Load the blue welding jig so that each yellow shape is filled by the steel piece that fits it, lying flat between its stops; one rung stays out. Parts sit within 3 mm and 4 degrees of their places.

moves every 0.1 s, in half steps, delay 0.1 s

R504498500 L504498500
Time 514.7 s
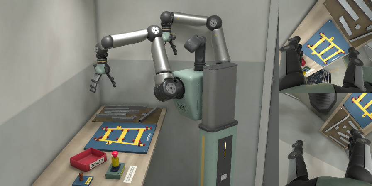C517 R538600801500600499417500445126t500425645i523574647m500574647r477574647e613552798 L440638751501600500583499555126t500576645i523426647m500426647r477426647e518561759

B500501502
B499502507
B499504514
R502500496 B498506522
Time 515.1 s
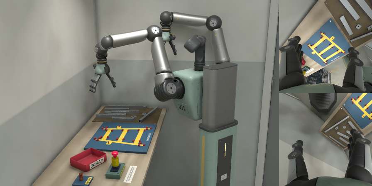C517 R537600800500600499417500444126t500425645i523574647m500574647r477574647e613552798 L440638749501600500582499557126t500576645i523426647m500426647r477426647e517561758

B498508529
B497510536
B497511542
B496513548
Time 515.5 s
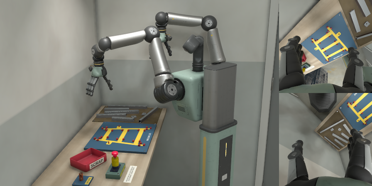C517 R529600791500600499423500436126t500425645i523574647m500574647r477574647e605552796 L437638731501600500577499564126t500576645i523426647m500426647r477426647e514561749

B495515554
L502498498 B495516559
B494517564
B494519569
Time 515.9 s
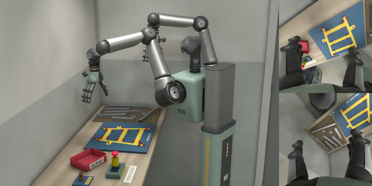C517 R516600774500600499435500424126t500425645i523574647m500574647r477574647e591552793 L435638699501600501565499576126t500576645i523426647m500426647r477426647e509561731

B494520573
B493520576
B492521579
B493522580
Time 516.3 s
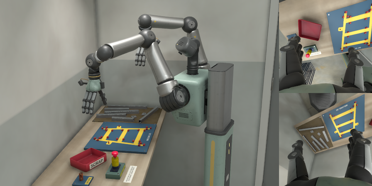C517 R504600749501600500454500411126t500425645i523574647m500574647r477574647e573552784 L442639658501600501546499589126t500576645i523426647m500426647r477426647e506561706

B493522583
B492522583
B492522583
B492523583
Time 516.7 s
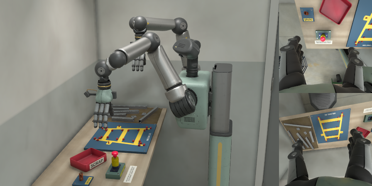C517 R497600718501600500478500403126t500425645i523574647m500574647r477574647e556552770 L461639614500600501522499598126t500576645i523426647m500426647r477426647e511561677

B493522582
B493521579
B493521578
B493521574
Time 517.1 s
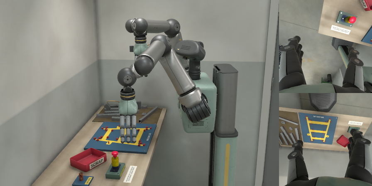C517 R499600687501600500503500400126t500425645i523574647m500574647r477574647e543552752 L489639577500600501497499600126t500576645i523426647m500426647r477426647e522560651

B493519571
B494518568
B495517563
B495516557
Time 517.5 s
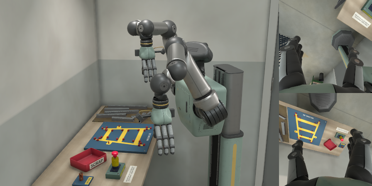C517 R507600662501600500524500403126t500425645i523574647m500574647r477574647e536552733 L521638552500600501476499597126t500576645i523426647m500426647r477426647e538561630

B495514553
B496512546
B497511540
B498509533
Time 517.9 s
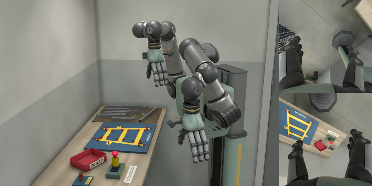C517 R515600645501600500538500408126t500425645i523574647m500574647r477574647e533552719 L546638538500600501461499592126t500576645i523426647m500426647r477426647e552561618

B498507527
B498505520
B499504512
B500502505
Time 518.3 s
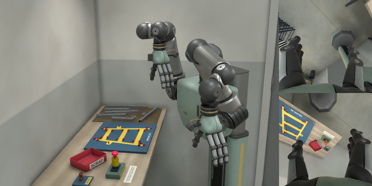C517 R520600637501600500545500411126t500425645i523574647m500574647r477574647e532552712 L559639533500600501455499589126t500576645i523426647m500426647r477426647e559561612

hold
hold
hold
hold
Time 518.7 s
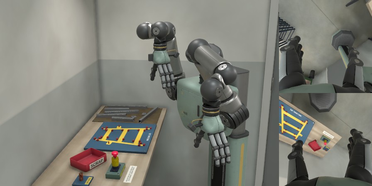C517 R520600636501600500546500411126t500425645i523574647m500574647r477574647e532552710 L559638533500600501454499589126t500576645i523426647m500426647r477426647e560561611

hold
L502496502
R500492504e498494498 L500490504e500494498
R500482504e498484498 L500482504e498484498
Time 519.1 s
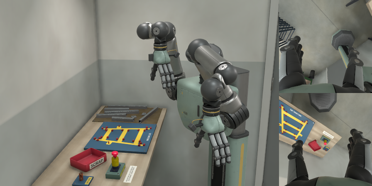C517 R521600636501600500546500411126t500425645i523574647m500574647r477574647e532552710 L559638533500600501454499589126t500576645i523426647m500426647r477426647e560561611

R500474504e498476498 L500474504e498476498
R502468504e498470496 L500468504e498470498
R502460504e496464498 L500460504e500462498
R500452504e490460501 L502452502e502458498
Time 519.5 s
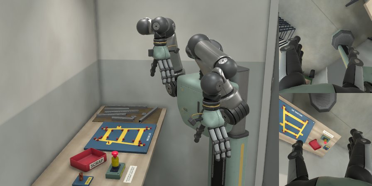C517 R521593636501600500546500411126t500425645i523574647m500574647r477574647e532547711 L559632533500600501454499589126t500576645i523426647m500426647r477426647e560556611

R500446504e483460506 L502446502e506456497
R500450504e484462504 L500448504e504456498
R500456504e494462499 L500456504e500460498
R500460502e500460496 L500460502e498462498
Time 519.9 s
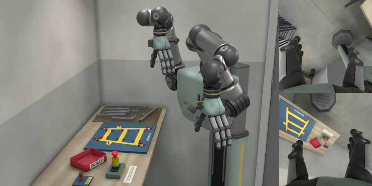C517 R521583637501600500546500411126t500425645i523574647m500574647r477574647e529538712 L559621533500600501454499589126t500576645i523426647m500426647r477426647e561546611

R502458502e500460496 L502458502e500460498
R502458504e498460498 L502458504e500460498
R500460504e500460498 L500458504e498460498
R500458504e498462498 L500458504e500460498
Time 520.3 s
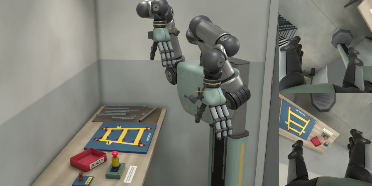C517 R521574636501600500546500411126t500425645i523574647m500574647r477574647e529529712 L559612533500600501454499589126t500576645i523426647m500426647r477426647e561537611

R500458504e498460498 L500458504e500460498
R502458504e496460498 L500456504e500460498
R502460504e498460496 L502458504e498462498
R500460504e500460496 L502460502e498462498
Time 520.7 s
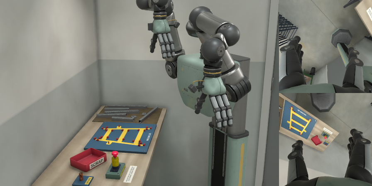C517 R521565636501600500546500411126t500425645i523574647m500574647r477574647e530520712 L559603533500600501454499589126t500576645i523426647m500426647r477426647e561528612

R500458504e498460498 L500458502e500460498
R502458504e498460498 L500458504e500460498
R502460504e500460496 L502460504e498460498
R500460504e500460496 L502458504e498460498
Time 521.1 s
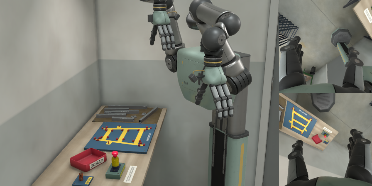C517 R521556636501600500546500411126t500425645i523574647m500574647r477574647e530511712 L559595533500600501454499589126t500576645i523426647m500426647r477426647e561519612

R500456504e496460498 L500456504e500460498
R502456504e494460499 L500456504e500460498
R501458506e498460498 L500458504e500460498
R500460504e502460496 L502458504e498460498
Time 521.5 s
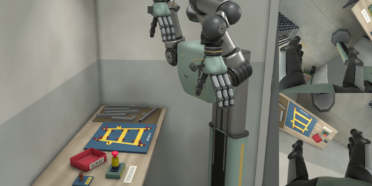C517 R521547636501600500546500411126t500425645i523574647m500574647r477574647e529502712 L559585533500600501454499589126t500576645i523426647m500426647r477426647e561510612

R502460504e498460496 L502458504e498460498
R502458504e498460496 L500458504e500460498
R500458504e498460498 L500458504e500460498
R500458504e496460498 L502456504e500460498
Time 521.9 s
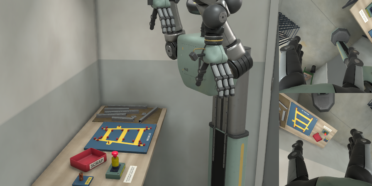C517 R521538636501600500546500411126t500425645i523574647m500574647r477574647e530493712 L559577533500600501454499589126t500576645i523426647m500426647r477426647e561501612

R501460506e498462498 L502458504e498462496
R502462504e504460496 L500462504e498462496
R502470504e513458489 L500468504e494464497
R502478504e513468489 L502476504e494472497
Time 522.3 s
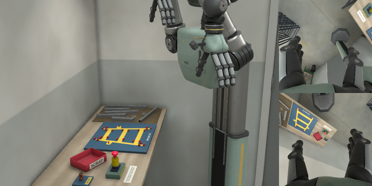C517 R520530636501600500546500411126t500425645i523574647m500574647r477574647e530484712 L559568533500600501454499589126t500576645i523426647m500426647r477426647e561492611

R502486504e503482494 L502486502e498484498
Re496496498 Le500496498
hold
hold
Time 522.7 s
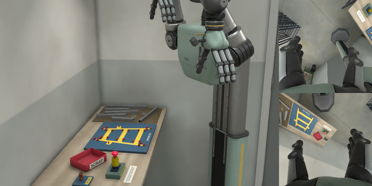C517 R521527636501600500546500411126t500425645i523574647m500574647r477574647e533479710 L559566533500600501454499589126t500576645i523426647m500426647r477426647e560488611

L501494506
hold
hold
R502498504500502498500
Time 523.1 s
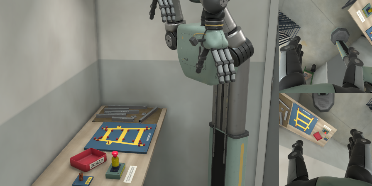C517 R521527636501600500546500411126t500425645i523574647m500574647r477574647e532479710 L559566533500600501454499589126t500576645i523426647m500426647r477426647e560488612

R502502502499506494500
R504506502499512488500
R506508499498518482500
R508508497497524476500
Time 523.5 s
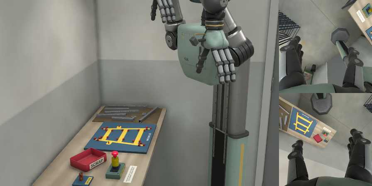C517 R521528636507600499539497408126t500425645i523574647m500574647r477574647e530480711 L559566533500600501454499589126t500576645i523426647m500426647r477426647e560488612

R510508495497530468500e462508518
R507510491496538464500e456510523
R504510485498544460500e446516524 L502498504
R500510480499548456500e436520525
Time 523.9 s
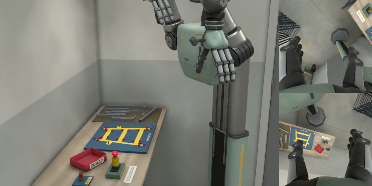C517 R523531633530595493513488402126t500425645i523574647m500574647r477574647e522481715 L559566533500600501454499589126t500576645i523426647m500426647r477426647e560488612

R491510477501552454500e435524529
R481514472505560451500e431530534
R470518469507564449500e427534536
R458524466510568447500e428542540
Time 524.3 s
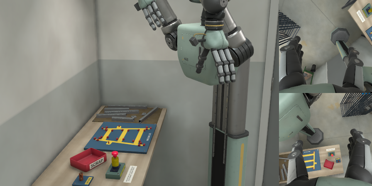C517 R521533626556580477468495405126t500425645i523574647m500574647r477574647e508486721 L559566533500600501454499589126t500576645i523426647m500426647r477426647e560488611

R446534468512570448500e428548542
R433548473517574450500e431554546
R421564478521576449500e433560550
R414584487527576451500e435566551
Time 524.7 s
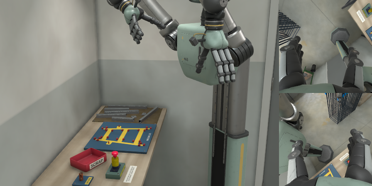C517 R507542618564559451427526437126t500425645i523574647m500574647r477574647e493497731 L559566533500600501454499589126t500576645i523426647m500426647r477426647e560488611

R410604502531576454500e443570552
R409622518534576460500e452574556
R414636538538574464500e458576559
R424648557541572467500e466578558
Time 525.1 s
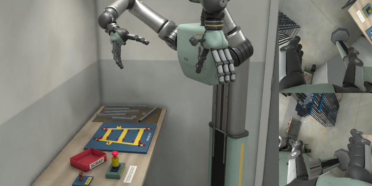C517 R486567619548554431422562493126t500425645i523574647m500574647r477574647e480512743 L559566533500600501454499589126t500576645i523426647m500426647r477426647e560488611

R436656575543568473500e474576557
R446658594546564477500e482574556
R454656612548562481500e490572555
R463652627549558485500e498570555
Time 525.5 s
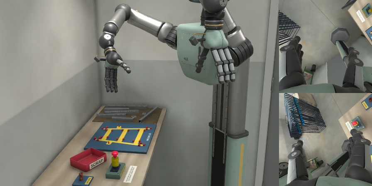C517 R471601637526569432447569550126t500425645i523574647m500574647r477574647e475529757 L559566533500600501454499589126t500576645i523426647m500426647r477426647e560488612

R474638636547552489500e506562552
R487628642547548491500e509558549
R500612645548542495500e511556545
R508596644546536497500e514548539
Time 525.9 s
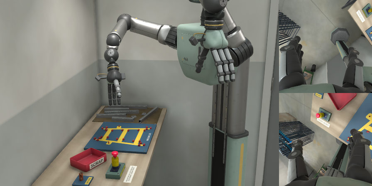C517 R466632667510587452480549585126t500425645i523574647m500574647r477574647e476544770 L559566533500600501454499589126t500576645i523426647m500426647r477426647e560488612

R515580637542532499500e518538536
R520564629538526500500e520532532
R521550616534522500500e519528530
R521538602530516501500e517522522
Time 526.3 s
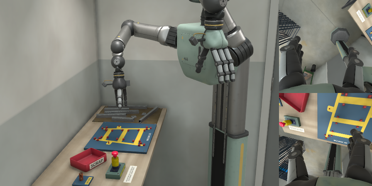C517 R469649698503598479502521598126t500425645i523574647m500574647r477574647e481554780 L559566533500600501454499589126t500576645i523426647m500426647r477426647e560488611

R521528586526512501500e511516513
R518518569522510502500e507514509
R514512551516506502500
R510508535510504501500
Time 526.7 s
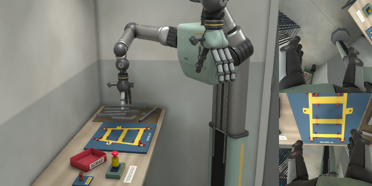C517 R472655716501600496511504599126t500425645i523574647m500574647r477574647e485559785 L559566534500600501454499589126t500576645i523426647m500426647r477426647e560488611

R506502517506502501500
hold
hold
hold
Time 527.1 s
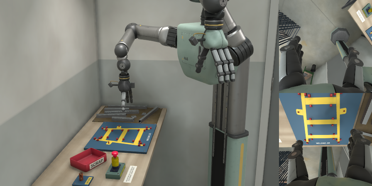C517 R473656720500600500512500599126t500425645i523574647m500574647r477574647e486560787 L559566534500600501454499589126t500576645i523426647m500426647r477426647e560488611

hold
R504498500
R506496499
hold
hold
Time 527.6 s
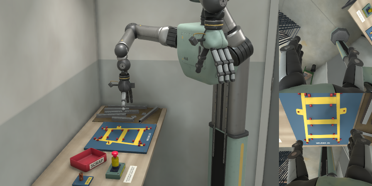C517 R473656720500600500512500599126t500425645i523574647m500574647r477574647e486560787 L559566533500600501454499589126t500576645i523426647m500426647r477426647e560488611

R503500508
R502504520t500504500i500496500m500496500r500496500
R500508540t500507500i500493500m500493500r500493500
R500512556502500500500t500510500i500490500m500490500r500490500
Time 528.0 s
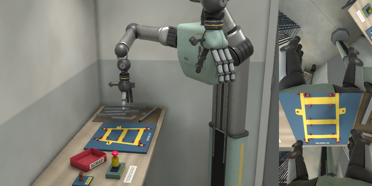C517 R473656721500600500512500599126t500425645i523573647m500573647r477573647e488560788 L559566533500600501454499589126t500576645i523426647m500426647r477426647e560488611

R501514566t500510500i500489500m500489500r500489500
R501516568t500509500i500489500m500489500r500489500
R501516568t500508500i500489500m500489500r500489500
R499514566502500500500t500506500i500489500m500489500r500489500
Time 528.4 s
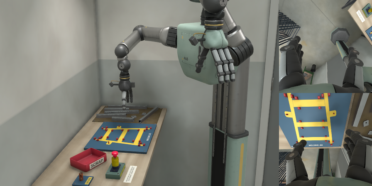C517 R473660735500600501512499599106t500436646i523560647m500560647r477560647e499565798 L559566534500600501454499589126t500576645i523426647m500426647r477426647e560488611

R499514566504500502500t500506500i500489500m500489500r500489500
R499516568t500506500i500489500m500489500r500489500
R501516568502502500500t500508499i500489500m500489500r500489500e543502522
R501514568504502500500t500509499i500489500m500489500r500489500e538494518
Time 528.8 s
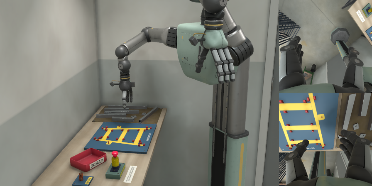C517 R472663750500600502512498599087t500443646i523547647m500547647r477547647e512568805 L559566534500600501454499589126t500576645i523426647m500426647r477426647e560488611

R499514568t500510500i500489500m500489500r500489500
R497514569502500502500t500510500i500488500m500488500r500488500
R501516566t500510500i500488500m500488500r500488500
R501516568504500500500t500510500i500495500m500495500r500495500e525490509
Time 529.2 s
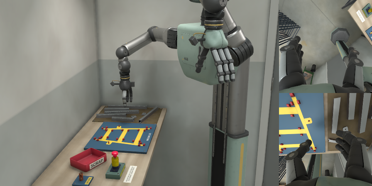C517 R472667766501600504513496599065t500452645i523535647m500535647r477535647e521567808 L559566534500600501454499589126t500576645i523426647m500426647r477426647e560488611

R499514568t500510500i500495500m500495500r500495500e521486508
R499514566504500502500t500511500i500497500m500497500r500497500
R501516566t500511500
R501514568t500504499i500496499m500496499r500496499
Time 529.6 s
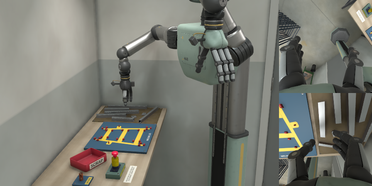C517 R471671781501600506513494599047t500463645i523528647m500528647r477528647e526565810 L559566534500600501454499589126t500576645i523426647m500426647r477426647e560488611

R501514568504500500500t500513497i500492498m500492498r500492498
R499514568t500503500i500499500m500499500r500499500e510502501
R499516568t500504499i500499500m500499500r500499500
R501516568502500502500t500500501i500504501m500504501r500504501
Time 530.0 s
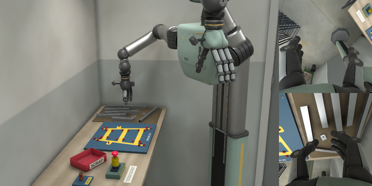C517 R471675796501600508513492599031t500473644i523522646m500522646r477522646e530565811 L559566534500600501454499589126t500576645i523426647m500426647r477426647e560488611

R501514566504500502500
R501514566
R499514566504500500500e492504497
R499516568e491508495
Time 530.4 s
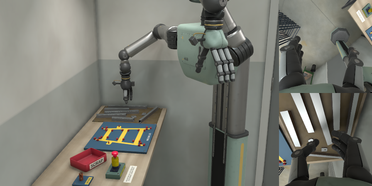C517 R471679811501600510513490599035t500473645i523525647m500525647r477525647e530564811 L559566534500600501454499589126t500576645i523426647m500426647r477426647e560488611

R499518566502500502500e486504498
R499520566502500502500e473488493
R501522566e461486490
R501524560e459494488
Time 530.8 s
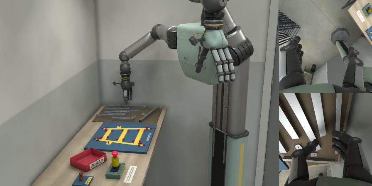C517 R470683826501599511513489599035t500473645i523526647m500526647r477526647e526564810 L559566534500600501454499589126t500576645i523426647m500426647r477426647e560488611

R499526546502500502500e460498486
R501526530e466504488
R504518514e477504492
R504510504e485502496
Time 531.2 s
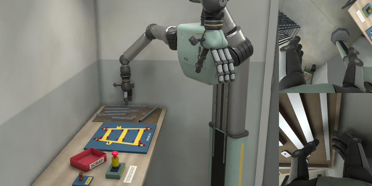C517 R470689837501599512513488598035t500473645i523526647m500526647r477526647e518564807 L559566534500600501454499589126t500576645i523426647m500426647r477426647e560488611

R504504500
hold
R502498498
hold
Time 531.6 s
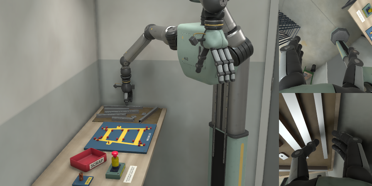C517 R470691838501599512513488598035t500473645i523526647m500526647r477526647e516564807 L559566534500600501454499589126t500576645i523426647m500426647r477426647e560488611

hold
R492498499498500500500t500502500i500499500m500499500r500499500
R482498498496498500500t500506498i500497499m500497499r500497499
R472500499492498501500t500502500i500499500m500499500r500499500
R468500499490498501500i500499500m500499500r500499500
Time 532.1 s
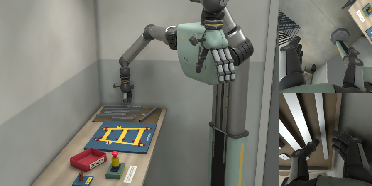C517 R468691837501599511512489599033t500474645i523525647m500525647r477525647e514565806 L559566534500600501454499589126t500576645i523426647m500426647r477426647e560488611

R476500499492500501500
R488498499496500500500t500499500
Rt500499500
hold
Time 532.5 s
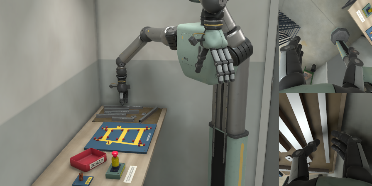C517 R462692837501600505512495599031t500475645i523524647m500524647r477524647e509567804 L559566534500600501454499589126t500576645i523426647m500426647r477426647e560488611

hold
hold
hold
R502508500t500501500i500498500m500498500r500498500
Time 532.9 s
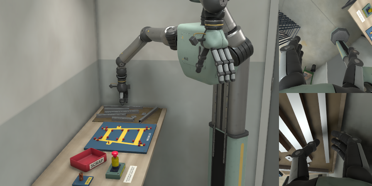C517 R462692837500600505512495599032t500475645i523524647m500524647r477524647e509567804 L559566534500600501454499589126t500576645i523426647m500426647r477426647e560488611

R502518500t500505500i500495500m500495500r500495500
R502526500
R504528502i500495500m500495500r500495500
R504522498t500505500i500495500m500495500r500495500
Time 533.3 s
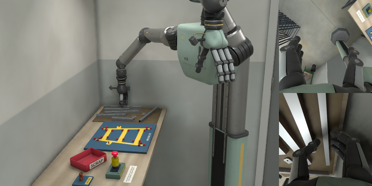C517 R462696838501600505512495599026t500477645i523521647m500521647r477521647e507569802 L559566534500600501454499589126t500576645i523426647m500426647r477426647e560488611

R504512500t500505500i500495500m500495500r500495500
Ri500495500m500495500r500495500
R502498500t500505500i500495500m500495500r500495500
Rt500505500i500495500m500495500r500495500
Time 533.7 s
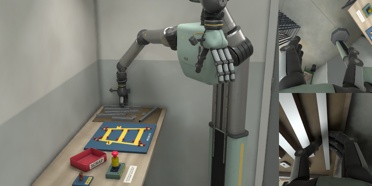C517 R462699838501600505512495599016t500482645i523516647m500516647r477516647e504571801 L559566534500600501454499589126t500576645i523426647m500426647r477426647e560488611

Rt500505498i500497499m500497499r500497499
Rt500515493i500492496m500492496r500492496
Rt500525486i500486494m500486494r500486494
Rt500528484i500485493m500485493r500485493
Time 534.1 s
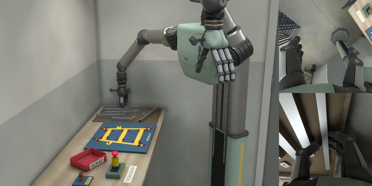C517 R462700838500600505512495599012t500484645i523513646m500513646r477513646e504571801 L559566534500600501454499589126t500576645i523426647m500426647r477426647e560488611

Rt500528484i500484493m500484493r500484493
Rt500527485
hold
hold
R504486500
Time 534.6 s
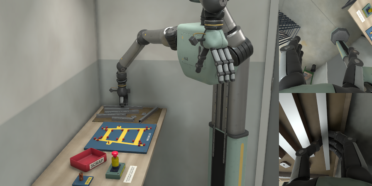C517 R462700838500600505512495599010t500485644i523513646m500513646r477513646e504571801 L559566534500600501454499589126t500576645i523426647m500426647r477426647e560488611

R504474496
R502456486
R505444471
R509452439
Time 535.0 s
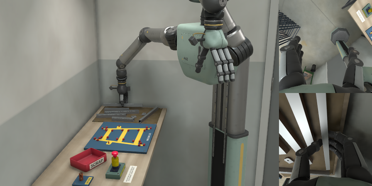C517 R462693836500600505512495599010t500485644i523513646m500513646r477513646e508568803 L559566534500600501454499589126t500576645i523426647m500426647r477426647e560488611

R512470408498498500500
R513482394
R512490390500498500500
R512496390500498500500
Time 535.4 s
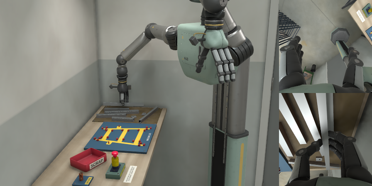C517 R464687816500600505511495599010t500485644i523513646m500513646r477513646e517562807 L559566534500600501454499589126t500576645i523426647m500426647r477426647e560488611

R514498392
R516498392498498500500
R516496390498496500500
R516496392500496498500
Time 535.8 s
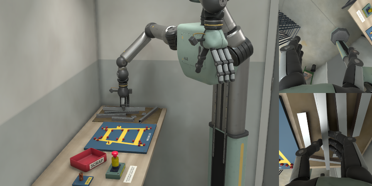C517 R467687792499600505509495600010t500485644i523513646m500513646r477513646e517562807 L559566534500600501454499589126t500576645i523426647m500426647r477426647e560488611

R514498392
R515500394500498500500
R514498392498496500500
R514500392
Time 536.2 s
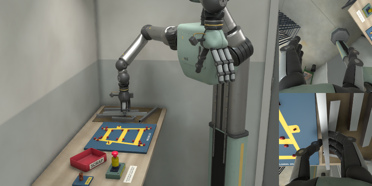C517 R469687768500600505506495600010t500485644i523513646m500513646r477513646e510565804 L559566534500600501454499589126t500576645i523426647m500426647r477426647e560488611

R515502394500498500500
R513504402
R513508412
R509514439
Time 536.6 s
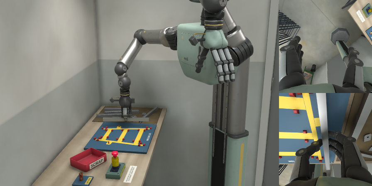C517 R472688746500600504505496600010t500485644i523513646m500513646r477513646e499571797 L559566534500600501454499589126t500576645i523426647m500426647r477426647e560488611

R506518463
R504516485
R504510496e489504489
Re491496493
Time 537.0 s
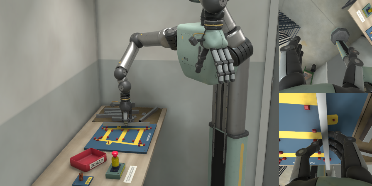C517 R472692739500600504505496600010t500485644i523513646m500513646r477513646e493575792 L559566533500600501454499589126t500576645i523426647m500426647r477426647e560488611

R502498500500498500500
hold
hold
hold
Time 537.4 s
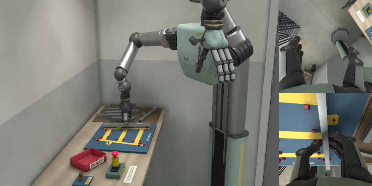C517 R472693739500600504504496600010t500485644i523513646m500513646r477513646e492575791 L559566534500600501454499589126t500576645i523426647m500426647r477426647e560488611

hold
R502496500502500500500
R502496498508500501500
R502498496510500501500
R502502496506500501500
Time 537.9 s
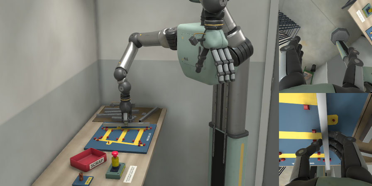C517 R472693739500600507504493600010t500485644i523513646m500513646r477513646e491575790 L559566534500600501454499589126t500576645i523426647m500426647r477426647e560488611

R502506498
R504508500
R504508502
R504508502t500526486
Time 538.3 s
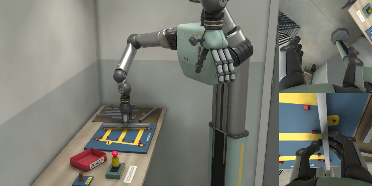C517 R472694739499600510504490599010t500485644i523513646m500513646r477513646e489577788 L559566533500600501454499589126t500576645i523426647m500426647r477426647e560488611

R502508500
R502508498
R502506498
hold
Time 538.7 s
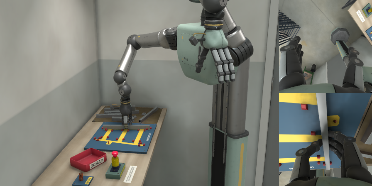C517 R472697739499600510504490599010t500485644i523513646m500513646r477513646e488578787 L559566534500600501454499589126t500576645i523426647m500426647r477426647e560488611

hold
Rt500521490i500487495m500487495r500487495
Rt500508497i500495498m500495498r500495498
R502494500t500499500i500501500m500501500r500501500
R502492500
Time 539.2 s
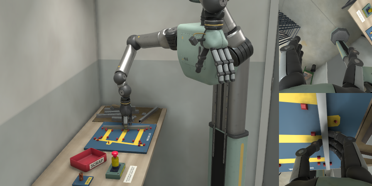C517 R472697739499600510504490599011t500485644i523513646m500513646r477513646e488578787 L559566534500600501454499589126t500576645i523426647m500426647r477426647e560488611

R502484500i500501500m500501500r500501500
R504474502t500500499i500501500m500501500r500501500
R509462509500506500500t500498500i500502500m500502500r500502500
R519454524500516500500t500493500i500507500m500507500r500507500
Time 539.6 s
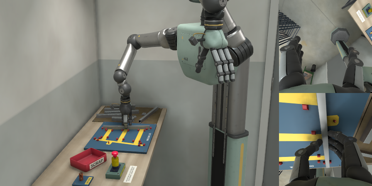C517 R472694739499600509504491599014t500483644i523515647m500515647r477515647e489576788 L559566534500600501454499589126t500576645i523426647m500426647r477426647e560488611

R531460547500534502500t500490501i500510500m500510500r500510500
R541474566502552502500
R544486570500560502500
R541492566500562502500
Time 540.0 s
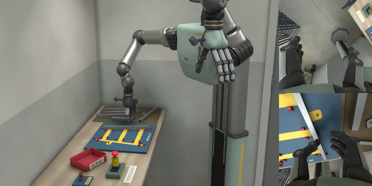C517 R478686749501600510528490595030t500476645i523523647m500523647r477523647e499571797 L559566533500600501454499589126t500576645i523426647m500426647r477426647e560488611

R539496562500562502500t500498500
R536496556500562502500
R536496554500564502500
R536498554500564502500e557478524
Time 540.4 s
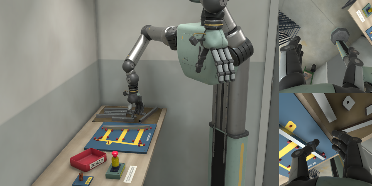C517 R486685762503600508569492572035t500473645i523525647m500525647r477525647e512564805 L559566534500600501454499589126t500576645i523426647m500426647r477426647e560488611

R536498556498562502500
R536498554498562502500
R538498556498562502500
R537500558498562502500
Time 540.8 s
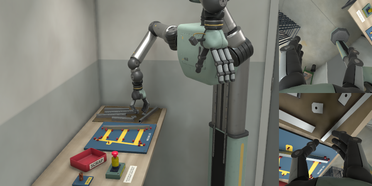C517 R494685774505600505595493531035t500473645i523525647m500525647r477525647e524559809 L559566534500600501454499589126t500576645i523426647m500426647r477426647e560488611

R537500562498562504500e557480510
R541502564498562502500e563486509
R543506566498558502500
R543510564498548502500
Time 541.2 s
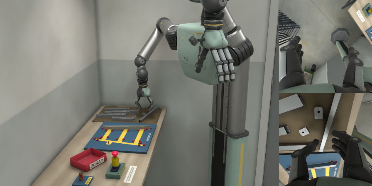C517 R502686788505600501599495484035t500473645i523525647m500525647r477525647e537554812 L559566534500600501454499589126t500576645i523426647m500426647r477426647e560488611

R531514547500532502500
R519518530500520502500
R509516513
R504510504500502500500
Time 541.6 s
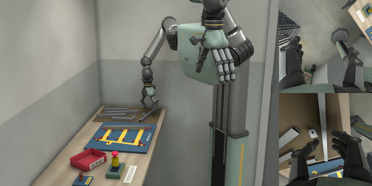C517 R509690799504600499591496458035t500473645i523525647m500525647r477525647e543553812 L559566534500600501454499589126t500576645i523426647m500426647r477426647e560488611

hold
hold
R504498498
hold
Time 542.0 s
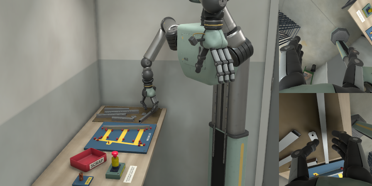C517 R509691799504600499590496457035t500473645i523525647m500525647r477525647e543554812 L559566534500600501454499589126t500576645i523426647m500426647r477426647e560488611

hold
hold
R502508500t500501500i500498500m500498500r500498500
R504518498t500505500i500495500m500495500r500495500
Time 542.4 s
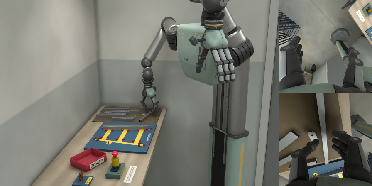C517 R509691799504600499590496457035t500473645i523525647m500525647r477525647e543554812 L559566534500600501454499589126t500576645i523426647m500426647r477426647e560488611

R504526498e488520501
R504530500t500505500i500495500m500495500r500495500
R502524500t500505500i500495500m500495500r500495500
R502512498t500505500i500495500m500495500r500495500
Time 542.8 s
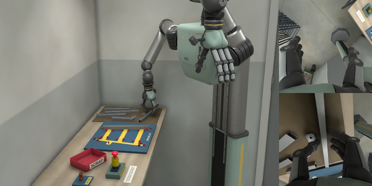C517 R509697799504600499590496457026t500477645i523521647m500521647r477521647e539558812 L559566534500600501454499589126t500576645i523426647m500426647r477426647e560488611

R502504500t500505500i500495500m500495500r500495500
Rt500505500i500495500m500495500r500495500
Rt500499500i500495500m500495500r500495500
Rt500499500i500495500m500495500r500495500
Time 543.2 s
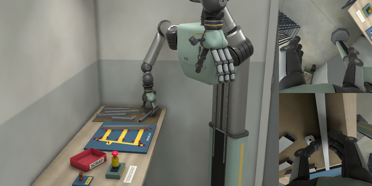C517 R509699799504600499590496457016t500481645i523515647m500515647r477515647e537559812 L559566534500600501454499589126t500576645i523426647m500426647r477426647e560488611

Ri500494500m500494500r500494500
Ri500499500m500494500r500494500
Rt500507498i500497499m500497499r500497499
Rt500519492i500492496m500493496r500493496
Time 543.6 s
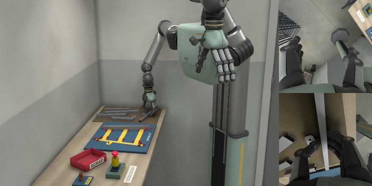C517 R509699799504600499590496457014t500479645i523511647m500511647r477511647e538559812 L559566534500600501454499589126t500576645i523426647m500426647r477426647e560488611

Rt500529485i500486493m500488493r500488493
Rt500530484i500485493m500486493r500486493
R502496498i500484493m500485493r500485493
R502486498t500528486
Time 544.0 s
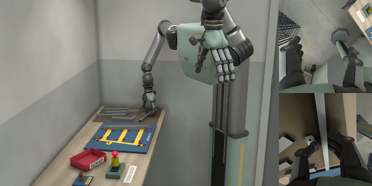C517 R509699799504600499590496457010t500483644i523511646m500511646r477511646e537559812 L559566534500600501454499589126t500576645i523426647m500426647r477426647e560488611

R502474498500502502500
R501460492
R493446477500506500500
R482452448500514500500
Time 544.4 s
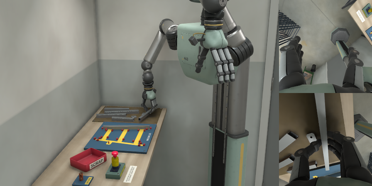C517 R509694798503600499590497456010t500483644i523511646m500511646r477511646e541556812 L559566534500600501454499589126t500576645i523426647m500426647r477426647e560488611

R469468421500522500500e486510500
R464482405500528500500e464526498
R461490402500532500500e447532496
R461494400500536500500e439536493
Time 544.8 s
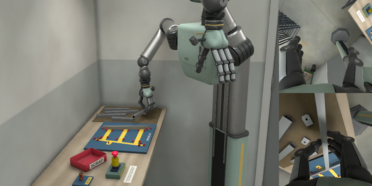C517 R503687783503600498582497443010t500483644i523511646m500511646r477511646e539556812 L559566534500600501454499589126t500576645i523426647m500426647r477426647e560488611

R463496401500540500500
R465498403498542500500
R465498401498544500500
R463498401500546500500
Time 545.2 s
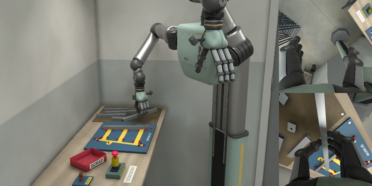C517 R494686762502600497562497422010t500483644i523511646m500511646r477511646e523563809 L559566534500600501454499589126t500576645i523426647m500426647r477426647e560488611

R463498399500546500500
R463498403500546500500
R463496403500548500500
R465496401500546500500
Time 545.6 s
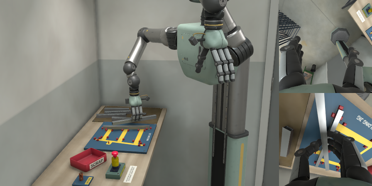C517 R485686740501600497533496406010t500483644i523511646m500511646r477511646e502569799 L559566534500600501454499589126t500576645i523426647m500426647r477426647e560488611

R463498403500544500500
R463498403500542500500e418514414
R463498401500540502500
R463500403500536502500
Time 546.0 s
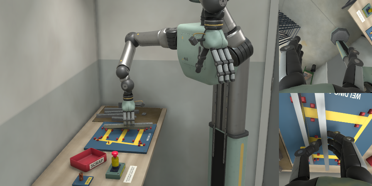C517 R476686719500600496500496400010t500483644i523511646m500511646r477511646e483573783 L559566534500600501454499589126t500576645i523426647m500426647r477426647e560488611

R466502405500534500500
R469504415500528500500
R474508424500520500500
R482514448498512500500
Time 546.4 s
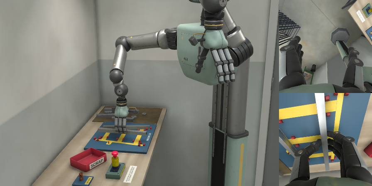C517 R468687698498600497475496403010t500483644i523511646m500511646r477511646e471577764 L559566533500600501454499589126t500576645i523426647m500426647r477426647e560488612

R491518471498508502500
R497514490
R500508498
R502502500500500500500
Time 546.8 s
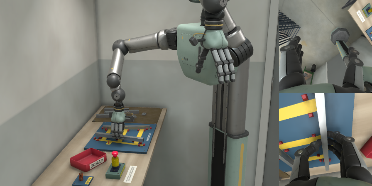C517 R465691690498600496468496405010t500483644i523511646m500511646r477511646e469580756 L559566533500600501454499589126t500576645i523426647m500426647r477426647e560488612

hold
hold
R502498502
R502498502
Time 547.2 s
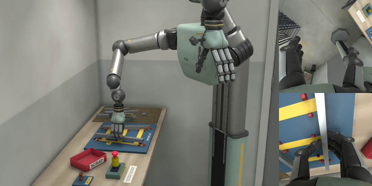C517 R465692690498600496468496405010t500483644i523511646m500511646r477511646e468581756 L559566533500600501454499589126t500576645i523426647m500426647r477426647e560488612

hold
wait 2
R502498500
R500502500
R500506500498500498500
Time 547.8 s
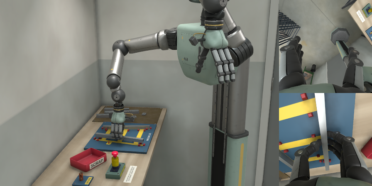C517 R465692690498600496468496405010t500483644i523511646m500511646r477511646e468581756 L559566533500600501454499589126t500576645i523426647m500426647r477426647e560488612

R502508502
R502508502
R502508500
R502508500e497500492
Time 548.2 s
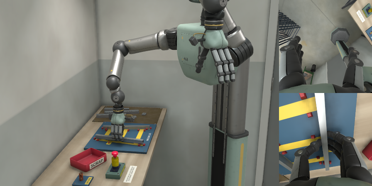C517 R465694691499600495468495405010t500483644i523511646m500511646r477511646e469582756 L559566533500600501454499589126t500576645i523426647m500426647r477426647e560488612

R502508500
R502508502
hold
Rt500527487m500484493r500484493
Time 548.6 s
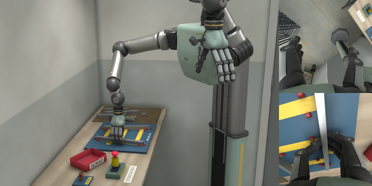C517 R464697690499600495468495405010t500483644i523511646m500511646r477511646e469582755 L559566533500600501454499589126t500576645i523426647m500426647r477426647e560488612

hold
hold
Rt500514495i500492497m500492497r500492497
R502498500t500500499i500499500m500499500r500499500
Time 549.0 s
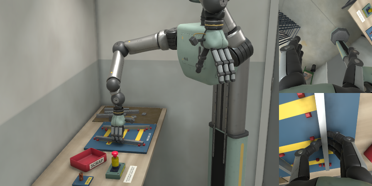C517 R465697690499600495468495405010t500483644i523511646m500511646r477511646e469583755 L559566533500600501454499589126t500576645i523426647m500426647r477426647e560488612

R502496500t500499500i500501500m500501500r500501500
R502492500
R502484502t500500499i500501500m500501500r500501500
R500474504i500501500m500501500r500501500
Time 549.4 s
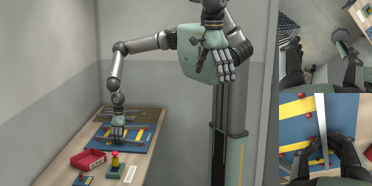C517 R465696690499600495468495405014t500480645i523512647m500512647r477512647e469582755 L559566533500600501454499589126t500576645i523426647m500426647r477426647e560488612

R500462516t500496499i500505499m500505499r500505499
R500456534500498500500t500491501i500512500m500512500r500512500
R495464565498496500500t500488501i500515500m500515500r500514500
R492476593498496500500t500488501i500514500m500514500r500514500
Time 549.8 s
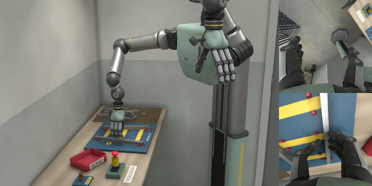C517 R464689694499600495469495405021t500478644i523516646m500516646r477516646e470578761 L559566533500600501454499589126t500576645i523426647m500426647r477426647e560488612

R490488608498496500500
R490494608498496500500t500496500r500505500e551474577
R489496606500494500500t500499500e554478573
R489496604500494502500t500501500e557484566
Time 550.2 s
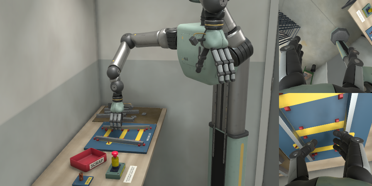C517 R462686716499600494472494404045t500467645i523529646m500529646r477529646e481573780 L559566534500600501454499589126t500576645i523426647m500426647r477426647e560488611

R491500606498494502500
R489498606498494500500
R489498606498494500500
R489498606498494502500
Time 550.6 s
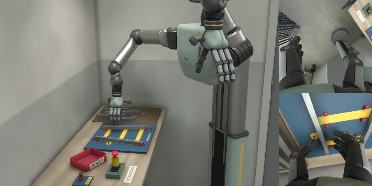C517 R459685739499600492477492403045t500468645i523530646m500530646r477530647e495570794 L559566533500600501454499589126t500576645i523426647m500426647r477426647e560488611

R491498606500494502500
R491498606500492500500
R489498604498492500500
R489498604498494502500
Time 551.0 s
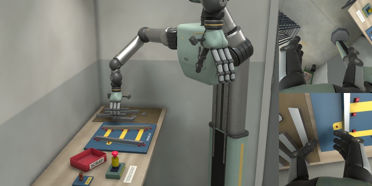C517 R457686763499600491482491402045t500468645i523530646m500530646r477530647e506567802 L559566534500600501454499589126t500576645i523426647m500426647r477426647e560488611

R491496606500494502500
R492496608500494500500
R489498604498494502500
R489498604498494502500
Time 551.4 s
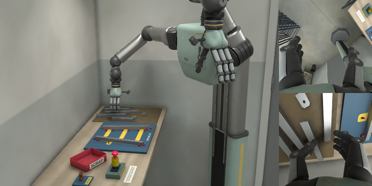C517 R454685787499599490487490401044t500468645i523530646m500530646r477530647e512566805 L559566534500600501454499589126t500576645i523426647m500426647r477426647e560488611

R491500606500494502500
R491502602500496500500
R490506598500496500500
R491510587500496502500
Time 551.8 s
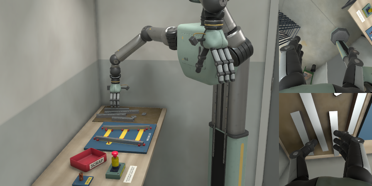C517 R452686810499599488491488401044t500468645i523530646m500530646r477530647e510566804 L559566534500600501454499589126t500576645i523426647m500426647r477426647e560488611

R495516567
R498518540
R502514518
R504510504
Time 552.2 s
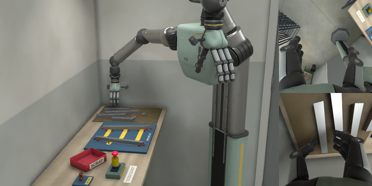C517 R450690825499599488493488401044t500468645i523530646m500530646r477530647e503570800 L559566534500600501454499589126t500576645i523426647m500426647r477426647e560488611

hold
R502500498
hold
hold
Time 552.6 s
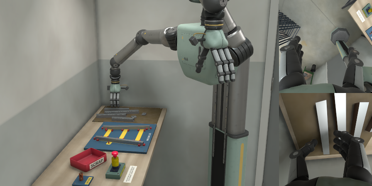C517 R450692825499599488492488401044t500468645i523530646m500530646r477530647e502571799 L559566534500600501454499589126t500576645i523426647m500426647r477426647e560488611

hold
R502506500500498500500t500503500i500497500m500497500r500497500
R502518500t500505500i500495500m500495500r500495500
R504526498
R504528498t500505500i500495500m500496500r500495500
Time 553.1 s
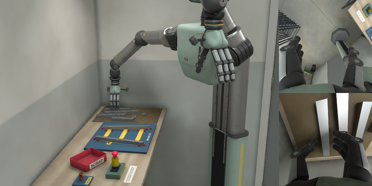C517 R450695825499599488493488401039t500471645i523527646m500527646r477527647e501573798 L559566534500600501454499589126t500576645i523426647m500426647r477426647e560488611

R502522500t500505500i500496500m500496500r500495500
R502512500t500505500i500496500m500496500r500495500
Rt500505500i500496500m500496500r500495500
R504498500t500505500i500496500m500496500r500495500
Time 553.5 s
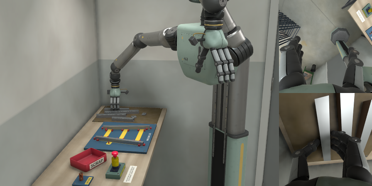C517 R450699825499599488493488401029t500476645i523522646m500523646r477522647e499576796 L559566534500600501454499589126t500576645i523426647m500426647r477426647e560488611

Rt500505500i500496500m500496500r500495500
Rt500505500i500496500m500496500r500495500
Rt500499500i500499500m500496500r500501500
Rt500505499i500498500m500498500r500497499
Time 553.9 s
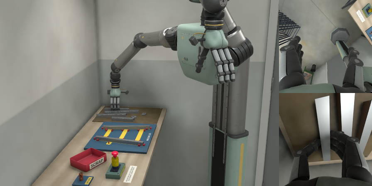C517 R450699825499599488493488401023t500479645i523519647m500519647r477519647e499576796 L559566534500600501454499589126t500576645i523426647m500426647r477426647e560488611

Rt500517493i500492497m500493497r500491496
Rt500528487i500486495m500488495r500485494
Rt500530485i500484494m500485494r500483494
hold
R502494500r500483494
R502486500
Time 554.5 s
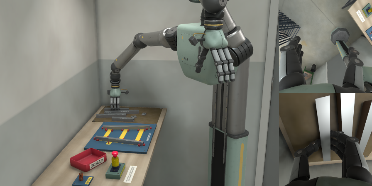C517 R450699825499599488493488401020t500481644i523519646m500518646r477518646e499576796 L559566534500600501454499589126t500576645i523426647m500426647r477426647e560488611

R502476498
R503460492
R506446479500496500500
R513450450500486500500
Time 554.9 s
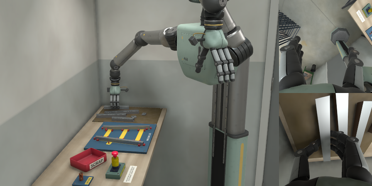C517 R450693824499599489494489401020t500481644i523518646m500518646r477518646e501573798 L559566534500600501454499589126t500576645i523426647m500426647r477426647e560488611

R515464418500478502500
R517478402498472502500
R519488399498468502500
R517494400498464502500
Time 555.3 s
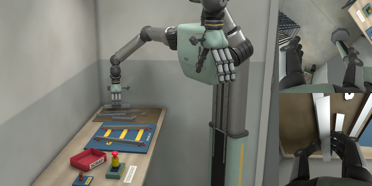C517 R453687807499599488511488401020t500481644i523518646m500518646r477518646e510566804 L559566534500600501454499589126t500576645i523426647m500426647r477426647e560488611

R517496398498460502500
R519496401500458502500
R519498399500456502500
R519498397498454504500
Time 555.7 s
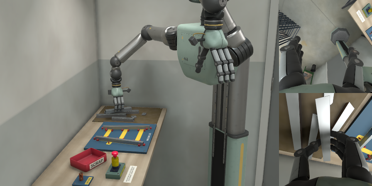C517 R456686785501599489541489410020t500481644i523518646m500518646r477518646e511565804 L559566534500600501454499589126t500576645i523426647m500426647r477426647e560488611

R519498399498454504500
R519496399500456502500
R519496399500456502500
R519498397500454504500
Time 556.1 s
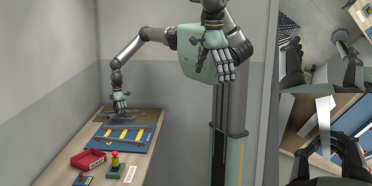C517 R460686762503599489570491429020t500481644i523518646m500518646r477518646e507567802 L559566534500600501454499589126t500576645i523426647m500426647r477426647e560488611

R519498399500456504500
R517496400500458504500e448518465
R519498399502462504500e443516456
R517496398502464504500
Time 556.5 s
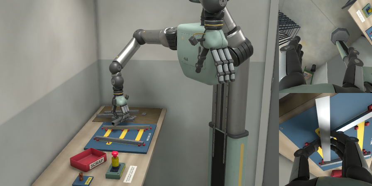C517 R463687740503600491590494456020t500481644i523518646m500518646r477518646e498570796 L559566534500600501454499589126t500576645i523426647m500426647r477426647e560488611

R522500403502468502500
R518500409500474502500
R516500424500480502500
R512500444500486502500
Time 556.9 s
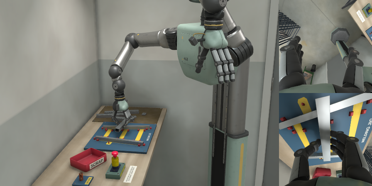C517 R466687720503600493597496477020t500481644i523519646m500518646r477518646e486575785 L559566533500600501454499589126t500576645i523426647m500426647r477426647e560488611

R508504465
R504506485500498500500
R504506496
hold
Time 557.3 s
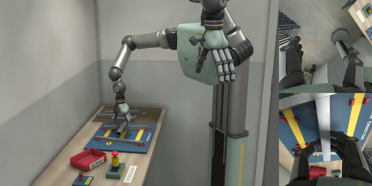C517 R467688713502600494598497482020t500481644i523518646m500518646r477518646e481577779 L559566533500600501454499589126t500576645i523426647m500426647r477426647e560488611

R502500502
R502498502500500502500
hold
hold
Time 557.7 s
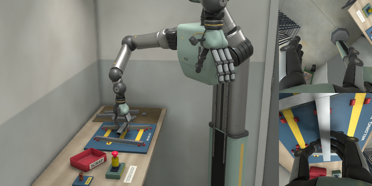C517 R467689713502600494598497482020t500481644i523519646m500518646r477518646e481578779 L559566534500600501454499589126t500576645i523426647m500426647r477426647e560488611

hold
R500496500500498496500
R500498502499496488500
R500500502498496486500
R500502502
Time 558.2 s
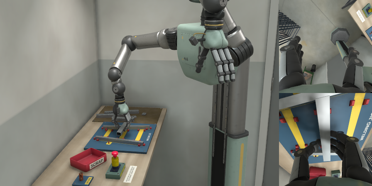C517 R467689714506600493598493484020t500481644i523519646m500518646r477518646e480578778 L559566534500600501454499589126t500576645i523426647m500426647r477426647e560488611

R502504500
R504508500e493496493
R504508500e493496493
R502504502e498502496
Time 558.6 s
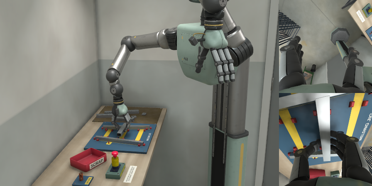C517 R467691714510599493598489484020t500481644i523518646m500518646r477518646e480578777 L559566534500600501454499589126t500576645i523426647m500426647r477426647e560488611

R502506504
R500506502
R502508500
R502508500502500500500
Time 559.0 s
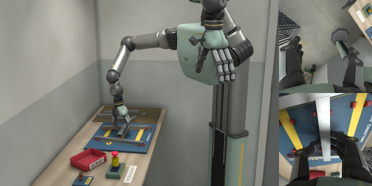C517 R467692714509599493598490484020t500481644i523518646m500518646r477518646e479578777 L559566533500600501454499589126t500576645i523426647m500426647r477426647e560488611

R502508500504500500500
R504508498506500499500
R504508498506500499500
R502508498504500500500
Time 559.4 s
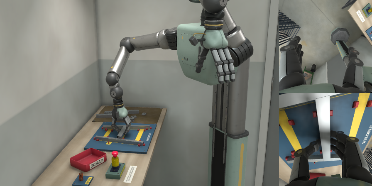C517 R467695714510599496598489484020t500481644i523518646m500518646r477518646e478580774 L559566533500600501454499589126t500576645i523426647m500426647r477426647e560488611

R502508498504500500500
R502506500
hold
Rt500527486i500483493m500485494
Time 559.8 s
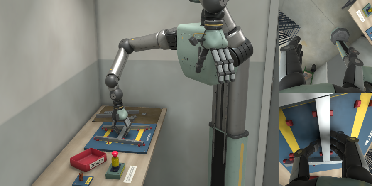C517 R467697714510599499598490484020t500481644i523519646m500518646r477518646e476581772 L559566533500600501454499589126t500576645i523426647m500426647r477426647e560488611

hold
Rt500526487i500484494m500485495r500484495
Rt500513495i500493498m500493498r500492498
R502498500t500500501i500500501m500500501r500499500
R502496500t500499500i500501500m500501500r500501500
R502494500i500501500
R502490500t500500499i500501499m500501499r500501499
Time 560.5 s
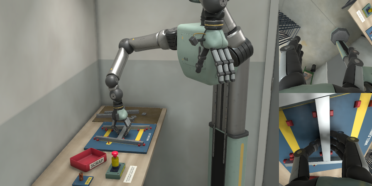C517 R467697714510599499598489484023t500479645i523520647m500519647r477519647e477581772 L559566533500600501454499589126t500576645i523426647m500426647r477426647e560488611

R502482500t500499499i500502499m500502499r500501499
R503470506500498500500t500495500i500505500m500506500r500506500
R502456514500494500500t500490499i500509500m500509500r500510500
R500456538498480500500t500491500r500510500
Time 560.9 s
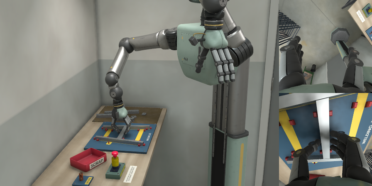C517 R467693714510599499598490484026t500477645i523522646m500521646r477521646e477579774 L559566533500600501454499589126t500576645i523426647m500426647r477426647e560488611

R499468566498462500500i500506500m500506500
R499482585498450502500r500503500
R497488585498444502500
R498494579498442502500
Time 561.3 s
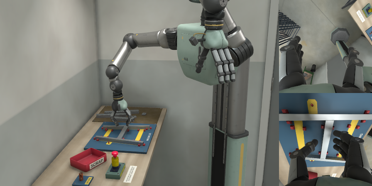C517 R467686727510600500599490510043t500469644i523529646m500529646r477530646e484574784 L559566533500600501454499589126t500576645i523426647m500426647r477426647e560488611

R498496575498440502500
R498496573498440502500
R498498571498440502500
R500500570498440502500
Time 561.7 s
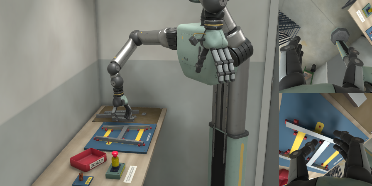C517 R466685744508600503585492552044t500469644i523530646m500530646r477530646e493571793 L559566534500600501454499589126t500576645i523426647m500426647r477426647e560488611

R500500572498440504500
R500500576498440504500
R499502581498440504500
R498506577498446504500
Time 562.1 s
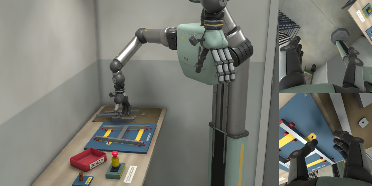C517 R465686761504600505554494584044t500469644i523530646m500530646r477530646e502568800 L559566534500600501454499589126t500576645i523426647m500426647r477426647e560488611

R500512570498456504500
R500516556498468502500
R500520536500480502500
R500518516
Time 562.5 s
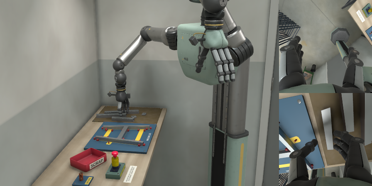C517 R464689776501600504524496597044t500469644i523530646m500530646r477530646e509566804 L559566534500600501454499589126t500576645i523426647m500426647r477426647e560488611

R502512504500498500500
R504504500
hold
hold
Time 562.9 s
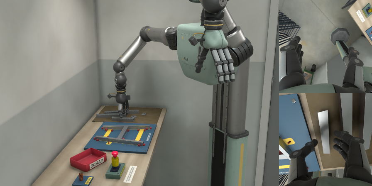C517 R464692778501600504520496598044t500469644i523530646m500530646r477530646e509567803 L559566533500600501454499589126t500576645i523426647m500426647r477426647e560488611

R502508500t500501500i500498500m500499500r500498500
R502520500t500504500i500496500m500496500r500495500
R502528498
R502528498t500504500i500496500m500496500r500496500
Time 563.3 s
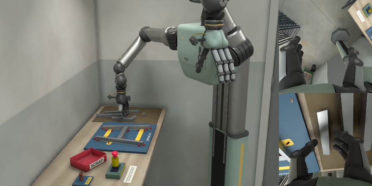C517 R464694778501600504520496598042t500470644i523529646m500529646r477529646e507568802 L559566534500600501454499589126t500576645i523426647m500426647r477426647e560488611

R504522500t500504500i500496500m500496500r500496500
R504512500t500504500i500496500r500496500
R504504500t500504500i500496500m500496500r500496500
Rt500504500i500496500m500496500r500496500
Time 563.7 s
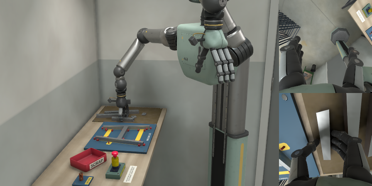C517 R464700778501600504520496598033t500474644i523524646m500525646r477524646e504569801 L559566534500600501454499589126t500576645i523426647m500426647r477426647e560488611

Rt500504500i500496500r500496500
Rt500504500i500496500m500496500r500496500
Rt500504500i500496500r500496500
Rt500499500i500496500m500496500r500501500
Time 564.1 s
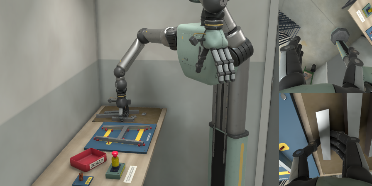C517 R464700778501600504520496598025t500478644i523520646m500521646r477520646e504569801 L559566534500600501454499589126t500576645i523426647m500426647r477426647e560488611

Ri500501500r500501500
R502498500m500499500
Rt500513496i500495498m500496499r500493498
Rt500524491i500488496m500491497r500487496
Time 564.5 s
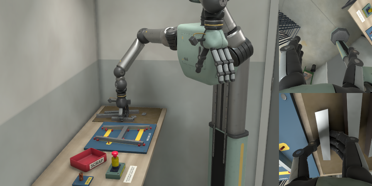C517 R464700778501600504520496598024t500477645i523519646m500518646r477520647e504569801 L559566534500600501454499589126t500576645i523426647m500426647r477426647e560488611

Rt500530485i500484494m500486494r500483494
Rt500528486i500484494m500485494
hold
R502494500
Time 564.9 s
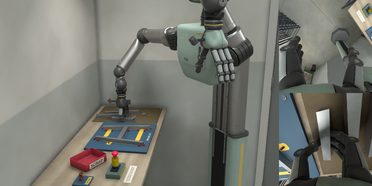C517 R464700778501600504520496598020t500481644i523518646m500518646r477518646e504569801 L559566534500600501454499589126t500576645i523426647m500426647r477426647e560488611

R502486500
R502476498
R501460492500504500500
R496448480500510500500
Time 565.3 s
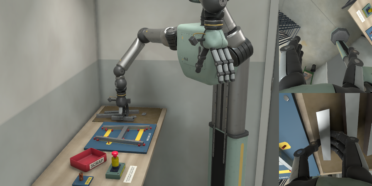C517 R464697778500600504520496598019t500481644i523518646m500518646r477518646e505569801 L559566534500600501454499589126t500576645i523426647m500426647r477426647e560488611

R485454451500528502500
R478468428498546500500
R475480418498554500500
R476488424498558500500
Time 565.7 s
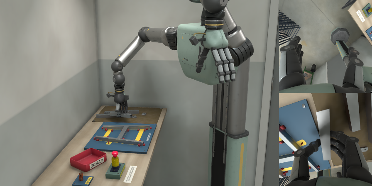C517 R461688769501600503539497592019t500481644i523518646m500518646r477518646e505568801 L559566534500600501454499589126t500576645i523426647m500426647r477426647e560488611

R478494428498562498500e452508469
R481496432498562498500e452508465
R479496436498560500500e458508466
R481498436496562500500e462510468
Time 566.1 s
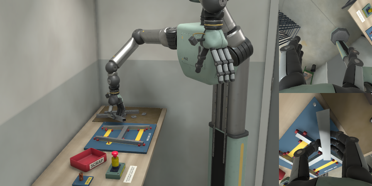C517 R455687753502600501575498566019t500481644i523518646m500518646r477518646e495570794 L559566533500600501454499589126t500576645i523426647m500426647r477426647e560488611

R483498433496562498500e462506466
R481496432496560498500e459510460
R476496426498560498500
R478500426498558498500
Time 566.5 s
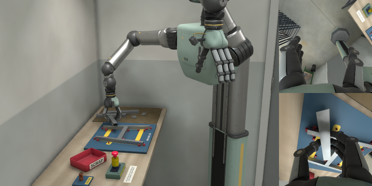C517 R450687738502600497597499525019t500481644i523518646m500518646r477518646e487572787 L559566534500600501454499589126t500576645i523426647m500426647r477426647e560488611

R480500430496548498500
R483500439498538498500
R487502457498524498500
R493504475498512500500
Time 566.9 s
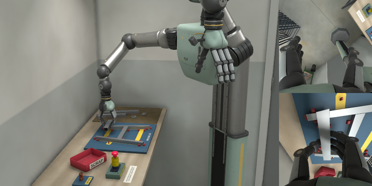C517 R445688723502600494599497488019t500481644i523518646m500518646r477518646e480575778 L559566533500600501454499589126t500576645i523426647m500426647r477426647e560488611

R499506488t500526487i500483494m500485494
R502506496
R504502500500500500500
hold
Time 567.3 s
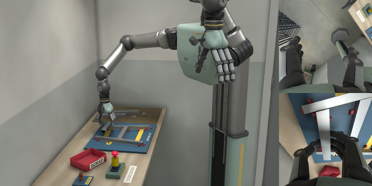C517 R444689720502600493598497483019t500481644i523518646m500518646r477518646e478576776 L559566534500600501454499589126t500576645i523426647m500426647r477426647e560488612

R502496500
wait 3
R502500500
R500504498500502498500
R500506496
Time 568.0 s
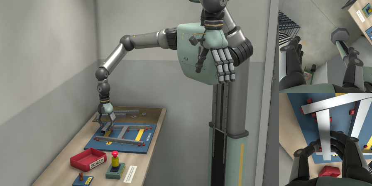C517 R444690720502600493598497483019t500481644i523518646m500518646r477518646e478576775 L559566534500600501454499589126t500576645i523426647m500426647r477426647e560488611

R502506498
R502506502
R505506506
R504506504
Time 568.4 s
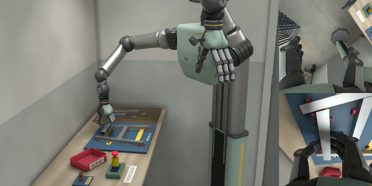C517 R444692720503600493598496482019t500481644i523518646m500518646r477518646e477577774 L559566533500600501454499589126t500576645i523426647m500426647r477426647e560488611

R504508502
R502508500502500500500
R502508500504500500500
R502508498506500499500
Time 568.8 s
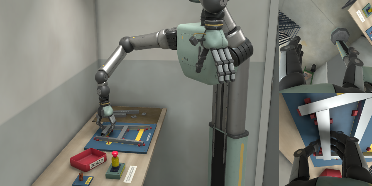C517 R444694720503600494598496482019t500481644i523518646m500518646r477518646e477578773 L559566534500600501454499589126t500576645i523426647m500426647r477426647e560488611

R502508498506500499500
R502508498506500499500
R504508498506500499500
R502506500504500500500
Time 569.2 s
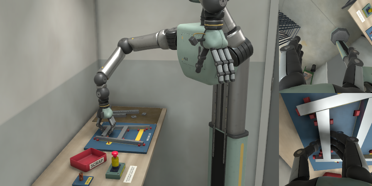C517 R444697720504600498598496482019t500481644i523518646m500518646r477518646e475580770 L559566534500600501454499589126t500576645i523426647m500426647r477426647e560488611

R502504500
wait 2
Rt500516494i500490497m500490497r500490497
R502498500t500503499i500498499m500498499r500498499
R502496500t500499500i500501500m500501500r500501500
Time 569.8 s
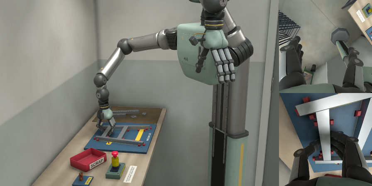C517 R444698720504600499598496482020t500481644i523518646m500518646r477518646e474581769 L559566534500600501454499589126t500576645i523426647m500426647r477426647e560488612

R502492500
R502486500t500500499i500501500m500501500r500501500
R502476500502498500500t500500499i500501500m500501500r500501500
R503462508502496500500t500497500i500504500m500504500r500504500
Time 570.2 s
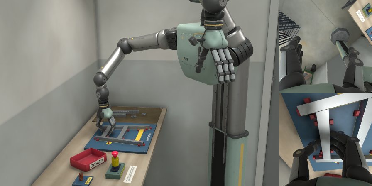C517 R444696720504600500598496482024t500478644i523520646m500520646r477520646e475580769 L559566533500600501454499589126t500576645i523426647m500426647r477426647e560488611

R502452522500490500500t500491500i500509500m500508500r500508500
R503458550500474500500t500490501i500510500m500509500r500509500
R502470576502460500500i500507500
R502482588502450500500r500504500
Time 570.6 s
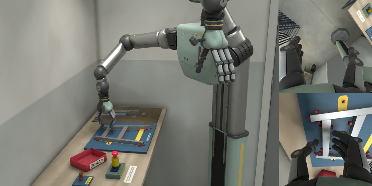C517 R444687727504600501600496496038t500472644i523528646m500527646r477527646e477575775 L559566533500600501454499589126t500576645i523426647m500426647r477426647e560488611

R502490588502442500500m500502500
R501494584502440500500
R500496578502438500500
R502498574504438500500
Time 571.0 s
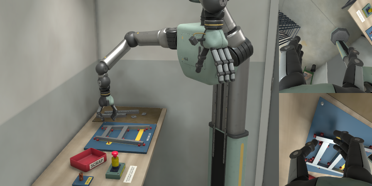C517 R444685747504600504592495538043t500469645i523530646m500530646r477530646e485572784 L559566534500600501454499589126t500576645i523426647m500426647r477426647e560488611

R504498572504440500500
R504496572502440498500
R502498572502440498500
R502498574504440498500
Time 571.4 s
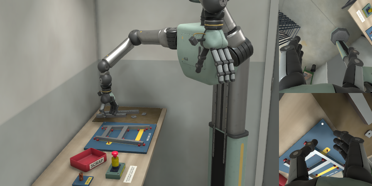C517 R444685763502600508566493575044t500469645i523530646m500530646r477530646e491570791 L559566534500600501454499589126t500576645i523426647m500426647r477426647e560488611

R502500578504440498500
R503502582504440498500
R503504586504442498500
R503506580502450498500
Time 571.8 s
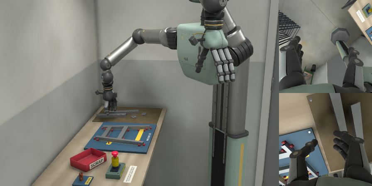C517 R444686781500599511526489596044t500469645i523530646m500530646r477530646e497569796 L559566534500600501454499589126t500576645i523426647m500426647r477426647e560488611

R501510568502462498500
R501514548502474498500
R503518530502486500500
R501514512500494500500
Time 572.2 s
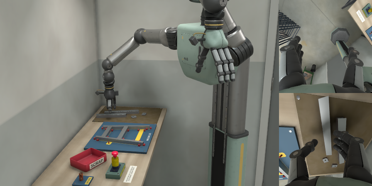C517 R444689794500599512501488599044t500469645i523530646m500530646r477530646e500569798 L559566534500600501454499589126t500576645i523426647m500426647r477426647e560488611

R502508504
hold
hold
hold
R502508498t500503500i500497500m500497500r500497500
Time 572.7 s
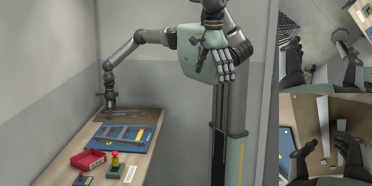C517 R444691795500599512499488599044t500469645i523530646m500530646r477530646e499570797 L559566534500600501454499589126t500576645i523426647m500426647r477426647e560488611

R502520498t500504500i500495500m500496500r500495500
R502528500t500504500m500496500
R504528500t500504500i500495500m500496500r500495500
R502522500t500504500i500495500m500496500r500495500
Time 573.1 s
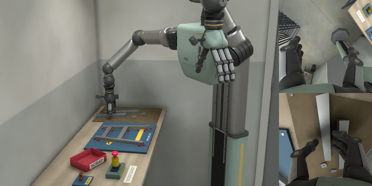C517 R443696795500599512499488599037t500472645i523526646m500527646r477526646e497571795 L559566534500600501454499589126t500576645i523426647m500426647r477426647e560488611

R504512500t500504500i500495500m500496500r500495500
Rt500504500i500495500m500496500r500495500
Rt500504500i500495500m500496500r500495500
R502498500t500504500i500495500m500496500r500495500
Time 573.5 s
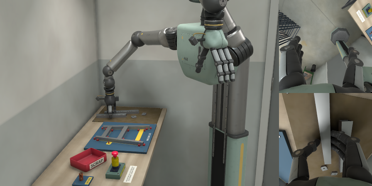C517 R444699795500599512499488599029t500476645i523521647m500522646r477521647e495573794 L559566534500600501454499589126t500576645i523426647m500426647r477426647e560488611

Rt500504500i500495500m500496500r500495500
Rt500499500i500499500m500496500r500498500
Rm500496500r500501500
Ri500501499m500496500
Rt500512497i500494498m500496499r500494498
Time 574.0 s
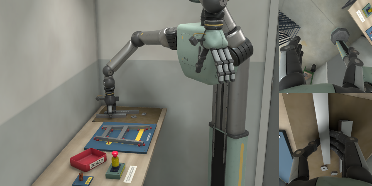C517 R444699795500599512499488599024t500476645i523518647m500518647r477518647e495573794 L559566534500600501454499589126t500576645i523426647m500426647r477426647e560488611

Rt500523491i500488496m500491497r500487496
Rt500531485i500483494m500486494r500483493
R502496498t500529486r500484494
R502486498m500485494r500483494
R504474498
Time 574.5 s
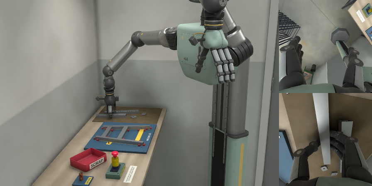C517 R444699795500599512499488599020t500480644i523517646m500517646r477517646e495573794 L559566534500600501454499589126t500576645i523426647m500426647r477426647e560488611

R509456491500504502500i500484494
R515442474500510502500
R532450446500522500500
R548468420500536500500
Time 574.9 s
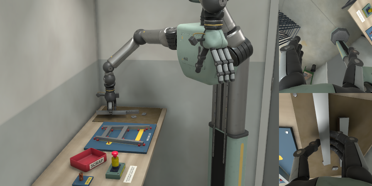C517 R445691793499599512503488599020t500480644i523517646m500517646r477517647e500570798 L559566534500600501454499589126t500576645i523426647m500426647r477426647e560488611

R552484408500548502500
R554490404498556502500
R556494407496560502500
R555496410496564502500
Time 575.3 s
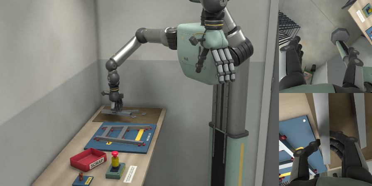C517 R455687774502599511536489593020t500480644i523517646m500517646r477517647e501569799 L559566533500600501454499589126t500576645i523426647m500426647r477426647e560488611

R555498410496566502500
R553498412496566502500
R553496412496566500500
R553496410494566501500
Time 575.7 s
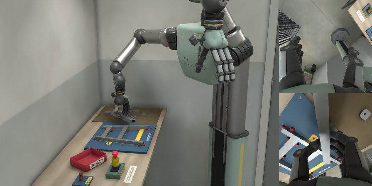C517 R467687754503600507576493565020t500480644i523517646m500517646r477517647e498570797 L559566534500600501454499589126t500576645i523426647m500426647r477426647e560488611

R555498410494566503500e469508475
R556498407494564503500
R552496408494560501500
R557498409494554501500
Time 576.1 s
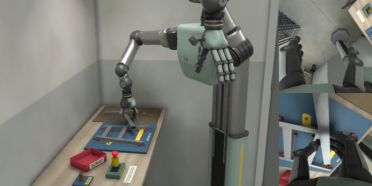C517 R478687734503600501597497522020t500480644i523517646m500517646r477517647e492572792 L559566534500600501454499589126t500576645i523426647m500426647r477426647e560488611

R551498416496546500500
R545500429496534500500
R533504448498522500500
R522504465498512500500
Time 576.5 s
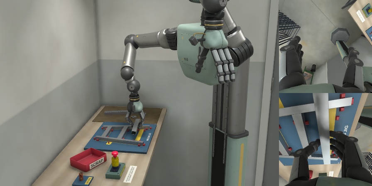C517 R488687716502600496599497488020t500480644i523517646m500517646r477517647e484577783 L559566533500600501454499589126t500576645i523426647m500426647r477426647e560488611

R512506485498506500500
R506506497
R500504500
R500500500
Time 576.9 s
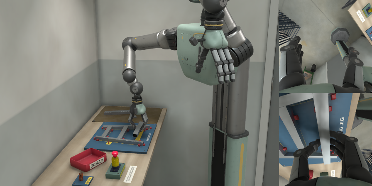C517 R491689711502600495598497482020t500480644i523517646m500517646r477517647e481580779 L559566533500600501454499589126t500576645i523426647m500426647r477426647e560488611

hold
hold
hold
hold
R504496500500500498500
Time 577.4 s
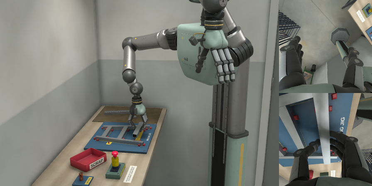C517 R491689711502600495598497482020t500480644i523517646m500517646r477517647e481580779 L559566533500600501454499589126t500576645i523426647m500426647r477426647e560488611

R504496500499500492500
R504498500498498486500
R502502500499498488500
R502504500
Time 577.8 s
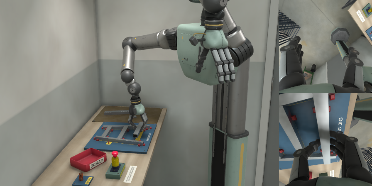C517 R492689711509599494598490483020t500480644i523517646m500517646r477517647e481580779 L559566533500600501454499589126t500576645i523426647m500426647r477426647e560488611

R504506500
R504508500
R502508502
R503506506
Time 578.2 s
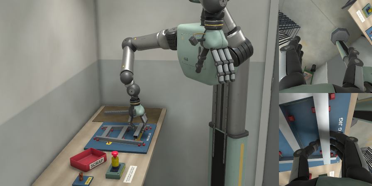C517 R492691711510599494598489483020t500480644i523517646m500517646r477517647e481580778 L559566533500600501454499589126t500576645i523426647m500426647r477426647e560488611

R504506504
R502508502
R502508502
R502508500502500500500
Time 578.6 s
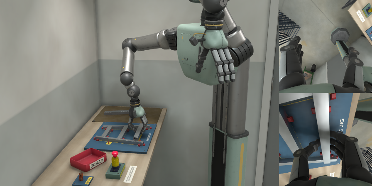C517 R492693711510599494598489483020t500480644i523517646m500517646r477516647e481581778 L559566533500600501454499589126t500576645i523426647m500426647r477426647e560488611

R502510500504500500500
R502510500504500500500
R502508500504500500500
R502508500504500500500
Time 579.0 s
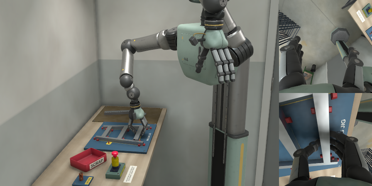C517 R492696711511599497598489483020t500480644i523517646m500517646r477516647e480583776 L559566533500600501454499589126t500576645i523426647m500426647r477426647e560488611

R504506500
hold
hold
Rt500525489i500485495m500486495r500485494
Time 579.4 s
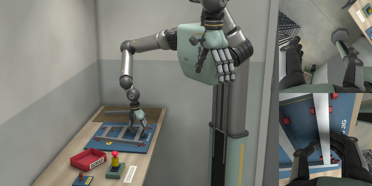C517 R492697711511599498598489483020t500480644i523517646m500517646r477516647e479584774 L559566533500600501454499589126t500576645i523426647m500426647r477426647e560488611

Rt500512496i500493498m500494498r500493498
R502496500t500499500i500501500m500501500r500500501
R502492500r500501500e493490491
R502486500m500501500e495490494
R502480500t500500499i500501500m500501500r500501500
R502474502t500499500i500502500m500502500r500502500
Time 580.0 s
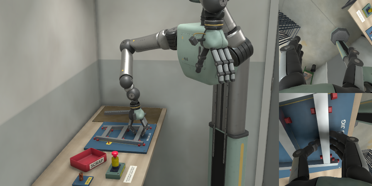C517 R492696711511599498598489483024t500477645i523518647m500518647r477518647e478583774 L559566533500600501454499589126t500576645i523426647m500426647r477426647e560488611

R502470500t500495500i500506500m500506500r500506500
R502478500m500506500r500507499
R502488500t500497500i500505500
R502494500
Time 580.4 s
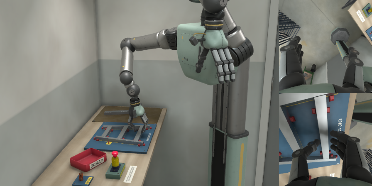C517 R492690711511599498598489483030t500475645i523522647m500523647r477522647e479580776 L559566533500600501454499589126t500576645i523426647m500426647r477426647e560488611

Rr500501500
hold
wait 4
R502500502
hold
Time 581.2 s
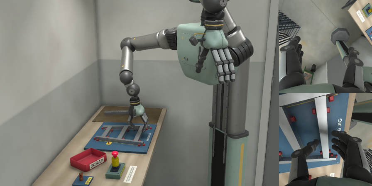C517 R492690711511599498598489483034t500474644i523525647m500525647r477525646e479580776 L559566533500600501454499589126t500576645i523426647m500426647r477426647e560488611

hold
R502498500
Rt500499501i500501500m500501500r500501500
Rt500493503i500511502m500507502r500510502
Rt500477505i500530503m500523504r500533504
Rt500461502i500559494m500538502r500562492
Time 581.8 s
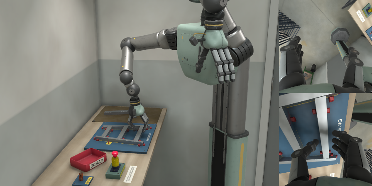C517 R492690711511599498598489483040t500471646i523530648m500528648r477529648e479580776 L559566533500600501454499589126t500576645i523426647m500426647r477426647e560488611

Rt500460499i500564483m500542498r500561486
Rt500467496i500550480r500542484
Rt500481496i500522488m500516496r500519489
Rt500490497i500511491r500512491
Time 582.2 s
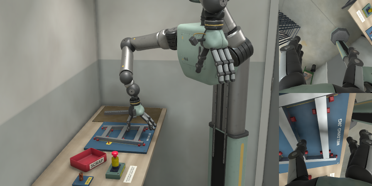C517 R492690711511599498598489483122t500431647i523596635m500570648r477592637e479580776 L559566533500600501454499589126t500576645i523426647m500426647r477426647e560488611

Rr500509493
R502498502t500499499m500499500
R503492506t500504499m500495500
R504486514t500508499m500491500
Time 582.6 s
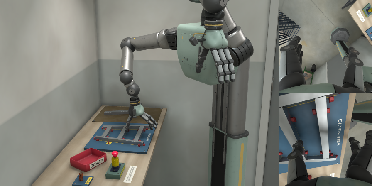C517 R492690712511599498598489483126t500426645i523602629m500573647r477602630e479580776 L559566533500600501454499589126t500576645i523426647m500426647r477426647e560488611

R506482534t500510500i500501500m500489500
R506484554502502500500t500511500m500489500
R508486576t500509500m500489500
R510490591500502500500t500507500m500489500
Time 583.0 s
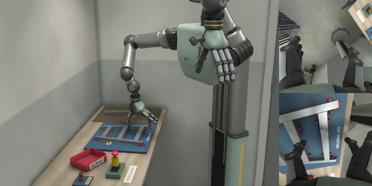C517 R492687720511599499598489482106t500437645i523604628m500560647r477603629e484577783 L559566533500600501454499589126t500576645i523426647m500426647r477426647e560488611

R511494597t500506500m500489500
R511496599500502500500t500506500m500489500
R511498597500504502500t500507499m500489495
R511498597t500508499m500489491
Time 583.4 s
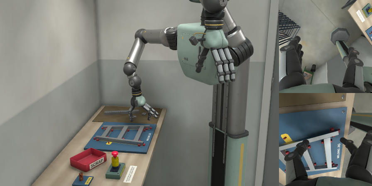C517 R494686742511599498597489480086t500444646i523603629m500547647r477603629e501570798 L559566534500600501454499589126t500576645i523426647m500426647r477426647e560488611

R511498599500502500500t500508499m500489487
R509498600500504500500t500509498m500490488e576472534
R511498599t500509495m500490492e571476526
R511498599500502500500t500509492m500496496e567476521
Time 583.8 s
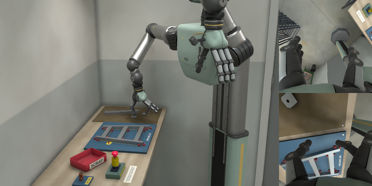C517 R496686764511599498597489478063t500452644i523603629m500533633r477603629e518563807 L559566534500600501454499589126t500576645i523426647m500426647r477426647e560488611

R511500599500502500500t500509489m500497498
R511502599502504500500t500510487m500496499
R510506595t500510491
R508514594500502502500t500509495
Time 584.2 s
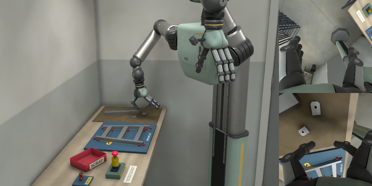C517 R498686786512599498596488476045t500465632i523603629m500528630r477603629e531558811 L559566534500600501454499589126t500576645i523426647m500426647r477426647e560488611

R509524584t500499504i500499501m500496499e508502501
R510530569t500504502i500497503m500487495r500497502e498512500
R507532542t500497500i500499500m500500501r500500499
R504530520t500501497i500500499m500503501r500501499
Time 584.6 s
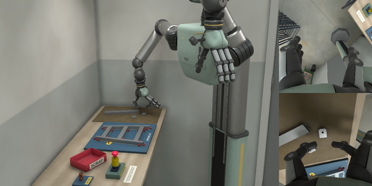C517 R500692803511599498596489475033t500469631i523601630m500520628r477601631e533557811 L559566534500600501454499589126t500576645i523426647m500426647r477426647e560488611

R503522506502502500500t500502498i500502498
R502512500t500503499
hold
hold
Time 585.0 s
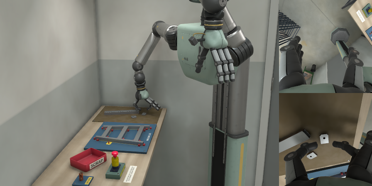C517 R500697804511599498596488475037t500471629i523603629m500525630r477603629e529559811 L559566533500600501454499589126t500576645i523426647m500426647r477426647e560488611

hold
Rt500501500
hold
hold
hold
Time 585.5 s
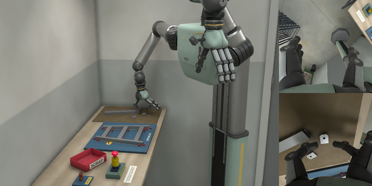C517 R500697804511599498596489475036t500472629i523603629m500526630r477603629e529559811 L559566534500600501454499589126t500576645i523426647m500426647r477426647e560488611

hold
R502498498
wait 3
R504508498
R504518498
R502526500e463506490
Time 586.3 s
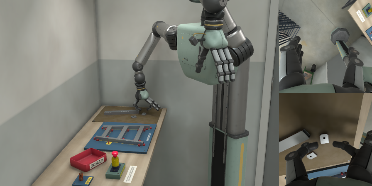C517 R500698804511599498596489475036t500473629i523603629m500526630r477603629e528560810 L559566534500600501454499589126t500576645i523426647m500426647r477426647e560488611

R502528502e456506487
R504522500e467506490
R502512498e481506494
R502504498
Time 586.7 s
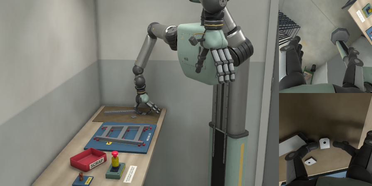C517 R500704804512599498596488475036t500473629i523603629m500526630r477603629e520561808 L559566534500600501454499589126t500576645i523426647m500426647r477426647e560488611

hold
hold
hold
Rt500500501m500499500
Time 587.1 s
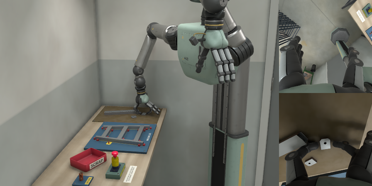C517 R500704804511599498596489474035t500473628i523603629m500526630r477603629e520562808 L559566534500600501454499589126t500576645i523426647m500426647r477426647e560488611

Rt500504501m500495500
hold
Rm500495500
Rt500503500m500495500
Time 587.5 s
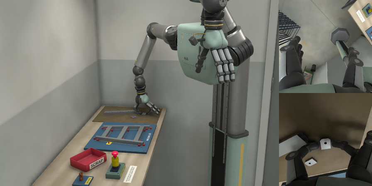C517 R500704804511599498596489474030t500475628i523603629m500523630r477603629e520562808 L559566534500600501454499589126t500576645i523426647m500426647r477426647e560488611

Rm500495500
Rt500502500m500495500
Rt500498501m500500501
Rt500499500i500498502m500498499r500498502
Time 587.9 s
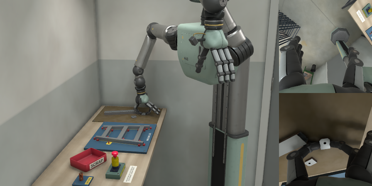C517 R500704804511599498596489474023t500478628i523603629m500518631r477603629e520562808 L559566534500600501454499589126t500576645i523426647m500426647r477426647e560488611

Rt500501500i500494505m500497498r500494505
Rt500503500m500495498
Ri500494505r500494505
Ri500494505r500494505
Ri500494505r500494505
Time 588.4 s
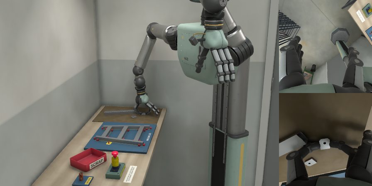C517 R500704804511599498596489474022t500478628i523597633m500517630r477597633e520562808 L559566534500600501454499589126t500576645i523426647m500426647r477426647e560488611

Ri500494504
R504498500i500498502r500499501
R504490500
R504480500i500498501
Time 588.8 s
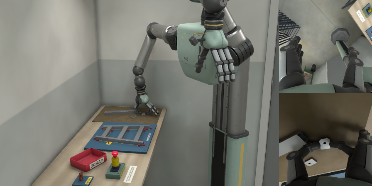C517 R500704804511599498596489474022t500478628i523591639m500517630r477592638e520562808 L559566534500600501454499589126t500576645i523426647m500426647r477426647e560488611

R502460496t500503499i500499501m500496499
R495444489500498500500
R480444464498496498500i500499500m500495498
R461454438498494496500t500503499i500502499
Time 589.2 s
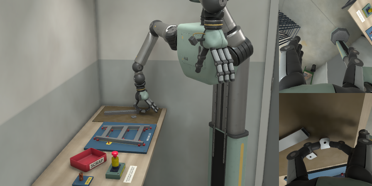C517 R499696803511599498596489475021t500478629i523591639m500517631r477593637e525557810 L559566534500600501454499589126t500576645i523426647m500426647r477426647e560488611

R449470423499492494500
R445484417499492494500i500499501
R443492416499492494500i500499501
R447494415499490494500i500499500
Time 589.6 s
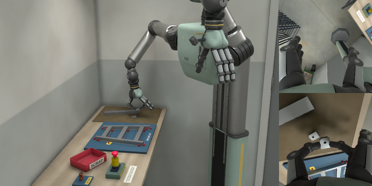C517 R489689788515599498597485480021t500478629i523592638m500517631r477593637e520559808 L559566533500600501454499589126t500576645i523426647m500426647r477426647e560488611

R447496415499488494500i500502498
R447498415499490492500
R447500415499490492500
R447502415499490494500
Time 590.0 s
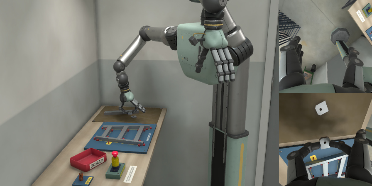C517 R476689770520598499597480488021t500478629i523589640m500517631r477593637e506567802 L559566534500600501454499589126t500576645i523426647m500426647r477426647e560488611

R447502419500492496500
R452504427498494496500
R463508442498496498500e453520455
R475510458500496500500e459512460
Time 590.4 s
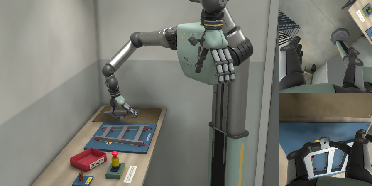C517 R464690752524597499597476495021t500478629i523588640m500517631r477593637e492575791 L559566533500600501454499589126t500576645i523426647m500426647r477426647e560488611

R487512477500498500500e477514474
R499514492e488512485
R504512500
R502506500
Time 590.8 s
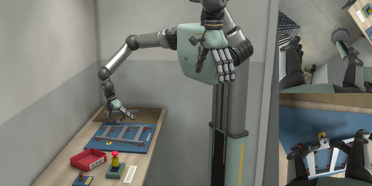C517 R461693746525597499597475496021t500478629i523588640m500517631r477593637e486577785 L559566533500600501454499589126t500576645i523426647m500426647r477426647e560488611

R502502500
hold
hold
hold
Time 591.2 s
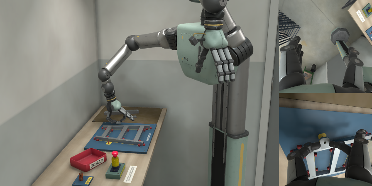C517 R460694746525597499597475496021t500478629i523588640m500517631r477593637e486578785 L559566534500600501454499589126t500576645i523426647m500426647r477426647e560488611

hold
R504500500500500502500
R504506498503500506500
R504508498503500508500
R504506496
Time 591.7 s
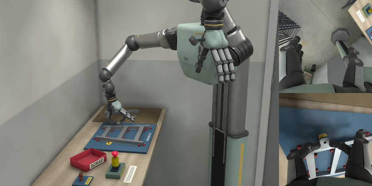C517 R460695746522598500597478496021t500478629i523588640m500517631r477593637e486578785 L559566534500600501454499589126t500576645i523426647m500426647r477426647e560488611

R502506496
R502506498
R502506498
R502506500
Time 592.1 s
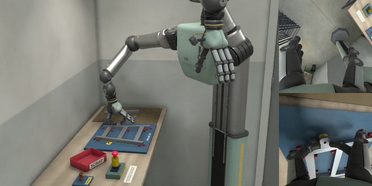C517 R460697746521598500598479496021t500478629i523588640m500517631r477593637e486579785 L559566534500600501454499589126t500576645i523426647m500426647r477426647e560488611

R504508500
R504508500
R502508500
R502508498
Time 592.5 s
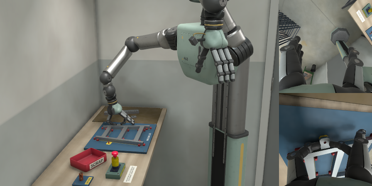C517 R460699746521598500598479496021t500478629i523588640m500517631r477593637e485580784 L559566534500600501454499589126t500576645i523426647m500426647r477426647e560488611

R502508498
hold
R504500500
hold
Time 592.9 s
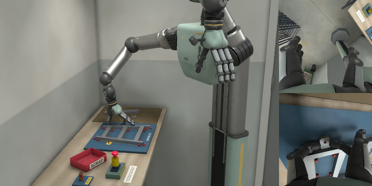C517 R460701746521598500598479496021t500478629i523588640m500517631r477594637e485581783 L559566534500600501454499589126t500576645i523426647m500426647r477426647e560488611

hold
R504498500t500502500i500503498m500497499r500501500
Rt500501500i500501500m500499500r500499500
R502496500t500499500m500501500r500499500
R502492500r500499501
R502484498t500498500m500502500r500498502
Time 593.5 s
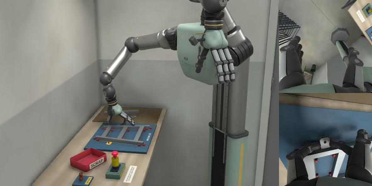C517 R460701746521598500598479496022t500478629i523588640m500517631r477593636e485580783 L559566534500600501454499589126t500576645i523426647m500426647r477426647e560488611

R504476500t500497500m500503500r500499501
R504460504500504502500t500495500i500508495m500507500r500505496
R507448511500510502500t500495500i500510492m500507499
R518448536502526500500i500510493r500508493
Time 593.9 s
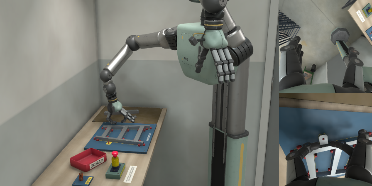C517 R461694746520598500598480494029t500475629i523591638m500521631r477593637e487578786 L559566534500600501454499589126t500576645i523426647m500426647r477426647e560488611

R533456561504544500500t500498500i500508493r500507494
R536470571504554502500i500506495r500506494
R536484571502558504500
R535490567502558504500r500504496
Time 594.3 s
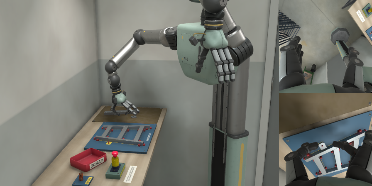C517 R467686759519598496590481461035t500472629i523601630m500525630r477598633e498571796 L559566534500600501454499589126t500576645i523426647m500426647r477426647e560488611

R535494565504560504500r500502498
R533498563504560504500
R533502567502560504500r500505496e557478528
R536506569503558506500
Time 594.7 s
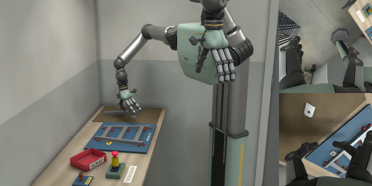C517 R474686774513599491564485425036t500472629i523603629m500526630r477597634e511563804 L559566534500600501454499589126t500576645i523426647m500426647r477426647e560488611

R538512568503558508500
R535522563503548506500
R528532551502538504500
R516534533500526504500
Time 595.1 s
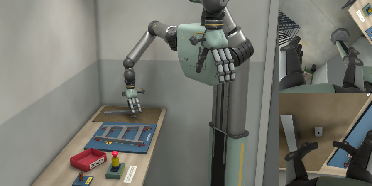C517 R481690788504599489530488405036t500472629i523603629m500526630r477601630e522559809 L559566534500600501454499589126t500576645i523426647m500426647r477426647e560488611

R508530515500514502500
R504520504
R504512500
hold
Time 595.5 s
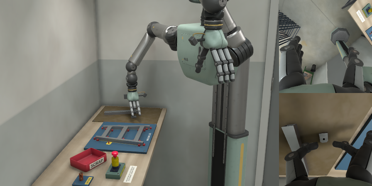C517 R482696791502599489521488403036t500472629i523603629m500526630r477602630e520560808 L559566534500600501454499589126t500576645i523426647m500426647r477426647e560488611

hold
hold
hold
hold
R502508498
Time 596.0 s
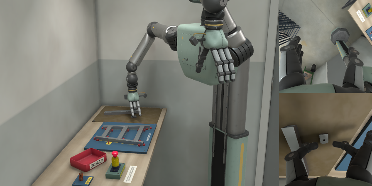C517 R482697791502599489521489403036t500472629i523603629m500526630r477602630e520561808 L559566534500600501454499589126t500576645i523426647m500426647r477426647e560488611

R502518498
R504526498
R504528500
R502522500
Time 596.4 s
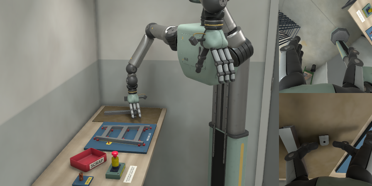C517 R482701791502599489521489403036t500472629i523603629m500526630r477602630e517562807 L559566534500600501454499589126t500576645i523426647m500426647r477426647e560488611

R502510500
R504504498
hold
hold
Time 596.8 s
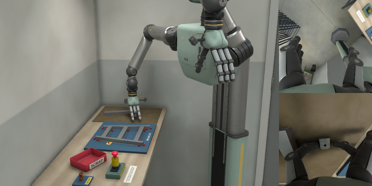C517 R482704791502599489521489403035t500473628i523603629m500526630r477602630e515564806 L559566534500600501454499589126t500576645i523426647m500426647r477426647e560488611

Rt500500501
Rt500501501m500498500
Rt500505501m500495500
hold
Rm500495500
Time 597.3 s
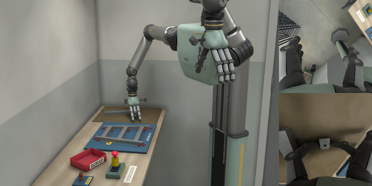C517 R482704791502599489521489403033t500473628i523603629m500524630r477602630e514564806 L559566534500600501454499589126t500576645i523426647m500426647r477426647e560488611

Rm500495500
Rt500502500m500495500
Rt500502500m500495500
Rt500499500m500499500
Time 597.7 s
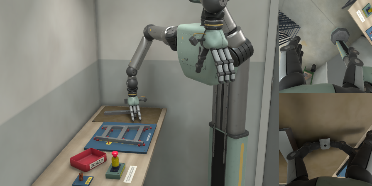C517 R482704791502599489521489403023t500477629i523603629m500518631r477602630e514564806 L559566534500600501454499589126t500576645i523426647m500426647r477426647e560488611

Rt500500499i500497502m500497498r500499500
Ri500494505m500497498r500496503
Rt500503500i500494505m500495498r500495504
Ri500494505m500496499r500496503
Ri500494505r500499501
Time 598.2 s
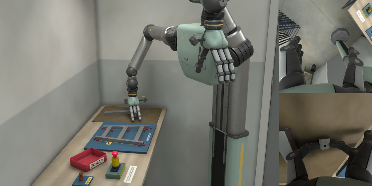C517 R482704791502599489521489403022t500477628i523598633m500517630r477595635e514564806 L559566534500600501454499589126t500576645i523426647m500426647r477426647e560488611

Ri500493505
Ri500494504r500501499
R502498500
R502490500i500496502
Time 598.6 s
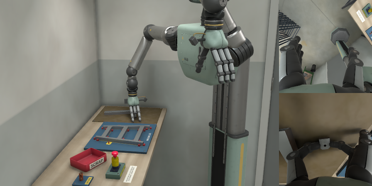C517 R482704791502599489521489403022t500478628i523591638m500517630r477593637e514564806 L559566534500600501454499589126t500576645i523426647m500426647r477426647e560488611

R502478498i500496502r500498501
R501458494t500503499m500495498r500497502
R498442484500498500500e538482514
R489444455500490500500r500496502
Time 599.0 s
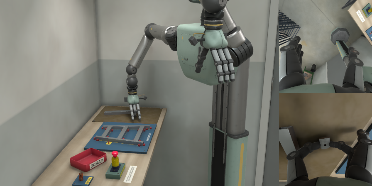C517 R482699790502599489521489403021t500478629i523586641m500517631r477591638e518562807 L559566534500600501454499589126t500576645i523426647m500426647r477426647e560488611

R480454424498484498500
R474470408500478496500
R469484403500474496500r500498501
R469494401498472496500
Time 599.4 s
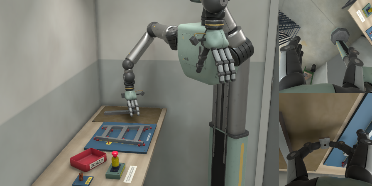C517 R478690777505599489532488406021t500478629i523586641m500517631r477587640e518561807 L559566534500600501454499589126t500576645i523426647m500426647r477426647e560488611

R471496401498470496500
R473496398498468496500
R473498400496466496500
R471498401496466496500
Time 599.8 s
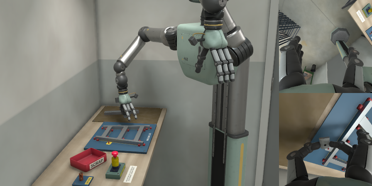C517 R471689755510599489552485416021t500478629i523586641m500517631r477586641e504568801 L559566534500600501454499589126t500576645i523426647m500426647r477426647e560488611

R471498401496466496500
R471498401496466496500e426524434
R471498401496466498500e428522425
R469496401496466498500
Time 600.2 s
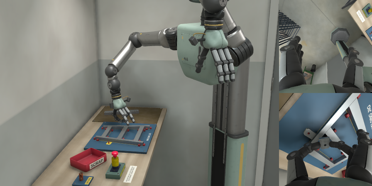C517 R464689733516598489571481433021t500478629i523586641m500517631r477586641e489575788 L559566534500600501454499589126t500576645i523426647m500426647r477426647e560488611

R473498400496468496500
R471500403496470498500
R473500402496472498500
R474502404496476498500
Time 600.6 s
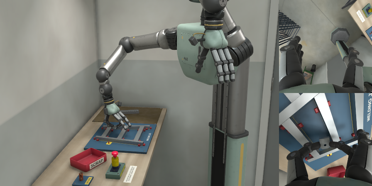C517 R457689711520597491585478453021t500478629i523586641m500517631r477586641e476579771 L559566533500600501454499589126t500576645i523426647m500426647r477426647e560488611

R476502412498480500500
R480506430498486500500
R486510449498490500500
R493514473
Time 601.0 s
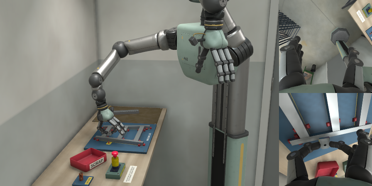C517 R451690692523597492591476467021t500478629i523586641m500517631r477586641e468583753 L559566533500600501454499589126t500576645i523426647m500426647r477426647e560488612

R499514490
R502512502
R502508504
R502504502
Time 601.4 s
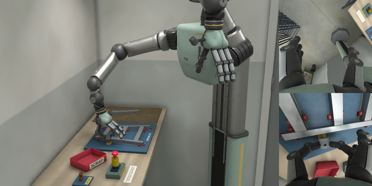C517 R450693689523597492592476469021t500478629i523586641m500517631r477586641e467585748 L559566533500600501454499589126t500576645i523426647m500426647r477426647e560488612

hold
hold
hold
hold
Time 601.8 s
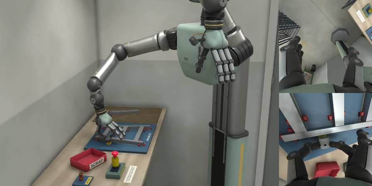C517 R450694689523597492592476469021t500478629i523586641m500517631r477586641e467585748 L559566533500600501454499589126t500576645i523426647m500426647r477426647e560488612

hold
hold
hold
R502498502
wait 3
R502500500
R502504500500498500500
R502508502
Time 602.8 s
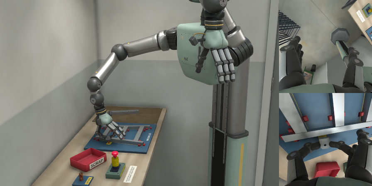C517 R450694689523597492592476469021t500478629i523586641m500517631r477586641e467585748 L559566533500600501454499589126t500576645i523426647m500426647r477426647e560488612

R502508504
R504506504
R504504502
R502506502
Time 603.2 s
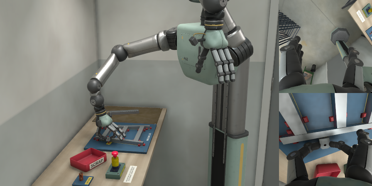C517 R450697689523597492592476470021t500478629i523586641m500517631r477586641e467586747 L559566533500600501454499589126t500576645i523426647m500426647r477426647e560488612

R502508500
R502508500
R502508500
R502508500
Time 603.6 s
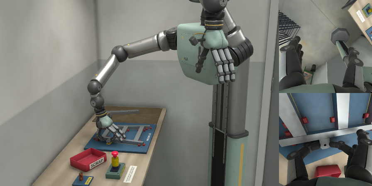C517 R450698689523597492592476470021t500478629i523586641m500517631r477586641e467587747 L559566533500600501454499589126t500576645i523426647m500426647r477426647e560488612

R502508500
R502506502
hold
hold
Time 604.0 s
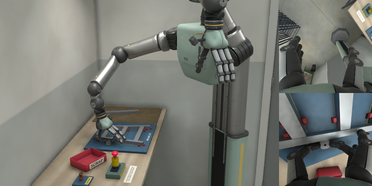C517 R450700689523597492592475470021t500478629i523587640m500517631r477586641e467589746 L559566533500600501454499589126t500576645i523426647m500426647r477426647e560488612

Rt500502499m500497499
R502498502t500501500i500499500m500499500
R502496502t500499500i500499500m500501500
R502494500i500500501
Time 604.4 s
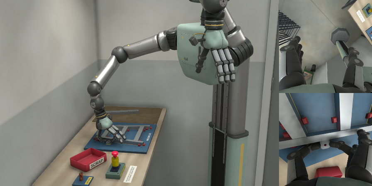C517 R450700689523597492592475470021t500478629i523587640m500517631r477586641e467589746 L559566533500600501454499589126t500576645i523426647m500426647r477426647e560488612

R502488500t500498500i500500501m500502500
R502480500t500497500i500503499m500504500r500503498e496484500
R502464500t500494500i500508494m500507500r500509494
R502450500t500491501i500511492m500510500r500511492
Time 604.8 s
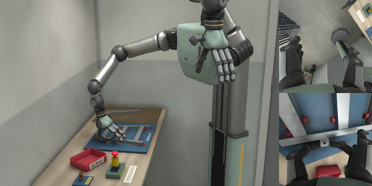C517 R450697689523597492592476470025t500477629i523588640m500519631r477587640e467587747 L559566533500600501454499589126t500576645i523426647m500426647r477426647e560488612

R504442500i500511492m500509500r500512492
R502440502t500496501i500508494r500509493
R502450500t500498500i500505496
R502464500r500502498
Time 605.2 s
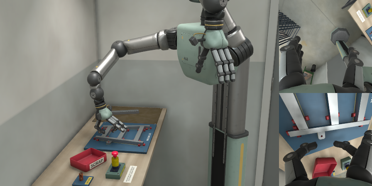C517 R450685689523597492592476470042t500469629i523600631m500528631r477601631e467581751 L559566533500600501454499589126t500576645i523426647m500426647r477426647e560488612

R504478500i500502498r500504496
R502488500r500504496
R502494500
Rr500504496
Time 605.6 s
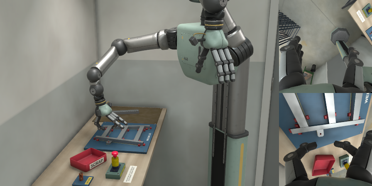C517 R450681689523597492592476470043t500469629i523602630m500529631r477599632e467578752 L559566533500600501454499589126t500576645i523426647m500426647r477426647e560488612

Rr500504496
Rr500504496
hold
hold
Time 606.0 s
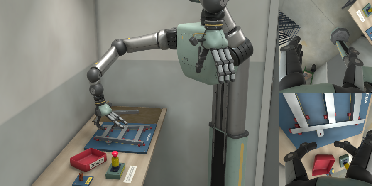C517 R450681689523597492592476470043t500469629i523603629m500529631r477598633e467578752 L559566533500600501454499589126t500576645i523426647m500426647r477426647e560488612

hold
Rr500504496
hold
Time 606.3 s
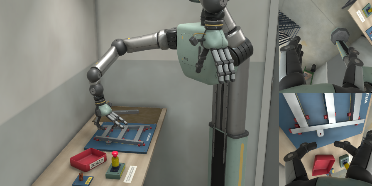C517 R450681689523597492592476470043t500469629i523603629m500529631r477598633e467578752 L559566533500600501454499589126t500576645i523426647m500426647r477426647e560488612

hold
hold
Rr500504496
hold
hold
hold
Rr500504496
hold
hold
hold
Rr500504496
hold
hold
hold
hold
Rr500504497
hold
hold
Rr500504496
hold
Rr500504497
done
